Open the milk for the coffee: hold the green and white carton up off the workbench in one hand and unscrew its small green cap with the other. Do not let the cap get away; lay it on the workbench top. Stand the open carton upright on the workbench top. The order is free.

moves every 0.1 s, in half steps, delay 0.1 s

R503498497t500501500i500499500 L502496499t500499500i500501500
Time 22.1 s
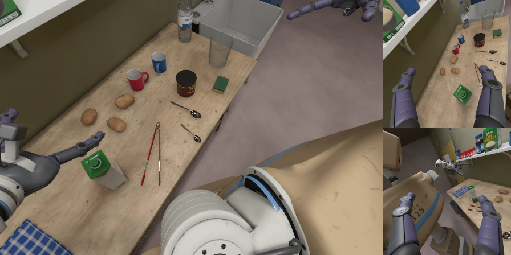C562 R573554347423507437445544571126t500426646i500574647e671541347 L436579289491550586592537488126t500575646i500426647e459574187

R503500497497500497500t500512500i500488500 L503500497499504502500t500488500i500512500
R501502498494502490500 L503504495499510504500i500512500
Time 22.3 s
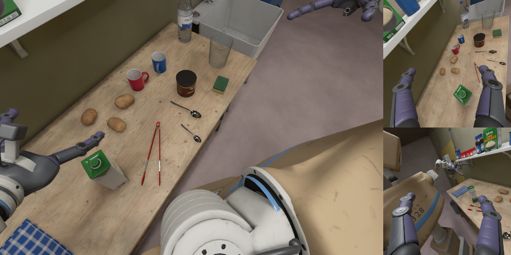C562 R573554347423507437446545571125t500429647i500570647e671541347 L437579289492550586592537487126t500571646i500429647e459574187

R499504498485502479500t500511499i500489499 L503510490499520510500t500489500i500511500
R497508495476504467500t500507499i500490499 L502518486498534516500t500493500i500504500
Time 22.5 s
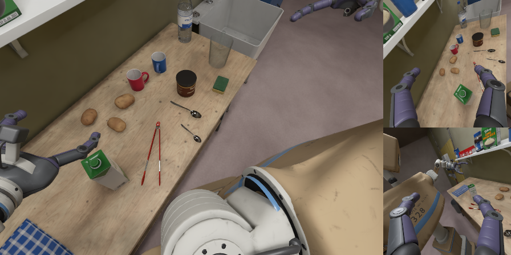C562 R572555347423509437450552569107t500438646i500561647e671540346 L437580289496550586590540481108t500563646i500438647e459574187

R497514495467508452500t500506500i500489500 L503530482498548522500t500494500i500504500
R495518495458512439500t500505500i500488500 L504540478500560529500i500504500
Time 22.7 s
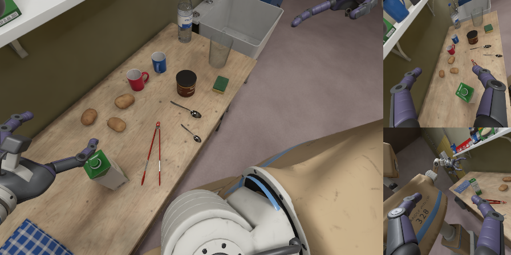C562 R572557346423515437461567563097t500442646i500555646e671538346 L437584287506551586582546467102t500558647i500440647e459574187

R493520494452518431500t500506500i500488500 L503544474507568535500t500501500
R493522494450522431500t500507500i500495500 L503546472511570538500t500500499e476470514
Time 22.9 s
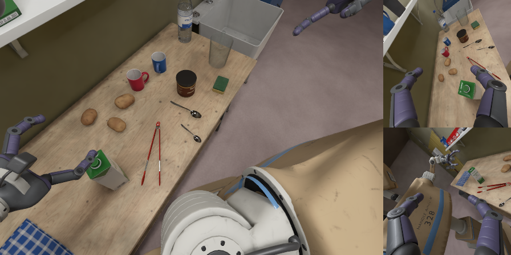C562 R571560346425524439484584552087t500445646i500548647e670535345 L438588285521551584565556449098t500557646i500442647e458571187

R493522494453526429500t500508500i500495500e491476495 L505548472514570539500t500499500i500506500e470464521
R493522494453528429500t500508500i500497500e486476496 L509548473519570538500t500490501i500518501
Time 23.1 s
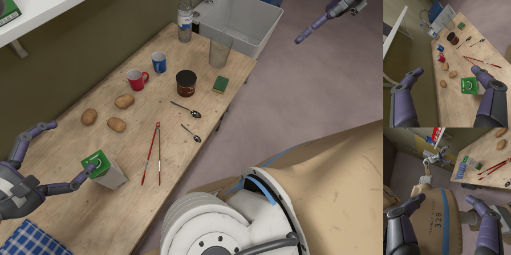C562 R570563346426532440511593536080t500450646i500546647e670533344 L438594282535551579543567439097t500557646i500444647e455568189

R493524494453532429500t500499500i500495500 L510550472525572538500t500496501i500507501
R493522494454536432500t500507500i500482498 L510552472528570534500t500502500i500495500
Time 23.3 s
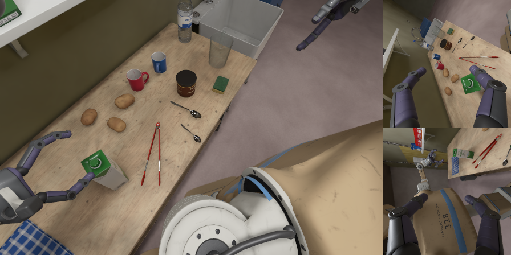C562 R569566345429541442538591517074t500453646i500543647e668530344 L439599279548549573517576437081t500552647i500454648e451563192

R493522494456540432500t500502500i500499500 L512556470531570533500i500490499
R495522495457544435500t500504500i500503500 L517560469535570530500t500504499
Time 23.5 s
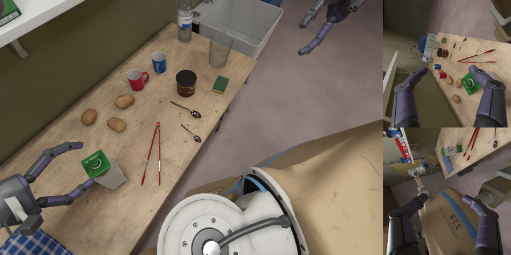C562 R568568345432547444556583501065t500455646i500536646e667529344 L440604276557548567498581442089t500555647i500449648e448560195

R495520495462542440500 L518558470535562524500
R495518495470538451500 L520554472530552518500
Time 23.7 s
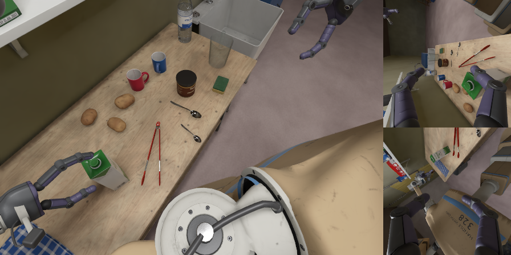C562 R567571345435555447572566479068t500456646i500540646e665526344 L442611273567547557477587456096t500557646i500444647e442554202

R497516495474536458500 L520550472528546518500
R500512494479532463500 L519546474527538514500
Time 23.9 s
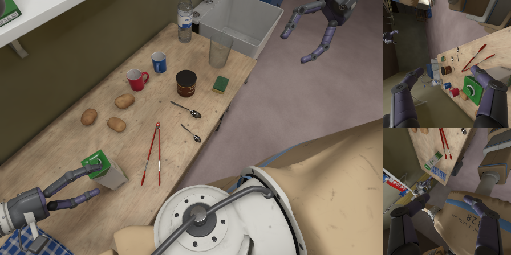C562 R566573344439562450579546459070t500456646i500542646e662524344 L444618269575545548462589475096t500557646i500444647e436552214

R499508496483528471500 L516538477525528509500e479522554
R499508496486524476500 L515534481523522506500e484524543
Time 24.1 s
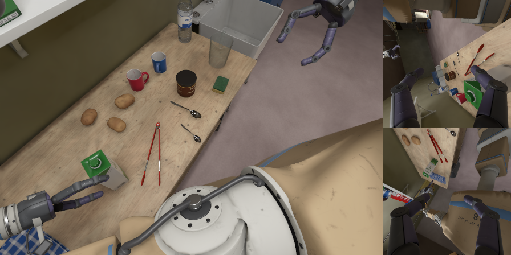C562 R566575344441565453579534448070t500456646i500542646e661522343 L445622267579543544458590487096t500557646i500444647e434554220

R499508496486524476500 L515534481525520507500e490516530
R497508495486524476500 L513536481525520507500e496504522
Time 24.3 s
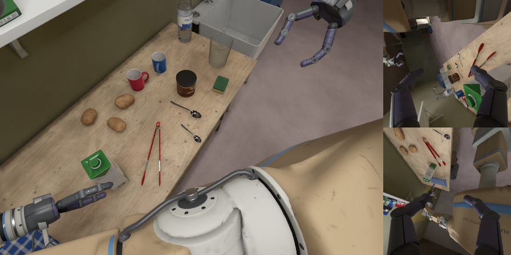C562 R565576344443568454577524440070t500456646i500542646e659521344 L446626266581541542455589499096t500557646i500444647e433556223

R497514495482534466500 L517544484537514502500e495534517
R495520495475550454500 L522556489552502491500
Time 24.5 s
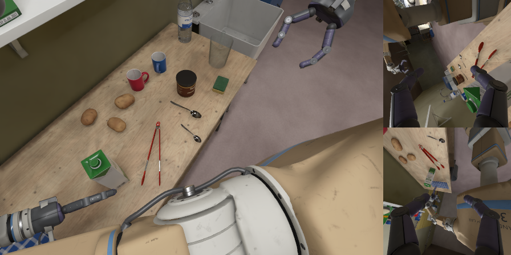C562 R565578344446572456571511431070t500456646i500542646e657520344 L448630264583537542455588513096t500557646i500444647e432559225

R491520494474560452500 L517556484558486493500
R492520492477560455500e463482498 L510542472549472501500
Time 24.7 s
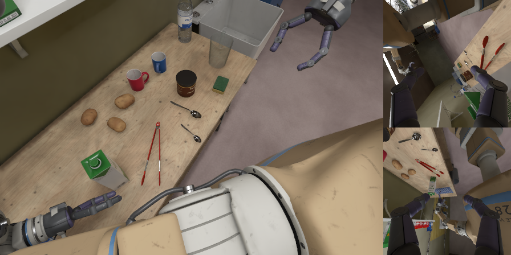C562 R564580343451577460555492417070t500456646i500542646e654519344 L449636263583524551457585530096t500557646i500444647e433569225

R496520493477562455500e459480497 L508534469545462510500
R495522495479566453500 L513528475545456525500e533574461
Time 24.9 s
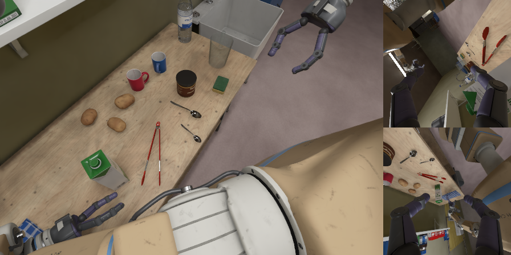C562 R563583343456582464532477408070t500456646i500542646e650517343 L449640260574516565450578537096t500557646i500444647e435578224

R495520495482562458500 L518522486540458529500e537560448
R497514495489544472500 L517512492527472522500e539538438
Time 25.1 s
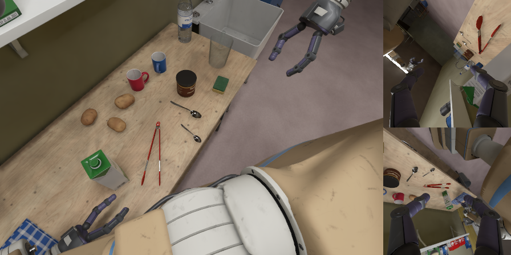C562 R562585343462587469506468405070t500456646i500542646e645516343 L451643259561513578436567538096t500557646i500444647e440585218

R499506496493528486500 L509504498515484514500e535518437
R501504498496520491500 L506498502509488513500e537512439
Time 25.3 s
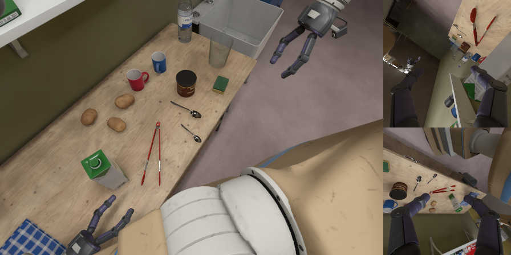C562 R562586342463588470494466406070t500456646i500542646e644515343 L451644259555512583430561538096t500557646i500444647e444587212

R502504499498518491500 L504496501509488513500e540512442
R501504498498516491500 L502498501509488513500
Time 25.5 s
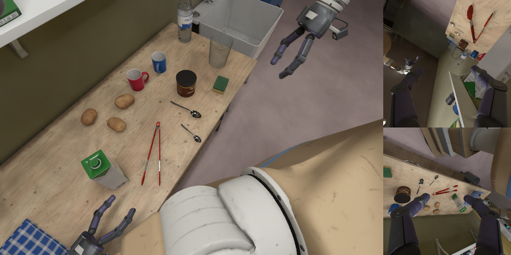C562 R562587342465589472486465407070t500456646i500542646e643515343 L452644259551512585426557536096t500557646i500444647e448588205

R501504496497518489500 L502500501507488512500
R499504498497518489500 L504500501509488513500
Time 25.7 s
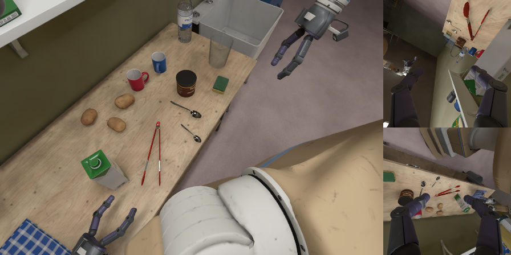C562 R562588342466590473479465409070t500456646i500542646e641515343 L452645259547512588422552535096t500557646i500444647e452591202

R499504498496518491500 L506502500509488513500
R499508496496534484500 L507504504511480520500
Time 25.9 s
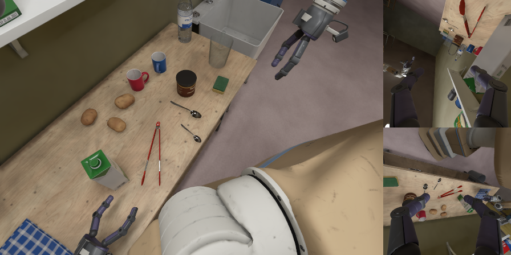C562 R561588342468591474472465411070t500456646i500542646e640515343 L452645260542511590418547533096t500557646i500444647e456593198

R497516495493554473500 L506508508513466530500e623548434
R496520493492568467500 L502510507513452537500e658548435
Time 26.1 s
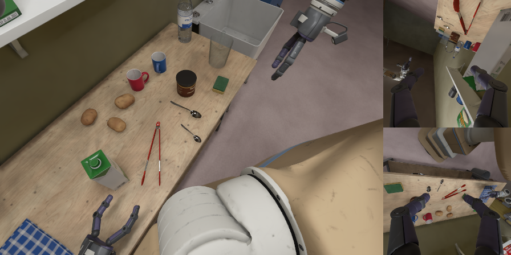C562 R561590342471593477458466416070t500456646i500542646e639515343 L452646261535510593413541528097t500557646i500444647e461595196

R494522492494578467500 L495506509508444539500e674550460
R491524494498582468500 L495502511503438536500
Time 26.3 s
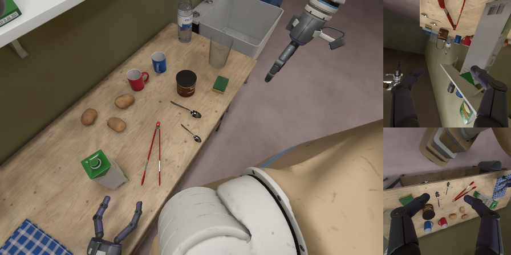C562 R560593341478596483428472437070t500456646i500542646e631514342 L451648262511510599403524508097t500557646i500444647e486603187

R491526495502584469500 L500500515498436532500
R493524496503582472500 L506496516495438526500
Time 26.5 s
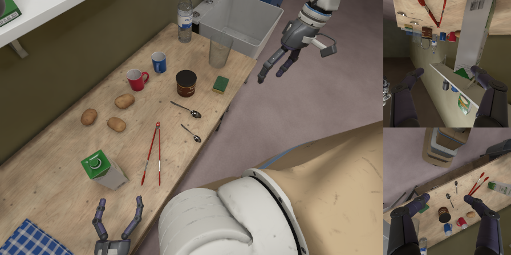C562 R559596341485598489409482462070t500456646i500542646e624515342 L450648263487511598402512485097t500557646i500444647e506608189

R493522494504578476500e440502486 L507494514495442519500
R493518494507562483500 L506494510499460512500e600506543
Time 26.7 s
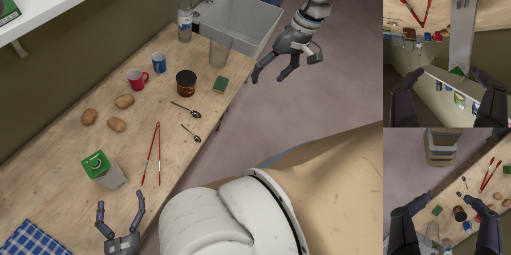C562 R558599341492599493401491489070t500456646i500542646e618515340 L450648264465512593407504465097t500557646i500444647e523610195

R497508497505532491500 L505496505500482506500e537486502
L502498501e498472468
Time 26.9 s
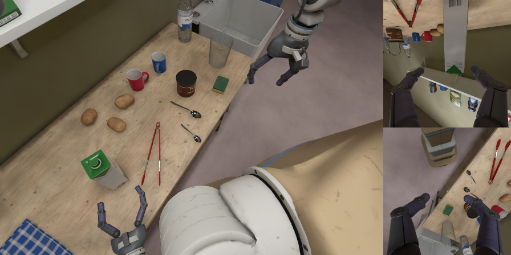C562 R557600341495600496400495503070t500456646i500542646e615516339 L450648265458511590410502457097t500557646i500444647e527609196

Le483464456
Le475464456
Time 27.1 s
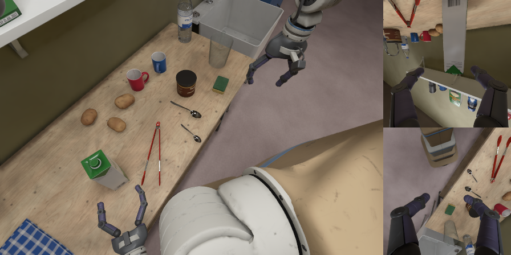C562 R557600341495600496400496503070t500456646i500542646e614516339 L449648265458511590410502457097t500557646i500444647e526607193

R504498499500502500500 L504496499500498500500e469458452
R503502497503514497500 L506496502499486502500e509476484
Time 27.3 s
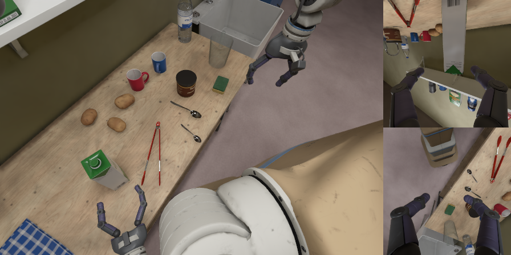C562 R557600341495600496400496504070t500456646i500542646e614516339 L450648265458511590410502457097t500557646i500444647e523602187

R501508496504530493500e480498490 L505498505499470504500
R501508498504532493500 L502500507501474504500
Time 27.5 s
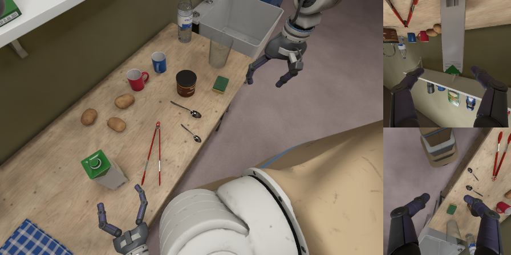C562 R557601340498600498401498514070t500456646i500542646e613516338 L449648266449511585414501448097t500557646i500444647e528602189

R501504498503522495500 L498504506
R499502496502510499500 L495504503
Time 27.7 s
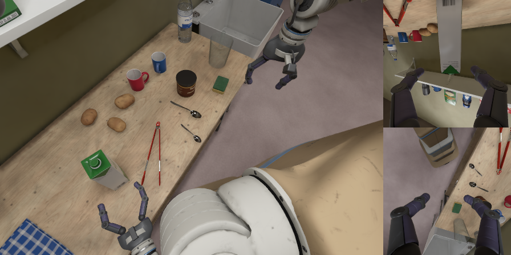C562 R557602341500600499403500522070t500456646i500542646e610516337 L449648266444510582417500444097t500557646i500444647e530603192

R499498496502504501500
hold
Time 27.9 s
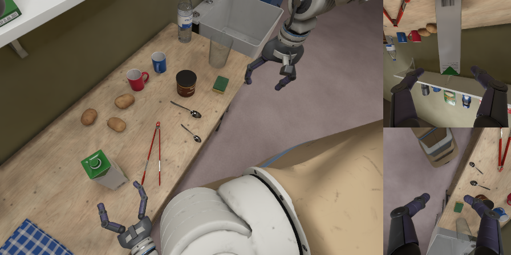C562 R557602340500600500403500524070t500456646i500542646e610516337 L448649267444510583417500444097t500557646i500444647e530604192

hold
hold
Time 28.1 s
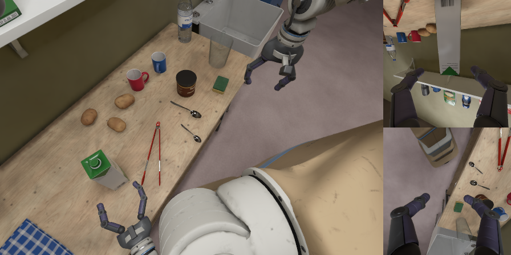C562 R557602340500600500403500524070t500456646i500542646e610516337 L448649267445510583417500444097t500557646i500444647e530604192

R504498499
R504498499 L503496497
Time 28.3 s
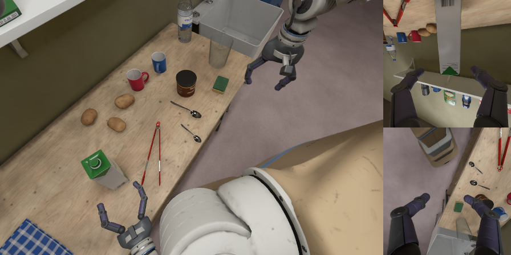C562 R557602340500600500403500524070t500456646i500542646e610516337 L449649267445510583417500444097t500557646i500444647e530604192

R507496498 L505494497
hold
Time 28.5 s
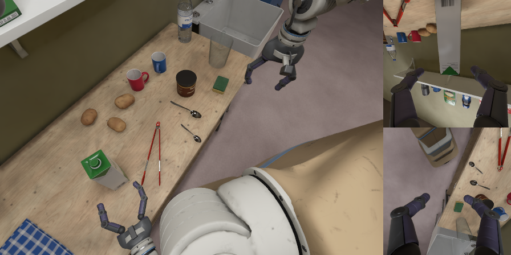C562 R557602341500600500403500524070t500456646i500542646e611516338 L449648266445510583417500444097t500557646i500444647e530603192

hold
hold
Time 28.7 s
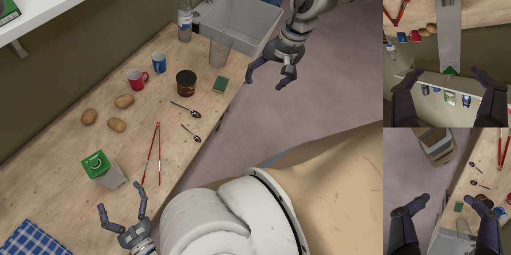C562 R557602340500600500403500524070t500456646i500542646e611516338 L449648266445510583417500444097t500557646i500444647e530603192

L498500506500498500500
L491502516500494500500
L479508532500490500500
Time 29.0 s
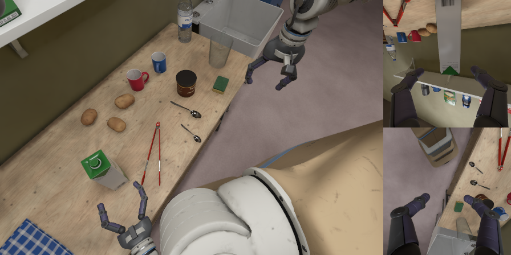C562 R557602340500600500403500524070t500456646i500542646e611516338 L448649267444510582418500443097t500557646i500444647e530605193

L470512544500486500500
L466512549500488500500
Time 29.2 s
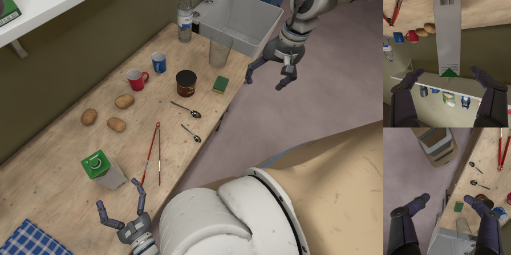C562 R557602340500600500403500524070t500456646i500542646e611516338 L445650271440510580420500440097t500557646i500444647e529609197

L466508549500490500500
L465506545
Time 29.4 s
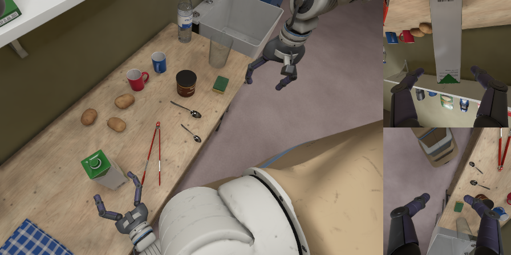C562 R557602341500600500403500524070t500456646i500542646e611516338 L441651277437510577422500437097t500557646i500444647e527613201

L467504539
L474502535
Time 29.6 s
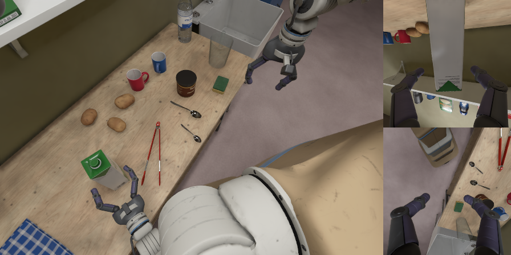C562 R557602341500600500403500524070t500456646i500542646e611516338 L437652281436510576423500436097t500557646i500444647e524616204

L480500528
L487498519
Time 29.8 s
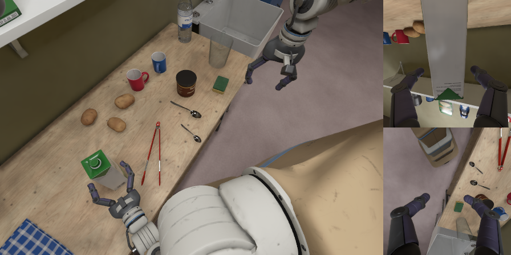C562 R557602340500600500403500524070t500456646i500542646e611516338 L434653285436510576423500436097t500557646i500444647e522618205

L493498511
hold
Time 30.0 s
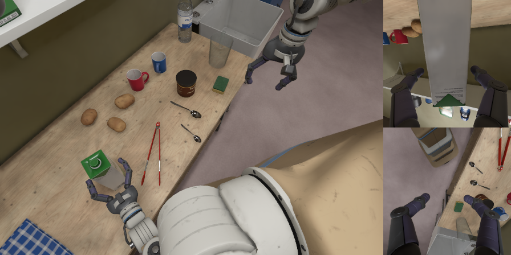C562 R557602340500600500403500524070t500456646i500542646e611516338 L432653287436510576423500436097t500557646i500444647e520619206

hold
hold
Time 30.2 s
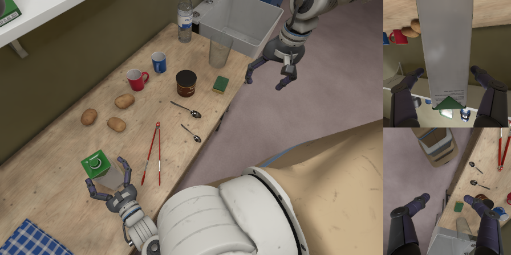C562 R557602340500600500403500524070t500456646i500542646e611516338 L432653287436510576423500436097t500557646i500444647e520619206

Lt500486500i500512500
hold
Li500512500
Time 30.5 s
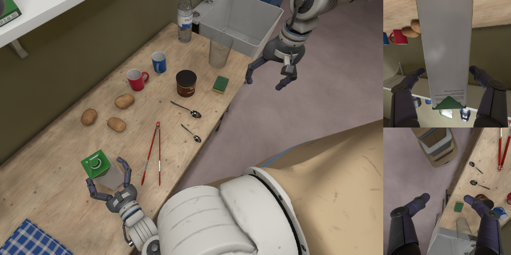C562 R557602340500600500403500524070t500456646i500542646e611516338 L432653287436510576423500436079t500547646i500452647e520619206

Li500512500
Li500510500
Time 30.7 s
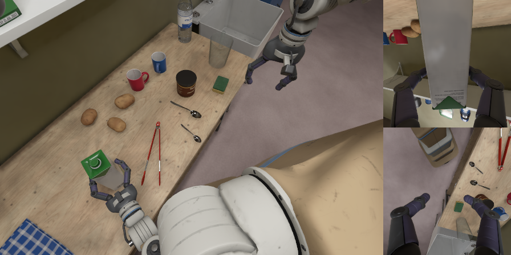C562 R557602340500600500403500524070t500456646i500542646e611516338 L432653287436510576423500436070t500543646i500457647e520619206

Lt500497500i500505500
Lt500494500i500499500
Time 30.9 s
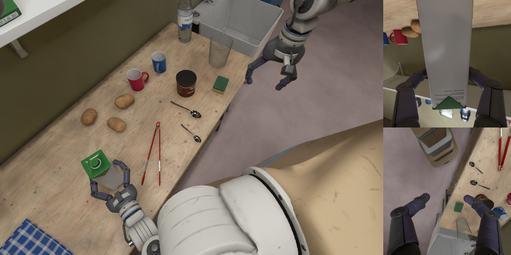C562 R557602340500600500403500524070t500456646i500542646e611516338 L432653287436510576423500436066t500543646i500461647e520619206

Lt500497500i500506499
Lt500492499i500517497
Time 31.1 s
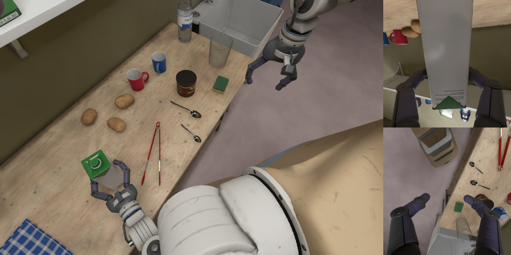C562 R557602340500600500403500524070t500456646i500542646e611516338 L432653287436510576424500436065t500541646i500460647e520619206

Lt500486498i500527494
L502496499t500484497i500527494
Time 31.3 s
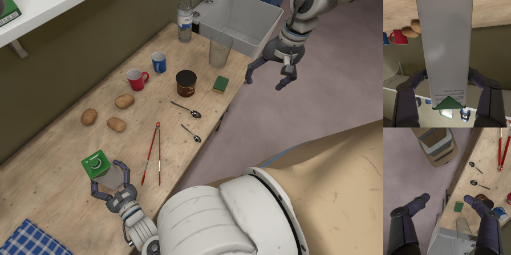C562 R557602340500600500403500524070t500456646i500542646e611516338 L432653287436510576423500436062t500541646i500463646e520619206

L501492498t500482497i500528494
L501490496t500482497i500526494
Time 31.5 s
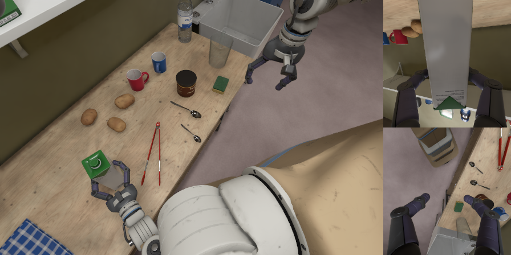C562 R557602341500600500403500524070t500456646i500542646e611516338 L432653287436511576423500436059t500540646i500464646e520619206

L503488497
L504486499t500484497i500524494
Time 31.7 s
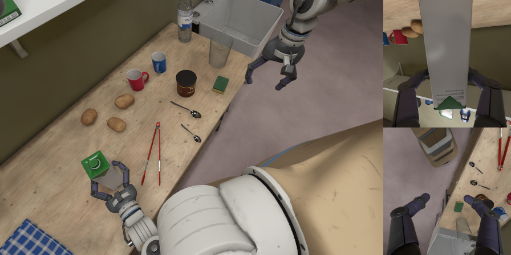C562 R557602340500600500403500524070t500456646i500542646e611516338 L432653287436511576424500436058t500540646i500465646e521619206

Lt500485498i500522495
Li500521495
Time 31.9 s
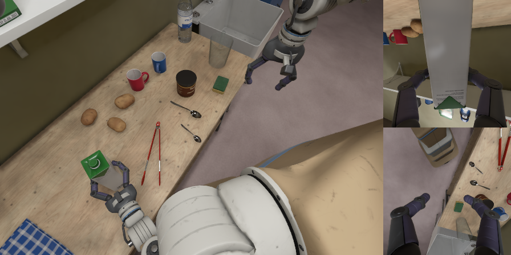C562 R557602340500600500403500524070t500456646i500542646e611516338 L432652287436511576424500436058t500540646i500465646e521619206

Lt500486498i500521496
Li500520496
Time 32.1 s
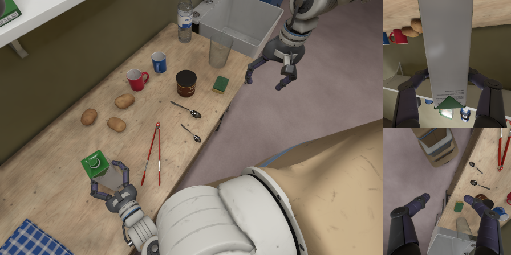C562 R557602340500600500403500524070t500456646i500542646e611516338 L432652287436511576424500436058t500540646i500465646e521619206

Lt500482497i500526494
Lt500481497i500527493
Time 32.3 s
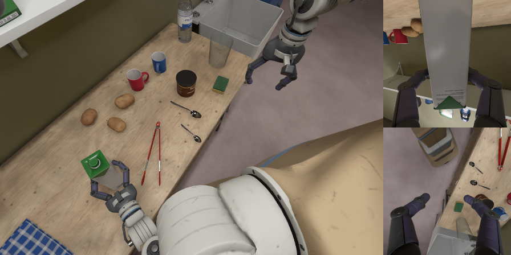C562 R557602340500600500403500524070t500456646i500542646e611516338 L432652287436511576424500436059t500540646i500465646e521619206

L502490499t500480496i500528492
L502484499
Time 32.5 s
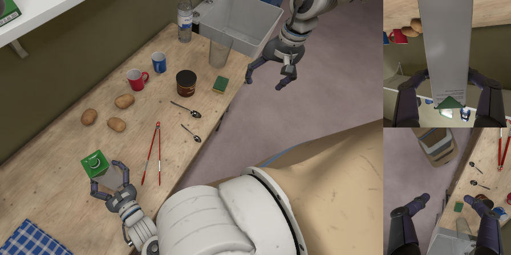C562 R557602340500600500403500524070t500456646i500542646e611516338 L432652287436511576423500436058t500539646i500465646e521619206

L502474499
L502460499
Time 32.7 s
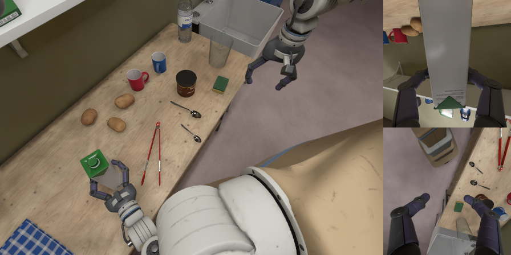C562 R557602340500600500403500524070t500456646i500542646e611516338 L432650287436511576424500436058t500539646i500465646e521619205

L508446500
L516440502499504502500
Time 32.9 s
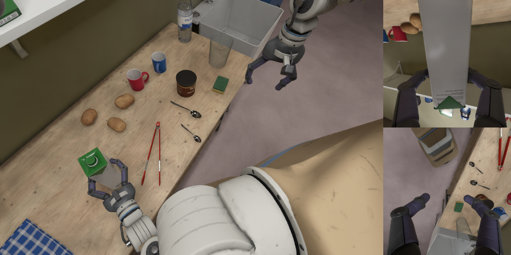C562 R557602340500600500403500524070t500456646i500542646e611516338 L432645287436511576424500436058t500539646i500465646e522617204

L533444509501508502500
L556452517502512501500
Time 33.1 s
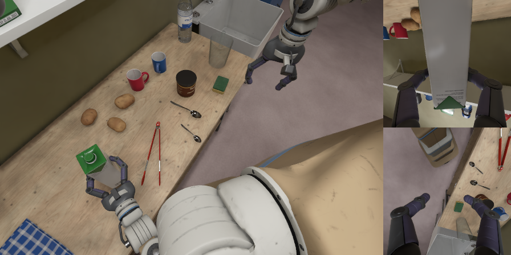C562 R557602340500600500403500524070t500456646i500542646e611516338 L434641288437511577422499437058t500539646i500465646e523617203

L576464526500516500500
L590470534500522500500e516478479
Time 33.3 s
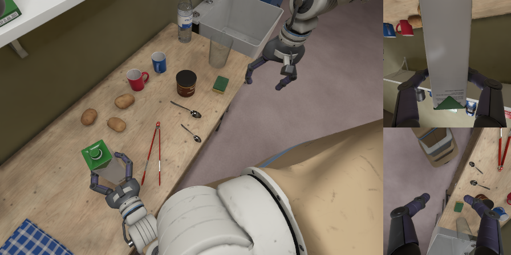C562 R557602340500600500403500524070t500456646i500542646e611516338 L440637290441511580420500441058t500539646i500465646e525615201

L596476536502524501500e512476478
L600480537502524501500e511478480
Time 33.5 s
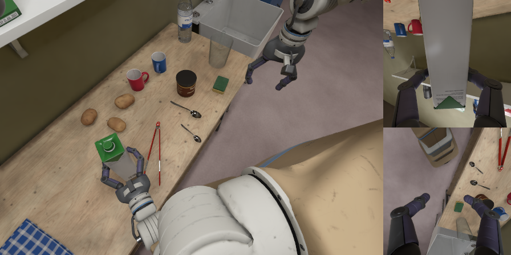C562 R557602341500600500403500524070t500456646i500542646e611516338 L452634296449511585414500449058t500539646i500465646e528611198

L598484535501522502500e502480478
L596486534502524501500e500486484
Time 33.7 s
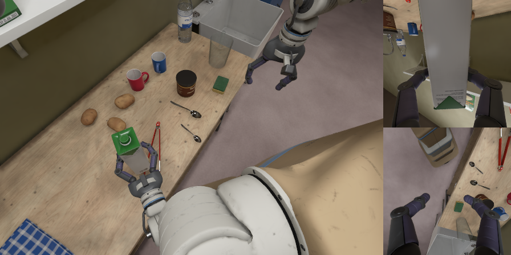C562 R557602340500600500403500524070t500456646i500542646e611516338 L463633300456511589410500456058t500539646i500465646e529609196

L598488537502524501500e506490493
L598492537500524500500e508494500
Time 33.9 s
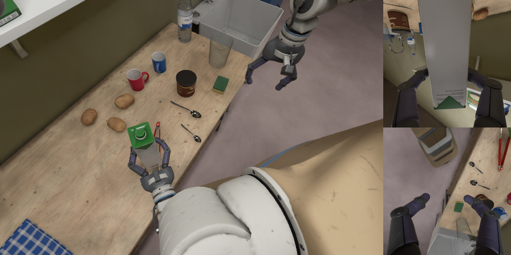C562 R557602340500600500403500524070t500456646i500542646e611516337 L473632304464510593407500463058t500539646i500465646e531607196

L598494537500524500500e493498494
L598494537500524500500e491502495
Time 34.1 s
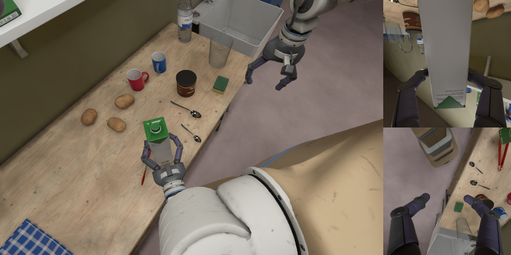C562 R557602341500600500403500524070t500456646i500542646e611516337 L483632308472511595404500471058t500539646i500465646e531607195

L598494535500524500500e498504506
L598494535502524501500e494508507
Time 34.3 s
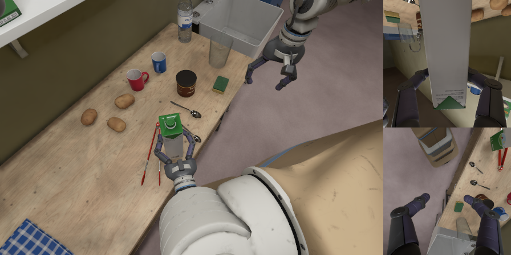C562 R557602340500600500403500524070t500456646i500542646e611516337 L491632312478511597403500477058t500539646i500465646e530607195

L598494537502524501500e485514508
L594496536500522500500e492518514
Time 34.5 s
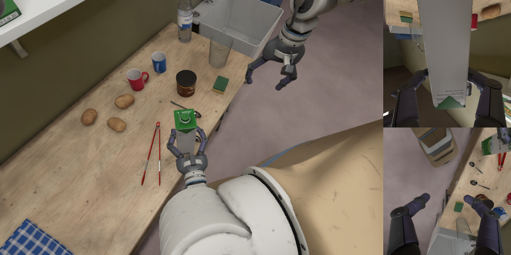C562 R557602340500600500403500524070t500456646i500542646e611516337 L503632317488510599401500488058t500539646i500465646e530608196

L598494537500524500500e491522518
L598496537500524500500e487526524
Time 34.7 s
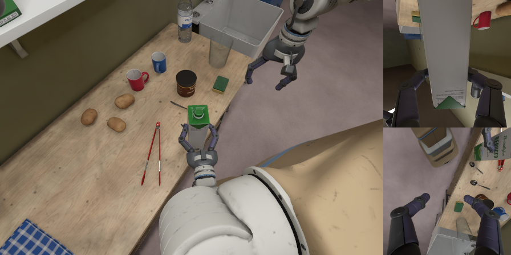C562 R557602340500600500403500524070t500456646i500542646e611516337 L513632321496511599400500496058t500539646i500465646e529610198

L598500537500524500500e480530528
L594502536500522500500e481532532
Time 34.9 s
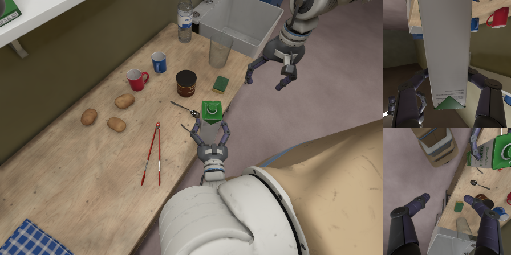C562 R557602341500600500403500524070t500456646i500542646e611516337 L524633326504511599400500504058t500539646i500465646e528613201

L595504534500524500500e479534538
L596506534502524501500e482534545
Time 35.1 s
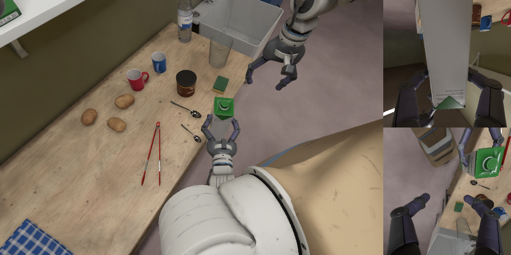C562 R557602341500600500403500524070t500456646i500542646e611516337 L534634330512511599401500513058t500539646i500465646e526617205

L587508532500520500500e492528545
L577506529500518500500e490528545
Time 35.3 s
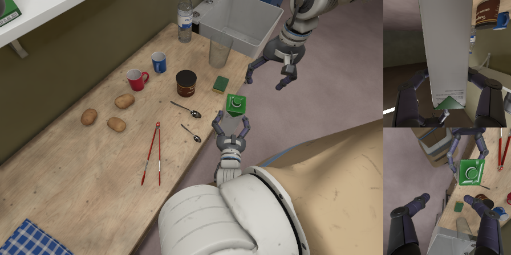C562 R557602341500600500403500524070t500456646i500542646e611516338 L544635334520511597402500520058t500539646i500465646e525620209

L562504523500516500500e487526542
L551504518500514500500
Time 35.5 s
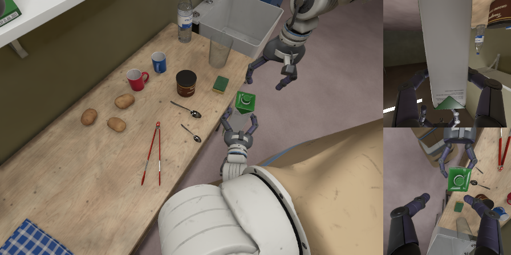C562 R558602341500600500403500524070t500456646i500542646e611516337 L551636337525511596403500525058t500539646i500465646e524622213

L538500512500510500500
L523498506500506500500
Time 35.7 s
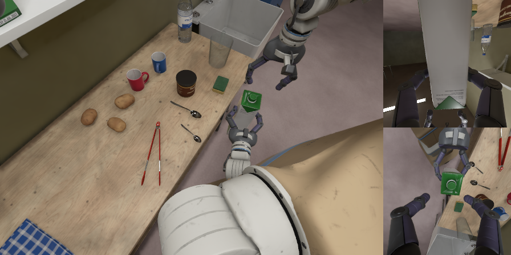C562 R557602341500600500403500524070t500456646i500542646e611516337 L555637338529511595404500529058t500539646i500465646e524623216

L512496501
hold
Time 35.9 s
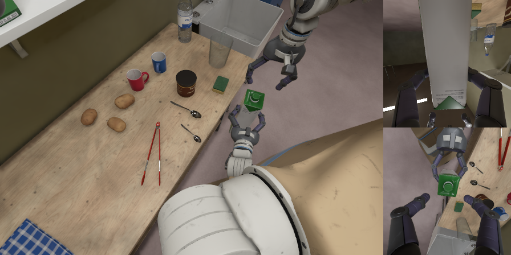C562 R558602341500600500403500524070t500456646i500542646e611516337 L557638339530511595405500530058t500539646i500465646e524624217

hold
L501494498
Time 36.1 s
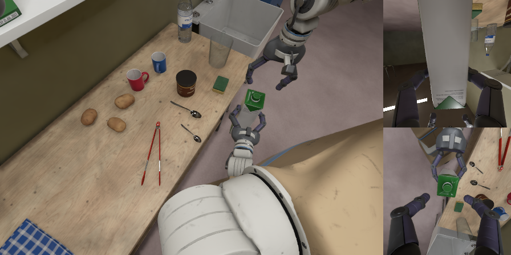C562 R557602341500600500403500524070t500456646i500542646e611516337 L557637339530511595405500530058t500539646i500465646e524624217

hold
hold
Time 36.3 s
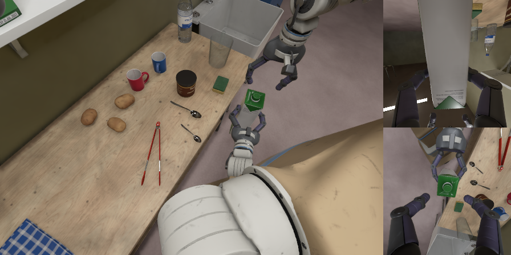C562 R557602341500600500403500524070t500456646i500542646e611516337 L557637339530511595405500530058t500539646i500465646e524624217

L501494498
L499494498
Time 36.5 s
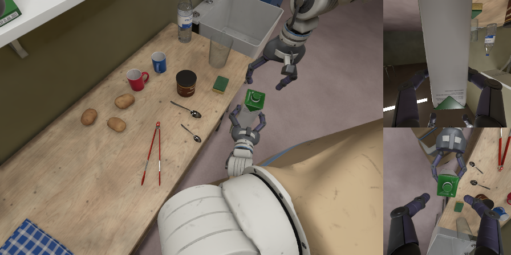C562 R557602341500600500403500524070t500456646i500542646e611516337 L557637339530511595405500530058t500539646i500465646e524624217

hold
hold
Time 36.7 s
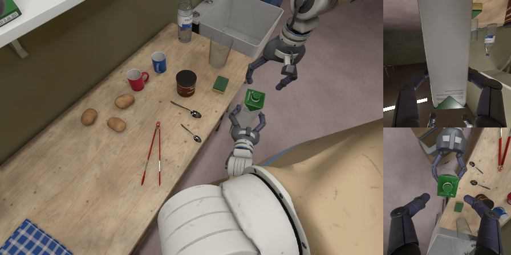C562 R557602341500600500403500524070t500456646i500542646e611516337 L557637339530511595405500530058t500539646i500465646e524624217

hold
R501506498t500505500i500495500
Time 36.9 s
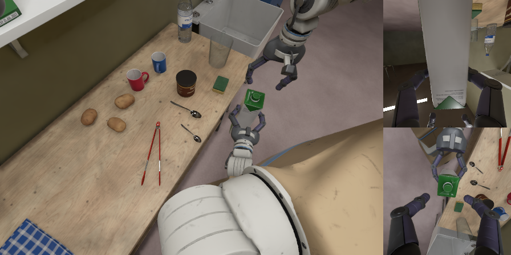C562 R557602341500600500403500524070t500456646i500542646e611516337 L557637339530511595405500530058t500539646i500465646e524624217

R501516498
R501528498t500505500i500495500
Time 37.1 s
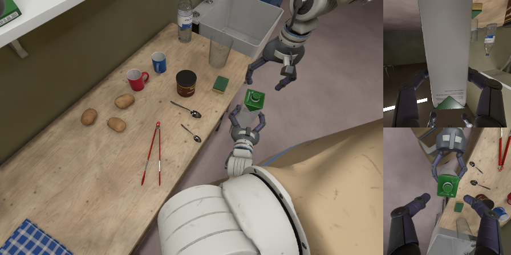C562 R557603341500600500403500524066t500458646i500541646e611516338 L557637339530511595405500530058t500539646i500465646e524624217

R500538500t500505500i500495500
R500544500t500505500i500495500
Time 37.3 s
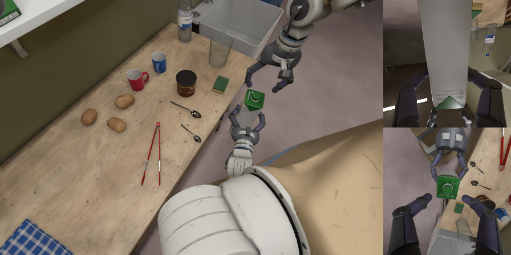C562 R557608341500600500403500524059t500462646i500537646e610519340 L557637339530511595405500530058t500539646i500465646e524624217

R500540500500500500500t500505500i500495500
R501532498t500505500i500495500
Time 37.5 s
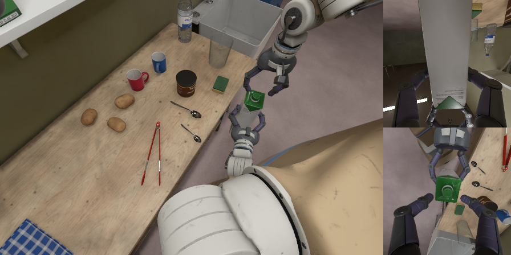C562 R557612341500600500403500524053t500465646i500534646e609522341 L557637339530511595405500530058t500539646i500465646e524624217

R501524498t500505500i500495500
R501516498t500505500i500495500
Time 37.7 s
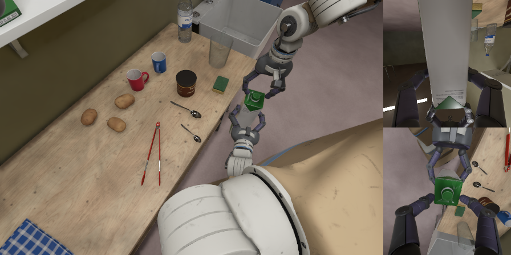C562 R557615341500600500403500524047t500468646i500532646e608524342 L557637339530511595405500530058t500539646i500465646e524624217

R501510496t500505500i500495500
Rt500505500i500495500
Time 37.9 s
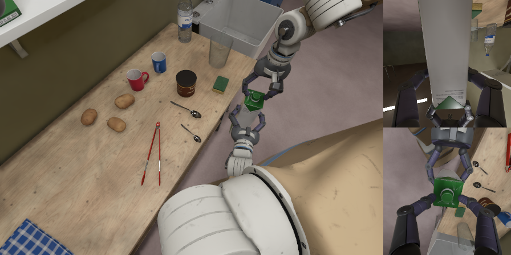C562 R557617341500600500403500524041t500471646i500529646e608525342 L557637339530511595405500530058t500539646i500465646e524624217

Rt500505500i500495500
Rt500505500i500495500
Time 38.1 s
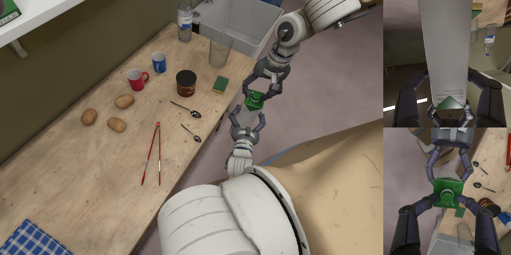C562 R557617341500600500403500524035t500474646i500526646e608525342 L557637339530511595405500530058t500539646i500465646e524624217

Rt500505500i500495500
Rt500505500i500495500
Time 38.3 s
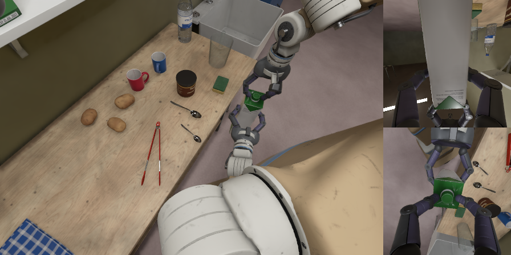C562 R557617341500600500403500524029t500477646i500523646e608525342 L557637339530511595405500530058t500539646i500465646e524624217

Rt500505500i500495500
Rt500505500i500495500
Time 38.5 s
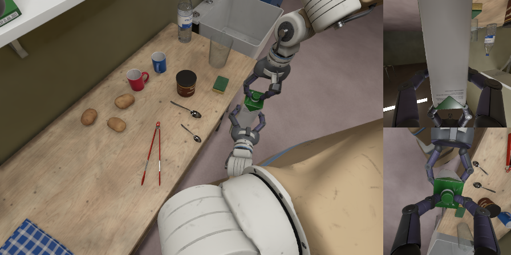C562 R557617341500600500403500524025t500480646i500521647e608525342 L557637339530511595405500530058t500539646i500465646e524624217

Rt500504498i500494498
R501498498t500513494i500481492
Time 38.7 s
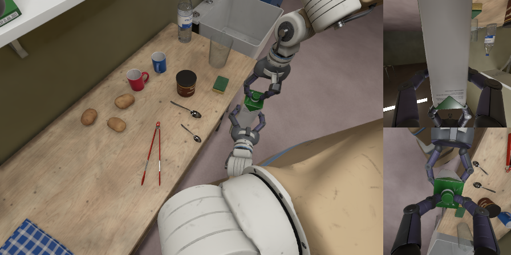C562 R557617341500600500403500524023t500481647i500521647e608525342 L557637339530511595405500530058t500539646i500465646e524624217

Rt500522490i500469485
Rt500524488i500466482
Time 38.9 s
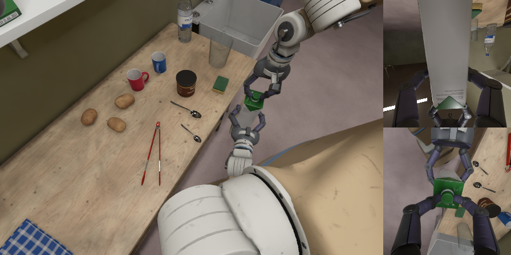C562 R557617341500600500403500524021t500482645i500519646e608525342 L557637339530511595405500530058t500539646i500465646e524624217

Rt500524489
R501496498500494500500
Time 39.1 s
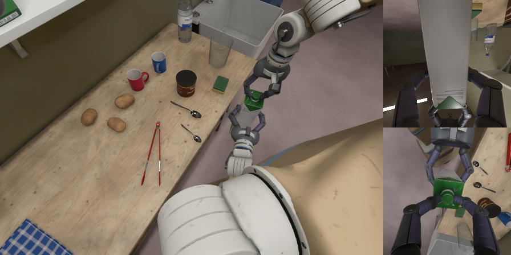C562 R557617341500600500403500524020t500482645i500519646e608525342 L557637339530511595405500530058t500539646i500465646e524624217

R501496498500484500500
R501496498500466500500e498488493
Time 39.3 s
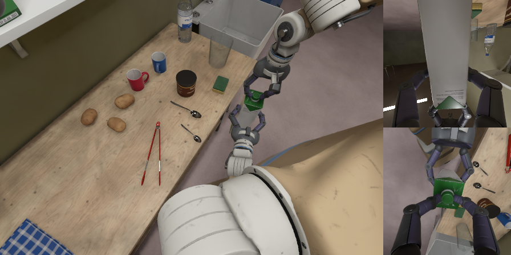C562 R557617341500600500402500519020t500482645i500519646e607525342 L557637339530511595405500530058t500539646i500465646e524624217

R501496498500446500500
R501494498502424501500
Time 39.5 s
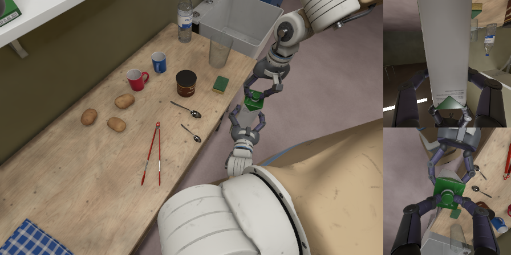C562 R557617341500600500400500501020t500482645i500519646e607523341 L557637339530511595405500530058t500539646i500465646e524623217

R501494498500406500500
R502494499500396500500e496480482
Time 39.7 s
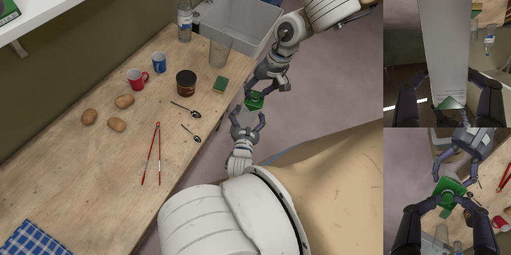C562 R557617341500600500406500467020t500482645i500519646e607522340 L557637339530511595405500530058t500539646i500465646e524624217

R501494498500394500500
R501494498500392500500
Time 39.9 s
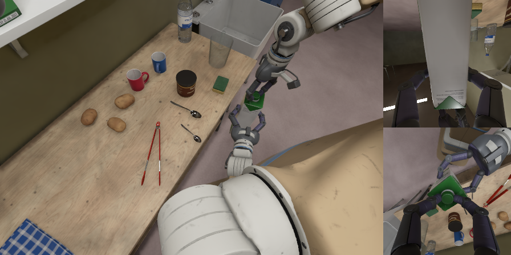C562 R557617341500600500425500434020t500482645i500519646e606520338 L557637339530511595405500530058t500539646i500465646e524624217

R500494500500392500500
R501496498502392501500e491480481
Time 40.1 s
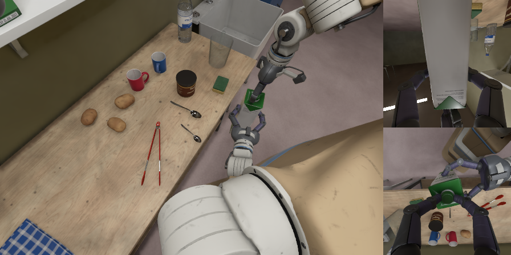C562 R557617342500600500455500411020t500482645i500519646e606518337 L557637339530511595405500530058t500539646i500465646e524624217

R501496498502390501500
R499494498500392500500
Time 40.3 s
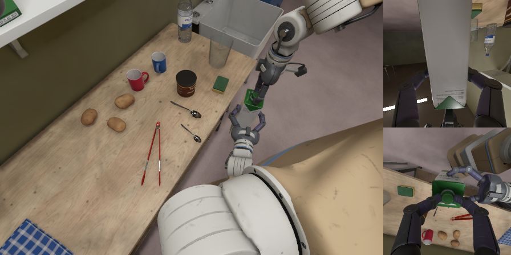C562 R557617342500600500495500400020t500482645i500519646e605516334 L557637339530511595405500530058t500539646i500465646e524624217

R499494498500394500500e496494493
R501494498500392500500
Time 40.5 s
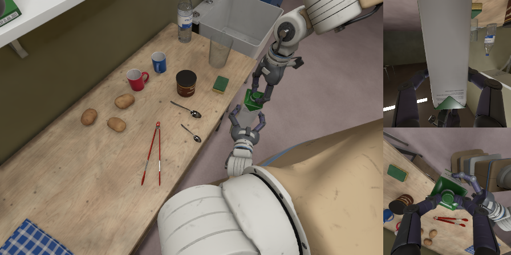C562 R557617342500600500533500406020t500482645i500519646e604515333 L556637339530511595405500530058t500539646i500465646e524624217

R501496498502392501500e501498498
R501496496502392501500e503504505
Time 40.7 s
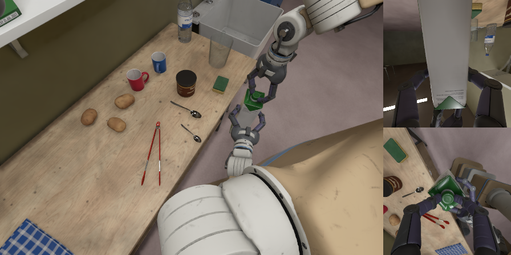C562 R557617342500600500559500419020t500482645i500519646e604515333 L557637339530511595405500530058t500539646i500465646e524624217

R501494496500392500500
R499494496500392500500e501498498
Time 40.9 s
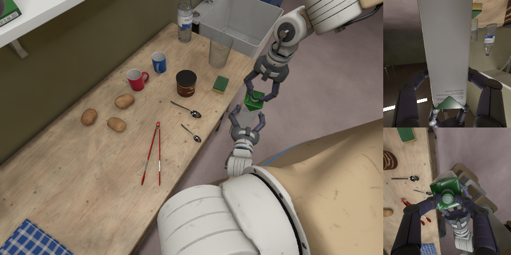C562 R557617341500600500590500457020t500482645i500519646e604515333 L557637339530511595405500530058t500539646i500465646e524624217

R499494496500392500500
R501496496500390500500e501502502
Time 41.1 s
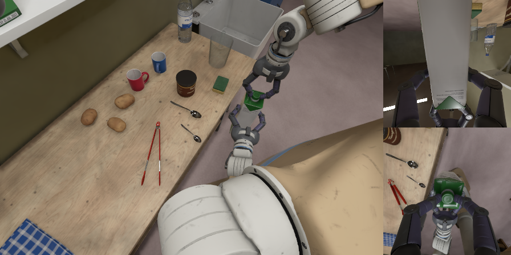C562 R556617341500600500600500495020t500482645i500519646e604515332 L557637339530511595405500530058t500539646i500465646e524624217

R501494498499392502500e505502505
R502496499499394502500e503500503
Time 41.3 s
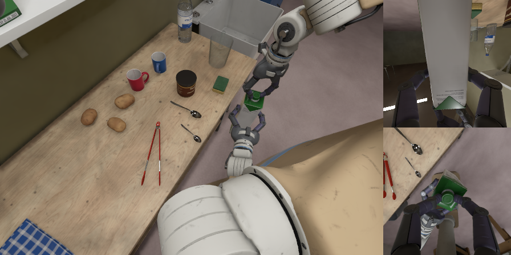C562 R556617341500600500594500534020t500482645i500519646e604515333 L556637339530511595405500530058t500539646i500465646e524624217

R503494497502392501500e501498498
R501494496502390501500
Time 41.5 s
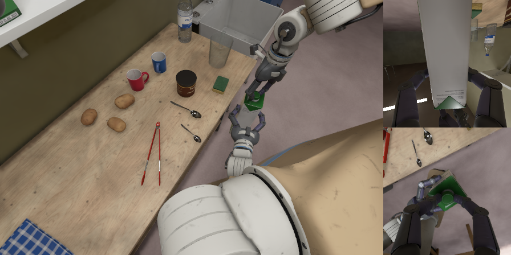C562 R557617341500600500574500567020t500482645i500519646e604515333 L557637339530511595405500530058t500539646i500465646e524624217

R501494496500390500500e501498498
R503492497500394500500e502500501
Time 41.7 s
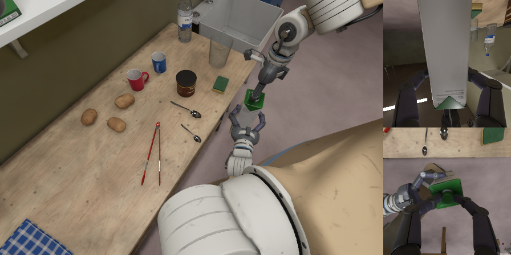C562 R557616341500600500542500591020t500482645i500519646e604514332 L557637339530511595405500530058t500539646i500465646e524624217

R502492499500394500500
R502492499500390500500
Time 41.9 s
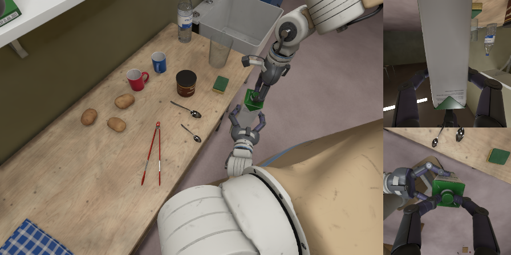C562 R557616341500600500504500600020t500482645i500519646e604513332 L557638339530511595405500530058t500539646i500465646e524624217

R503494497500392500500
R503496497500404500500
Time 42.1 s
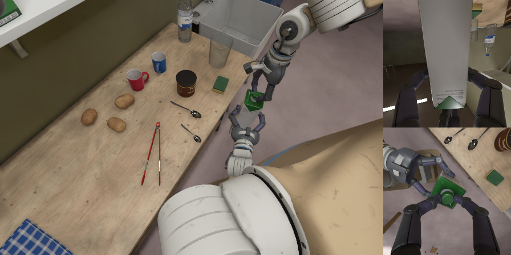C562 R557615341500600500465500594020t500482645i500519646e604512330 L557638339530511595405500530058t500539646i500465646e524624217

R501496496500434500500e481480464
R502496499500464500500e477480461
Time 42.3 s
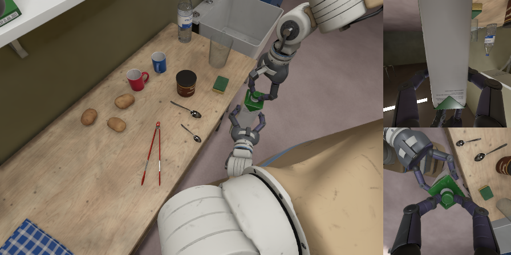C562 R557615341500600500445500584020t500482645i500519646e603511329 L557637339530511595405500530058t500539646i500465646e524624217

hold
hold
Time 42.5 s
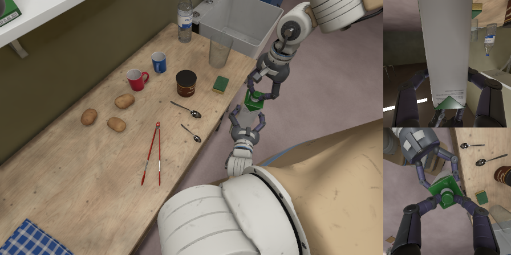C562 R557615341500600500437500578020t500482645i500519646e601508323 L557637339530511595405500530058t500539646i500465646e524624217

hold
hold
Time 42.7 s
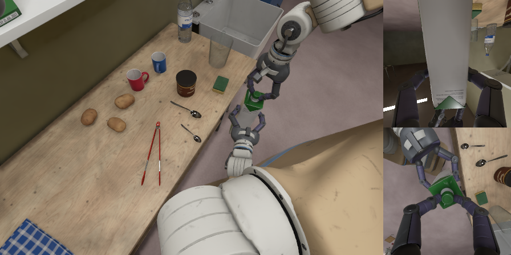C562 R557615341500600500437500578020t500482645i500519646e601508324 L557637339530511595405500530058t500539646i500465646e524624217

hold
hold
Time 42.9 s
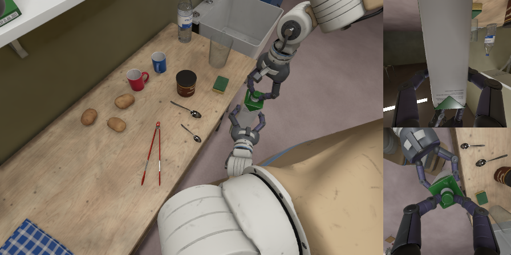C562 R557615341500600500437500578020t500482645i500519646e601508324 L557637339530511595405500530058t500539646i500465646e524624217

R500496494
hold
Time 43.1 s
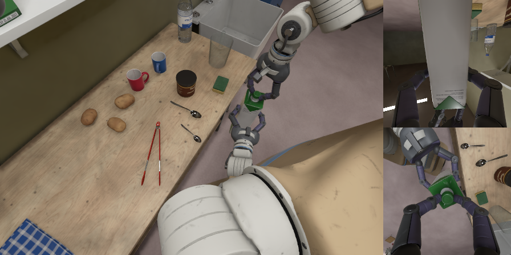C562 R557615341500600500437500578020t500482645i500519646e601508323 L557637339530511595405500530058t500539646i500465646e524624217

hold
R501498498
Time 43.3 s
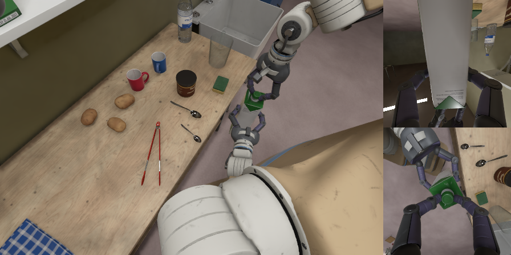C562 R557615341500600500437500578020t500482645i500519646e601508323 L557637339530511595405500530058t500539646i500465646e524624217

hold
R501496498
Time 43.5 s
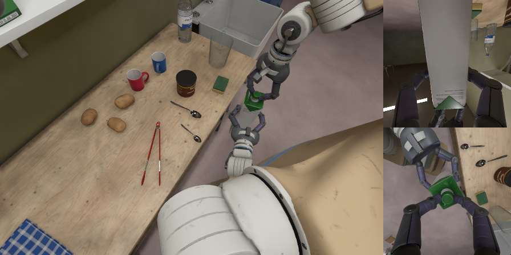C562 R557615341500600500437500578020t500482645i500519646e601508323 L557637339530511595405500530058t500539646i500465646e524624217

R501486496
R501474496 L499494496
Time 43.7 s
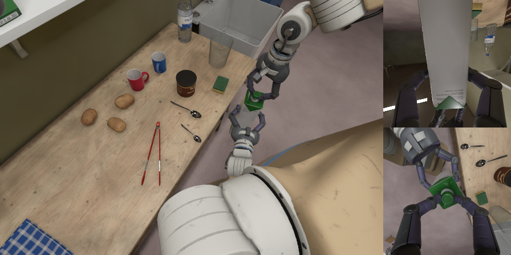C562 R557614341500600500437500578020t500482645i500519646e601508323 L557637339530511595405500530058t500539646i500465646e524624217

R503462497 L493494494
R502456499 L486492492502496501500
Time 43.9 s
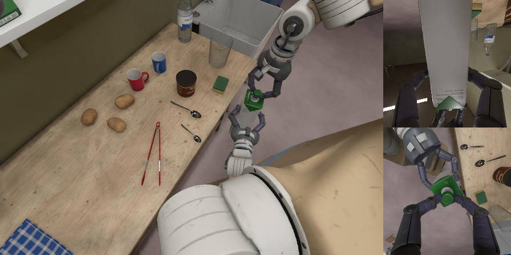C562 R557611341500600500437500578020t500482645i500519646e602506322 L556637339530511595405500530058t500539646i500465646e523624217

R501462498 L471492486502492501500
R501474498 L456490478500490500500
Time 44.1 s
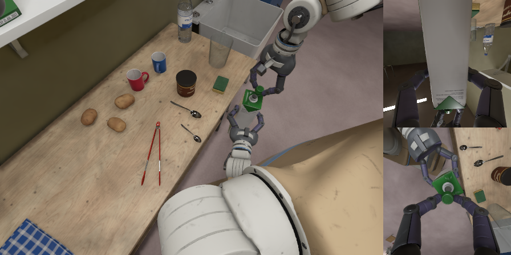C562 R557607341500600500437500578020t500482645i500519646e604504321 L553637337528511596404500528058t500539646i500465646e523623215

R501488498500504500500 L435488470500484500500
R498500499502512501500 L422488465500480500500
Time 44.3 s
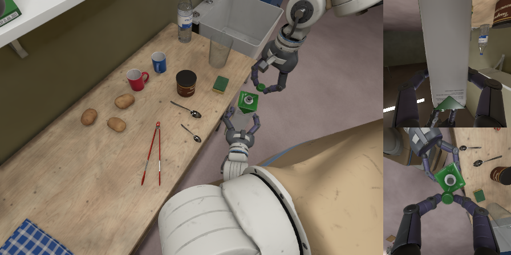C562 R557605341500600500438500579020t500482645i500519646e605504320 L546636335523511597403500523058t500539646i500465646e521622211

R497510503501522502500 L413488462502478501500
R497516505501534504500 L403488460502478501500
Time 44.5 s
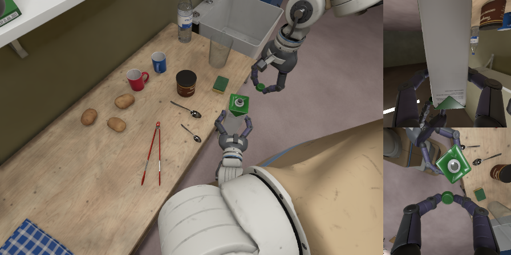C562 R556606341499600501444499583020t500482645i500519646e604504321 L537636331515511598401500515058t500539646i500465646e519619206

R495524509502548507500e505524535 L401488459502476501500e485474455
R493530512502560507500 L400490457500474500500e491472458
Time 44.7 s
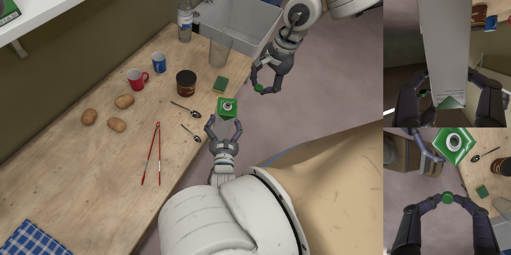C562 R555609342497600501459498591020t500482645i500519646e605507325 L526635326507511599400500507058t500539646i500465646e517617201

R494536515502570509500e506538547 L406492458500476500500e489474462
R491540516501578513500e509544552 L404492458502476501500
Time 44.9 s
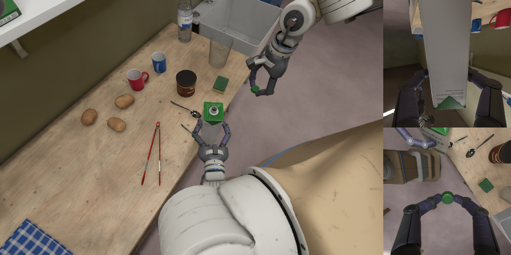C562 R554613344495600503483496599020t500482645i500519646e605511329 L515634322498511599400500498058t500539646i500465646e516614197

R491544518498584514500 L402494457502476501500
R491546518496588514500 L399494459502474501500
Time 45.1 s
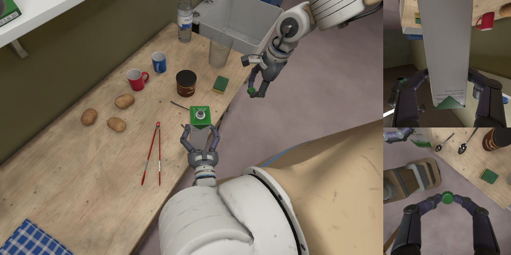C562 R553618346491600504514497599020t500482645i500519646e606516335 L504634317490511599401500490058t500539646i500465646e514611193

R491544516496588514500 L401496459500474500500
R490544516496586515500 L404496458500474500500
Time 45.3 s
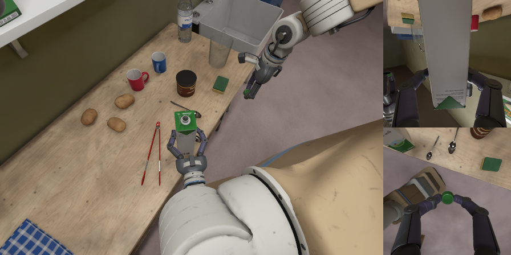C562 R551623348488599506545500589020t500482645i500519646e606521338 L493634313481511598402500481058t500539646i500465646e512609190

R491544518493586517500 L404494458500474500500
R491544518491586518500 L403494460501476502500
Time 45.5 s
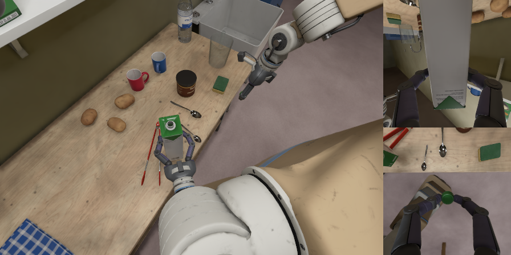C562 R550628351484598508571506571020t500482645i500519646e606526342 L483634308472511595404500472058t500539646i500465646e511607188

R491546518491586518500 L403496460501476502500
R491546518489586520500 L401500459500474500500
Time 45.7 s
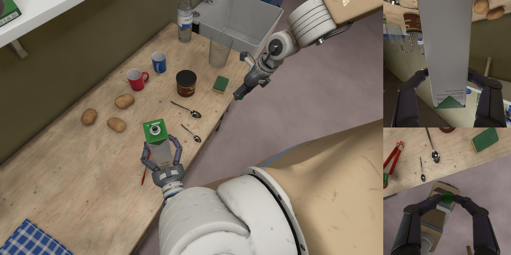C562 R549632352481598509585511552020t500482645i500519646e607529344 L475634305466511594406500466058t500539646i500465646e510606188

R491544518487586519500 L404502458500474500500
R491544518487584519500e506552518 L404506458500476500500
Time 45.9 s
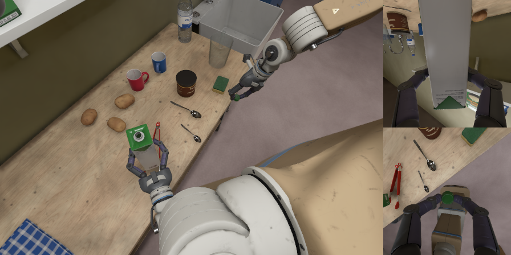C562 R547639355477597511597521514020t500482645i500519646e608539348 L461635299456511589410500456058t500539646i500465646e508605187

R491544518484582521500 L404508458500476500500
R489544518484584523500 L403510460499474502500
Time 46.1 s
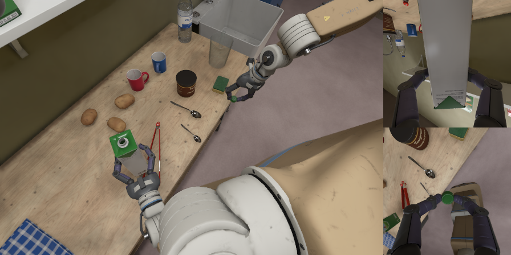C562 R545644357474596513595528484020t500482645i500519646e609544350 L450637295449511585414501449058t500539646i500465646e506605187

R491546518481584524500 L412514464501476502500
R493546519479584523500 L426518468502480501500
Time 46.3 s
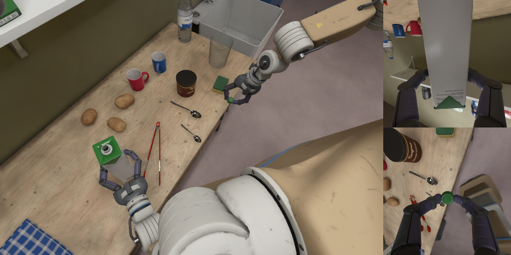C562 R544649359471594515583533454020t500482645i500519646e610551352 L440639291442510581419500441058t500539646i500465646e505607188

R491546518477584525500 L448526476500486500500
R491544518477580525500 L473530486500492500500
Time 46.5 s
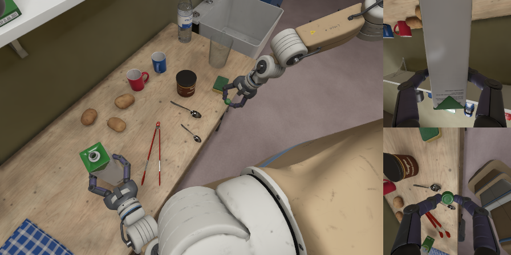C562 R542654362467593516561534428020t500482645i500519646e612559353 L434642288438510577422500437058t500539646i500465646e504609190

R491544518476580527500 L491536494
R491544518474580526500 L499536496
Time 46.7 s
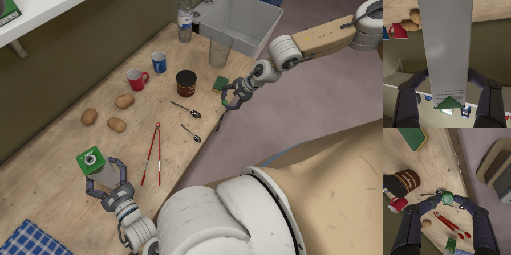C562 R541659364464592518534531411020t500482645i500519646e614566353 L432646287436510577423501436058t500539646i500465646e504611192

R491546518472580528500e512564493 L502532499
R489544518472578528500 L504524499
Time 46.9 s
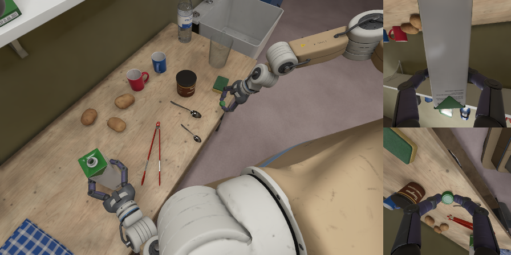C562 R539664366461590519504522403020t500482645i500519646e615573352 L432651287436510576423501436058t500539646i500465646e504612193

R490542516472572528500 L504514499
R492544514474566526500 L503506497
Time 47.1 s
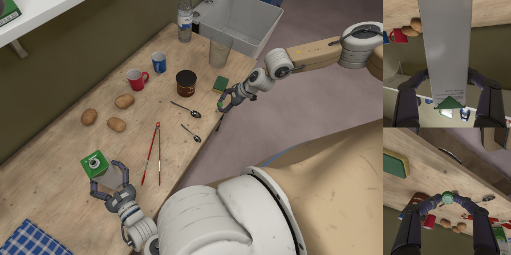C562 R538669368458588521475511404020t500482645i500519646e616580351 L432653287436510577423501436058t500539646i500465646e504613194

R491548512483542516500
R487552511492520508500 L502500499
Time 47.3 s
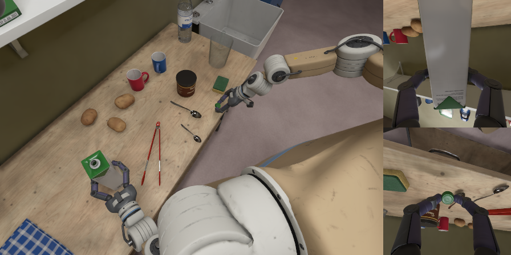C562 R537675369456587522458501409020t500482645i500519646e616586349 L432653287436510577423500436058t500539646i500465646e504613194

R483546508499506504500
R486538505
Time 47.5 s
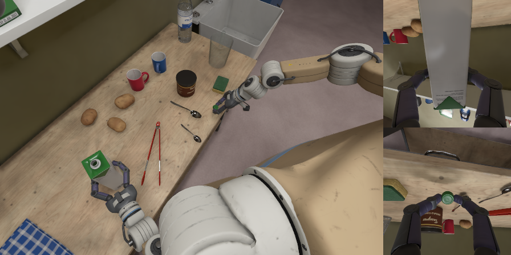C562 R535680371455587522455500411020t500482645i500519646e613590346 L432653287436510576423500436058t500539646i500465646e504613194

R493526502
R498514501
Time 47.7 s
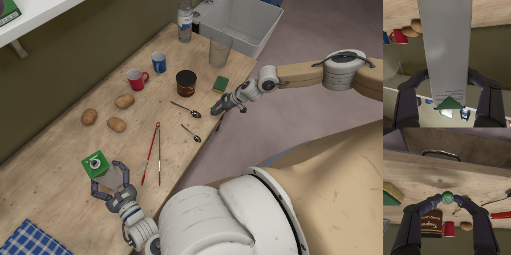C562 R534683371455587522455500411020t500482645i500519646e612591345 L432653287436510576423500436058t500539646i500465646e504613194

R500504500
hold
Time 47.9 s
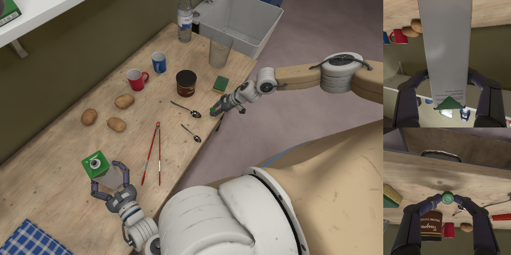C562 R533684371455587522455500410020t500482645i500519646e610593343 L432653287436510576423500436058t500539646i500465646e503613194

hold
R501498498
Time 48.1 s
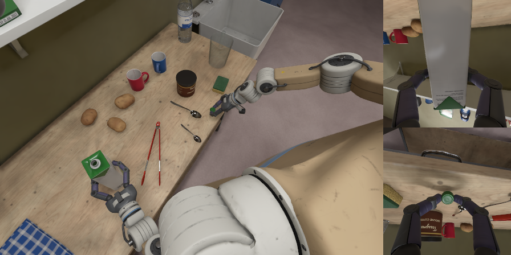C562 R533684371455587522455500410020t500482645i500519646e610593343 L432653287436510576423500436058t500539646i500465646e503613194

R500502500
R500506500
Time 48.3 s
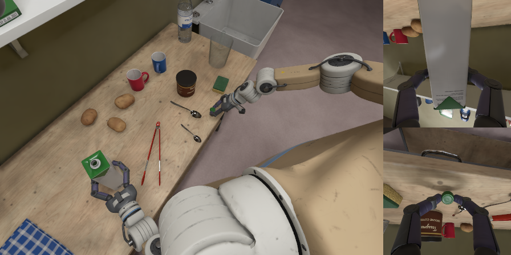C562 R533685371455587523455500410020t500482645i500519646e609593343 L432653287436510576423500436058t500539646i500465646e503613194

R498508499
R498508499
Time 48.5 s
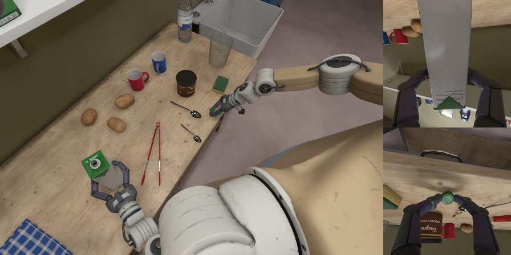C562 R533686371455586522455500410020t500482645i500519646e608594342 L432653287436510576423500436058t500539646i500465646e503613194

R498508499
R498508499
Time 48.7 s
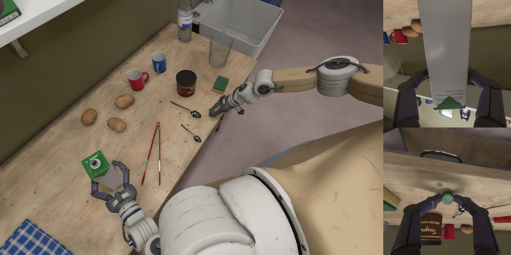C562 R532687372455586522455500410020t500482645i500519646e607594341 L432653287436510576423500436058t500539646i500465646e503613194

R500508500
R499508502
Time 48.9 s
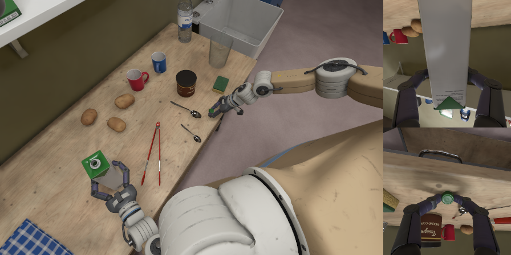C562 R532688372455586522455500410020t500482645i500519646e606595340 L432653287436510576423500436058t500539646i500465646e503613194

R498508499
R502496499 L502494499
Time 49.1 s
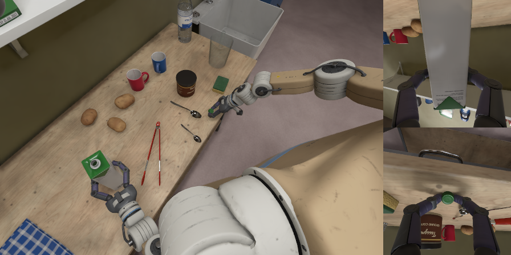C562 R532688372455586523455500411020t500483645i500519646e605595339 L432653287436510576423500436058t500539646i500465646e503613195

R505496497
R502498499t500522490i500465482
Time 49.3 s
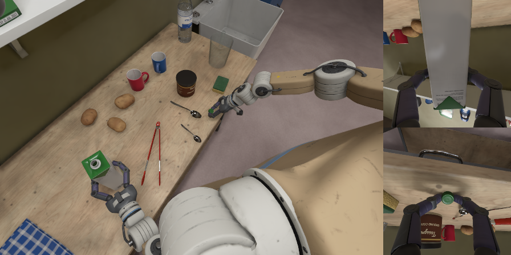C562 R532688372455587523455500410020t500483645i500519646e606595339 L432653287436510576423501436058t500539646i500465646e504613194

hold
hold
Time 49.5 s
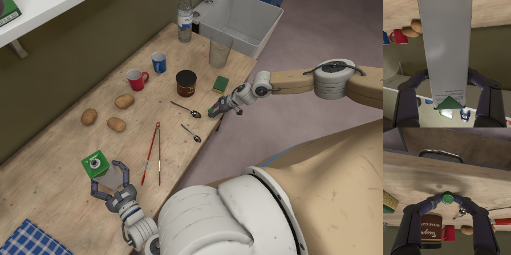C562 R532688372455587523455500410020t500482645i500519646e606595339 L432653287436510576423501436058t500539646i500465646e504613194

hold
L502494499
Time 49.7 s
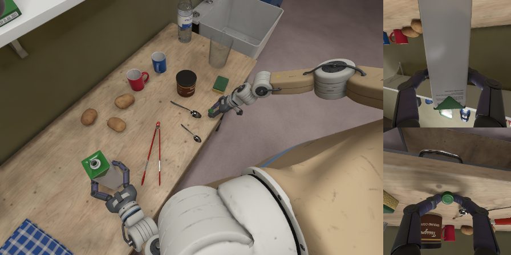C562 R532688372455586523455500410020t500482645i500519646e606595339 L432653287436510576423501436058t500539646i500465646e504613194

hold
hold
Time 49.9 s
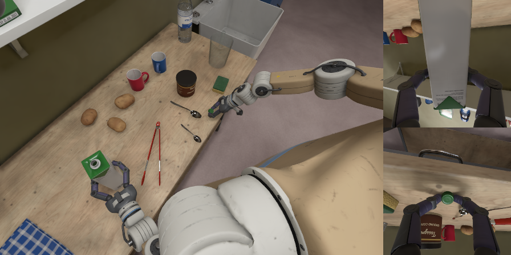C562 R532688372455586523455500410020t500482645i500519646e606595340 L432653287436510576423501436058t500539646i500465646e504613194

hold
Rt500519492i500470486 L502496499t500483497i500524495
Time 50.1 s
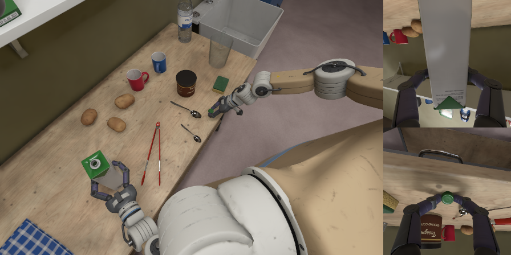C562 R532688372455586523455500410020t500482645i500519646e606595340 L432653287436510576423501436058t500539646i500465646e504613194

Rt500508497i500487495 Lt500493499i500510499
Rt500499500i500501500 Lt500501500i500499500
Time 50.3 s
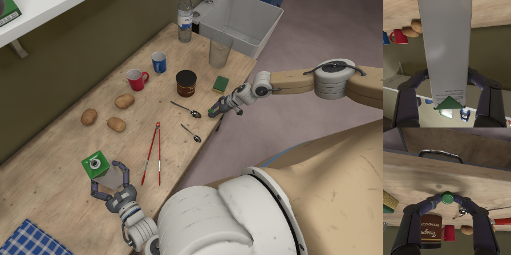C562 R532688372455586523455500410020t500482645i500519646e606595340 L432653287436510576423501436059t500539646i500464647e504613194

Rt500497500i500503500 Lt500503500i500498500
Rt500496500i500504500 Lt500505500i500497500
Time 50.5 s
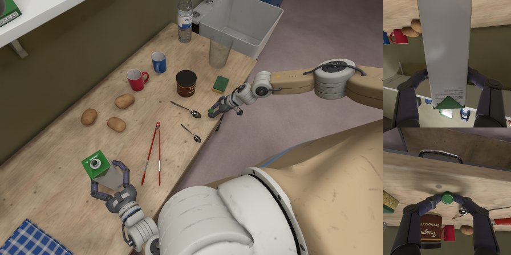C562 R532688372455586523455500410024t500480645i500521646e606595340 L432653287436510576423500436063t500541646i500461647e504613194

Rt500489500i500510500 Lt500514500i500486500
Rt500487500i500512500 L502498499t500513500i500482499
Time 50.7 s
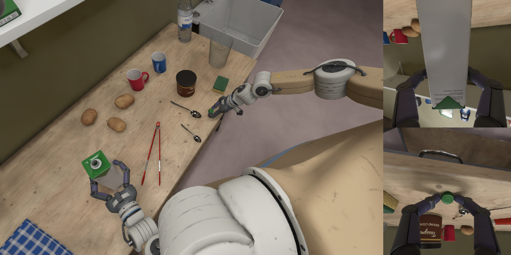C562 R532688372455586523455500410030t500477645i500523646e606595340 L432653287436510576423500436071t500546646i500458647e504613194

Rt500487501i500512501 Lt500508500i500486499
Rt500491501i500509501 Li500495499
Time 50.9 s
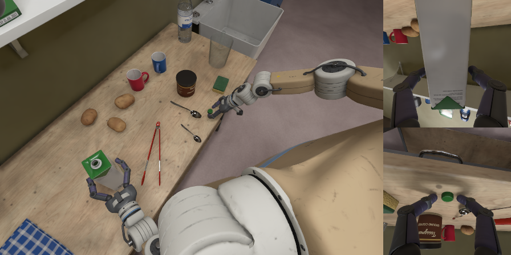C562 R532688372455587523455500410046t500468646i500530646e606595340 L432653287436510576423500436091t500554646i500446646e504613194

Rt500497501i500505501
Rt500505499i500494499 Li500502500
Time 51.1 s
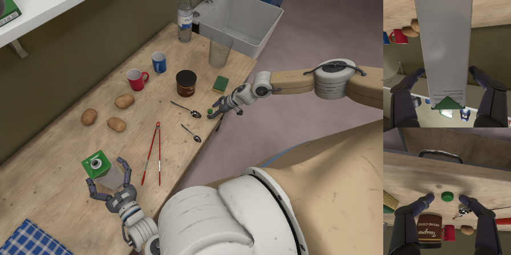C562 R532688372455586523455500410052t500465646i500533646e606595340 L432653287436510576423500436091t500553646i500446646e504613194

Rt500515497i500481496
Rt500523494i500468490
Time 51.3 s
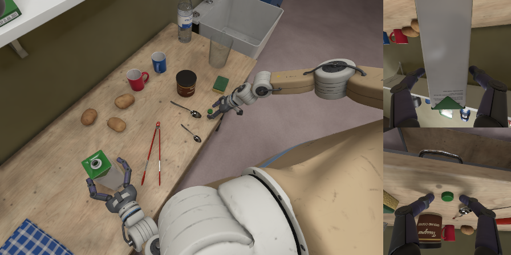C562 R532688372455587523455500410040t500470645i500527645e606595339 L432653287436510576423500436090t500553646i500446646e504613194

Rt500498501i500503501
Ri500514504
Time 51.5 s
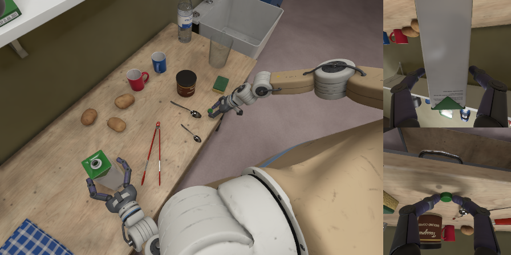C562 R532689372455587523455500410021t500478644i500516643e606595339 L432653287436510576423500436090t500553646i500447646e504613194

Rt500488503i500518505
Ri500509502
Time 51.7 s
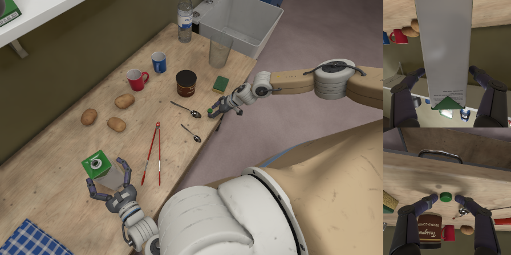C562 R532688372455586523455500410041t500470646i500528646e606595340 L432653287436510576423501436090t500553646i500447646e504613194

Rt500495501
Rt500498500i500504500
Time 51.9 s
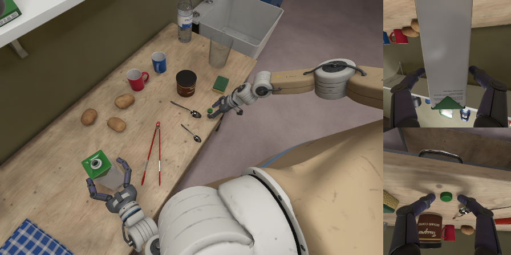C562 R532688372455586523455500410046t500467647i500530647e606595340 L432653287436510576423500436090t500553646i500447646e504613194

R505494497t500499500 L505496495
R507486496 L509496488
R510472494t500502499i500501500 L521496477
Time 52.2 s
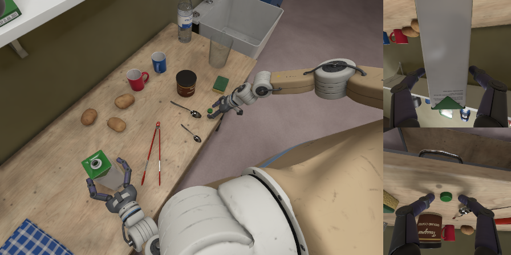C562 R532688372455587523455500410049t500466647i500531647e607595340 L432653287436510576423501436090t500553646i500447646e504613194

R515458492i500499500 L530494465
R519444491t500502500i500498500 L537490456
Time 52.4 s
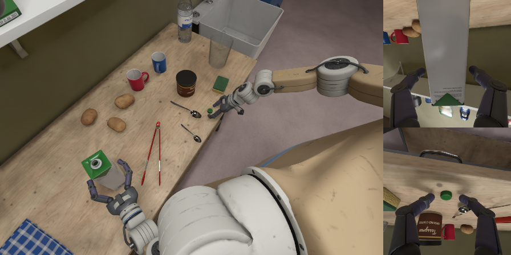C562 R533685371455586523455500411049t500467646i500532647e611592344 L435653284436510576423501436090t500553646i500447646e507610191

R522438489t500501500 L543490449
R522436489 L545490448
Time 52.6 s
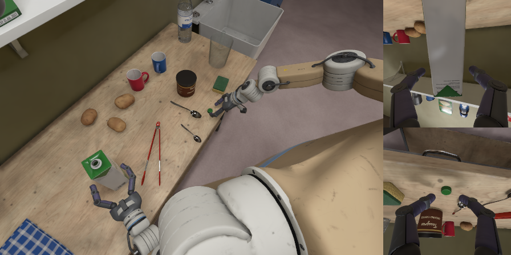C562 R535679370455586523455501411047t500468646i500531647e616589347 L439652279436510576423500436090t500553646i500447646e510607188

R520440489 L543490449
R517444492 L537492454
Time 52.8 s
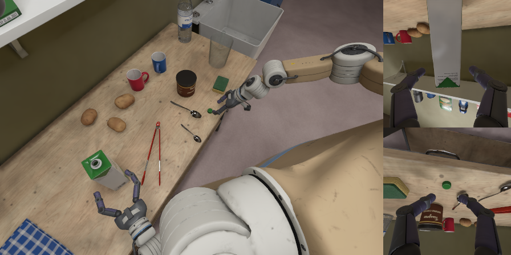C562 R537672369455586523455501411046t500469646i500531647e619585350 L443651273436511576423500436090t500553646i500447646e514603185

R514454493 L531492463
R512468495 L522494473
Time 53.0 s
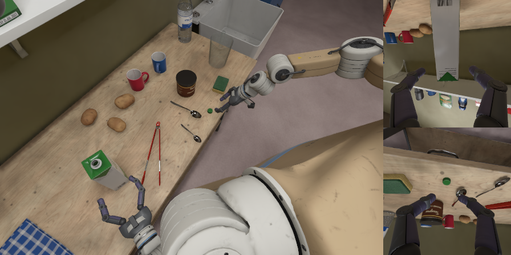C562 R539667369455586523455501411046t500469646i500531647e622583352 L447651269436511576423500436090t500553646i500447646e516600184

R507480496 L515496483
R505488497 L508498492
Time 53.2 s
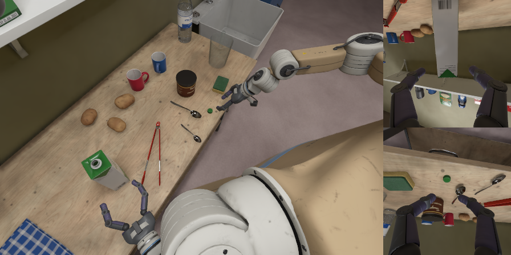C562 R540664368455586523455500411046t500469646i500531647e623582352 L449650267436510576423500436090t500553646i500447646e517598183

hold
hold
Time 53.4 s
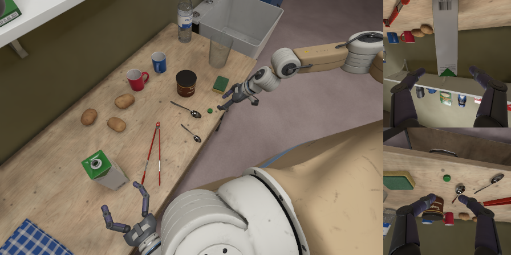C562 R540663368455586523455500411046t500469646i500531647e623581352 L450650266436510576423500436090t500553646i500447646e517598183

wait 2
L503496497
hold
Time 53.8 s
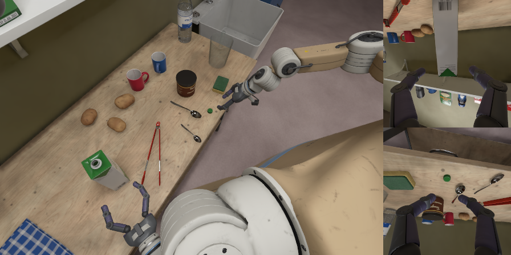C562 R540663368455586523455500410046t500469646i500531647e623581352 L450650266436510576423500436090t500553646i500447646e517598183

hold
hold
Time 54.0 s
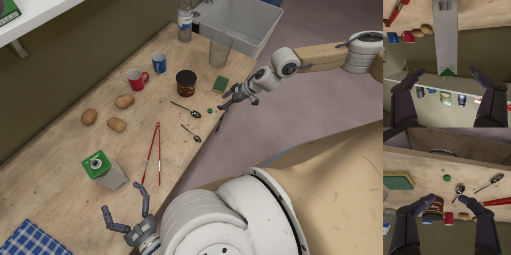C562 R540663368455586523455500410046t500469646i500531647e623581352 L450650266436510576423500436090t500553646i500447646e518598183

hold
hold
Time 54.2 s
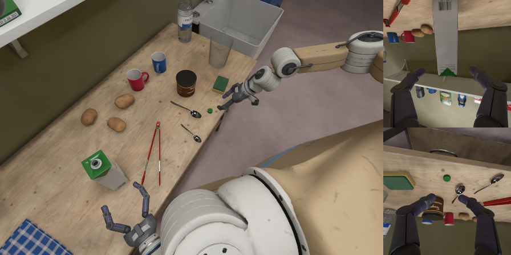C562 R540663368455586523455500410046t500469646i500531647e623581352 L450650266436510576423500436090t500553646i500447646e518598183

hold
hold
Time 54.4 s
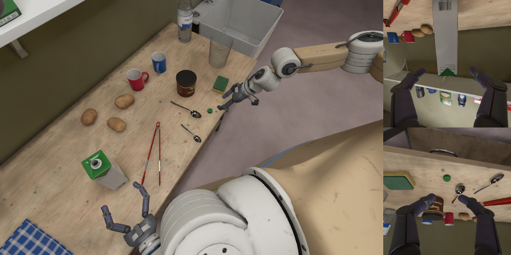C562 R540663368455586523455500410046t500469646i500531647e623581352 L450650266436510576423500436090t500553646i500447646e518598183

hold
hold
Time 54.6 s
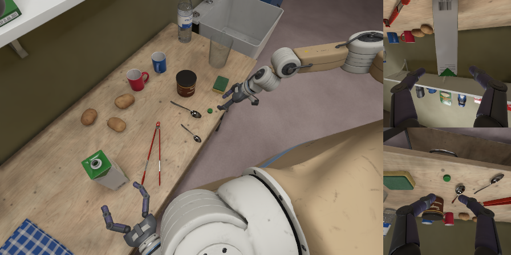C562 R540663368455586523455500410046t500469646i500531647e623581352 L450650266436510576423500436090t500553646i500447646e518598183

done
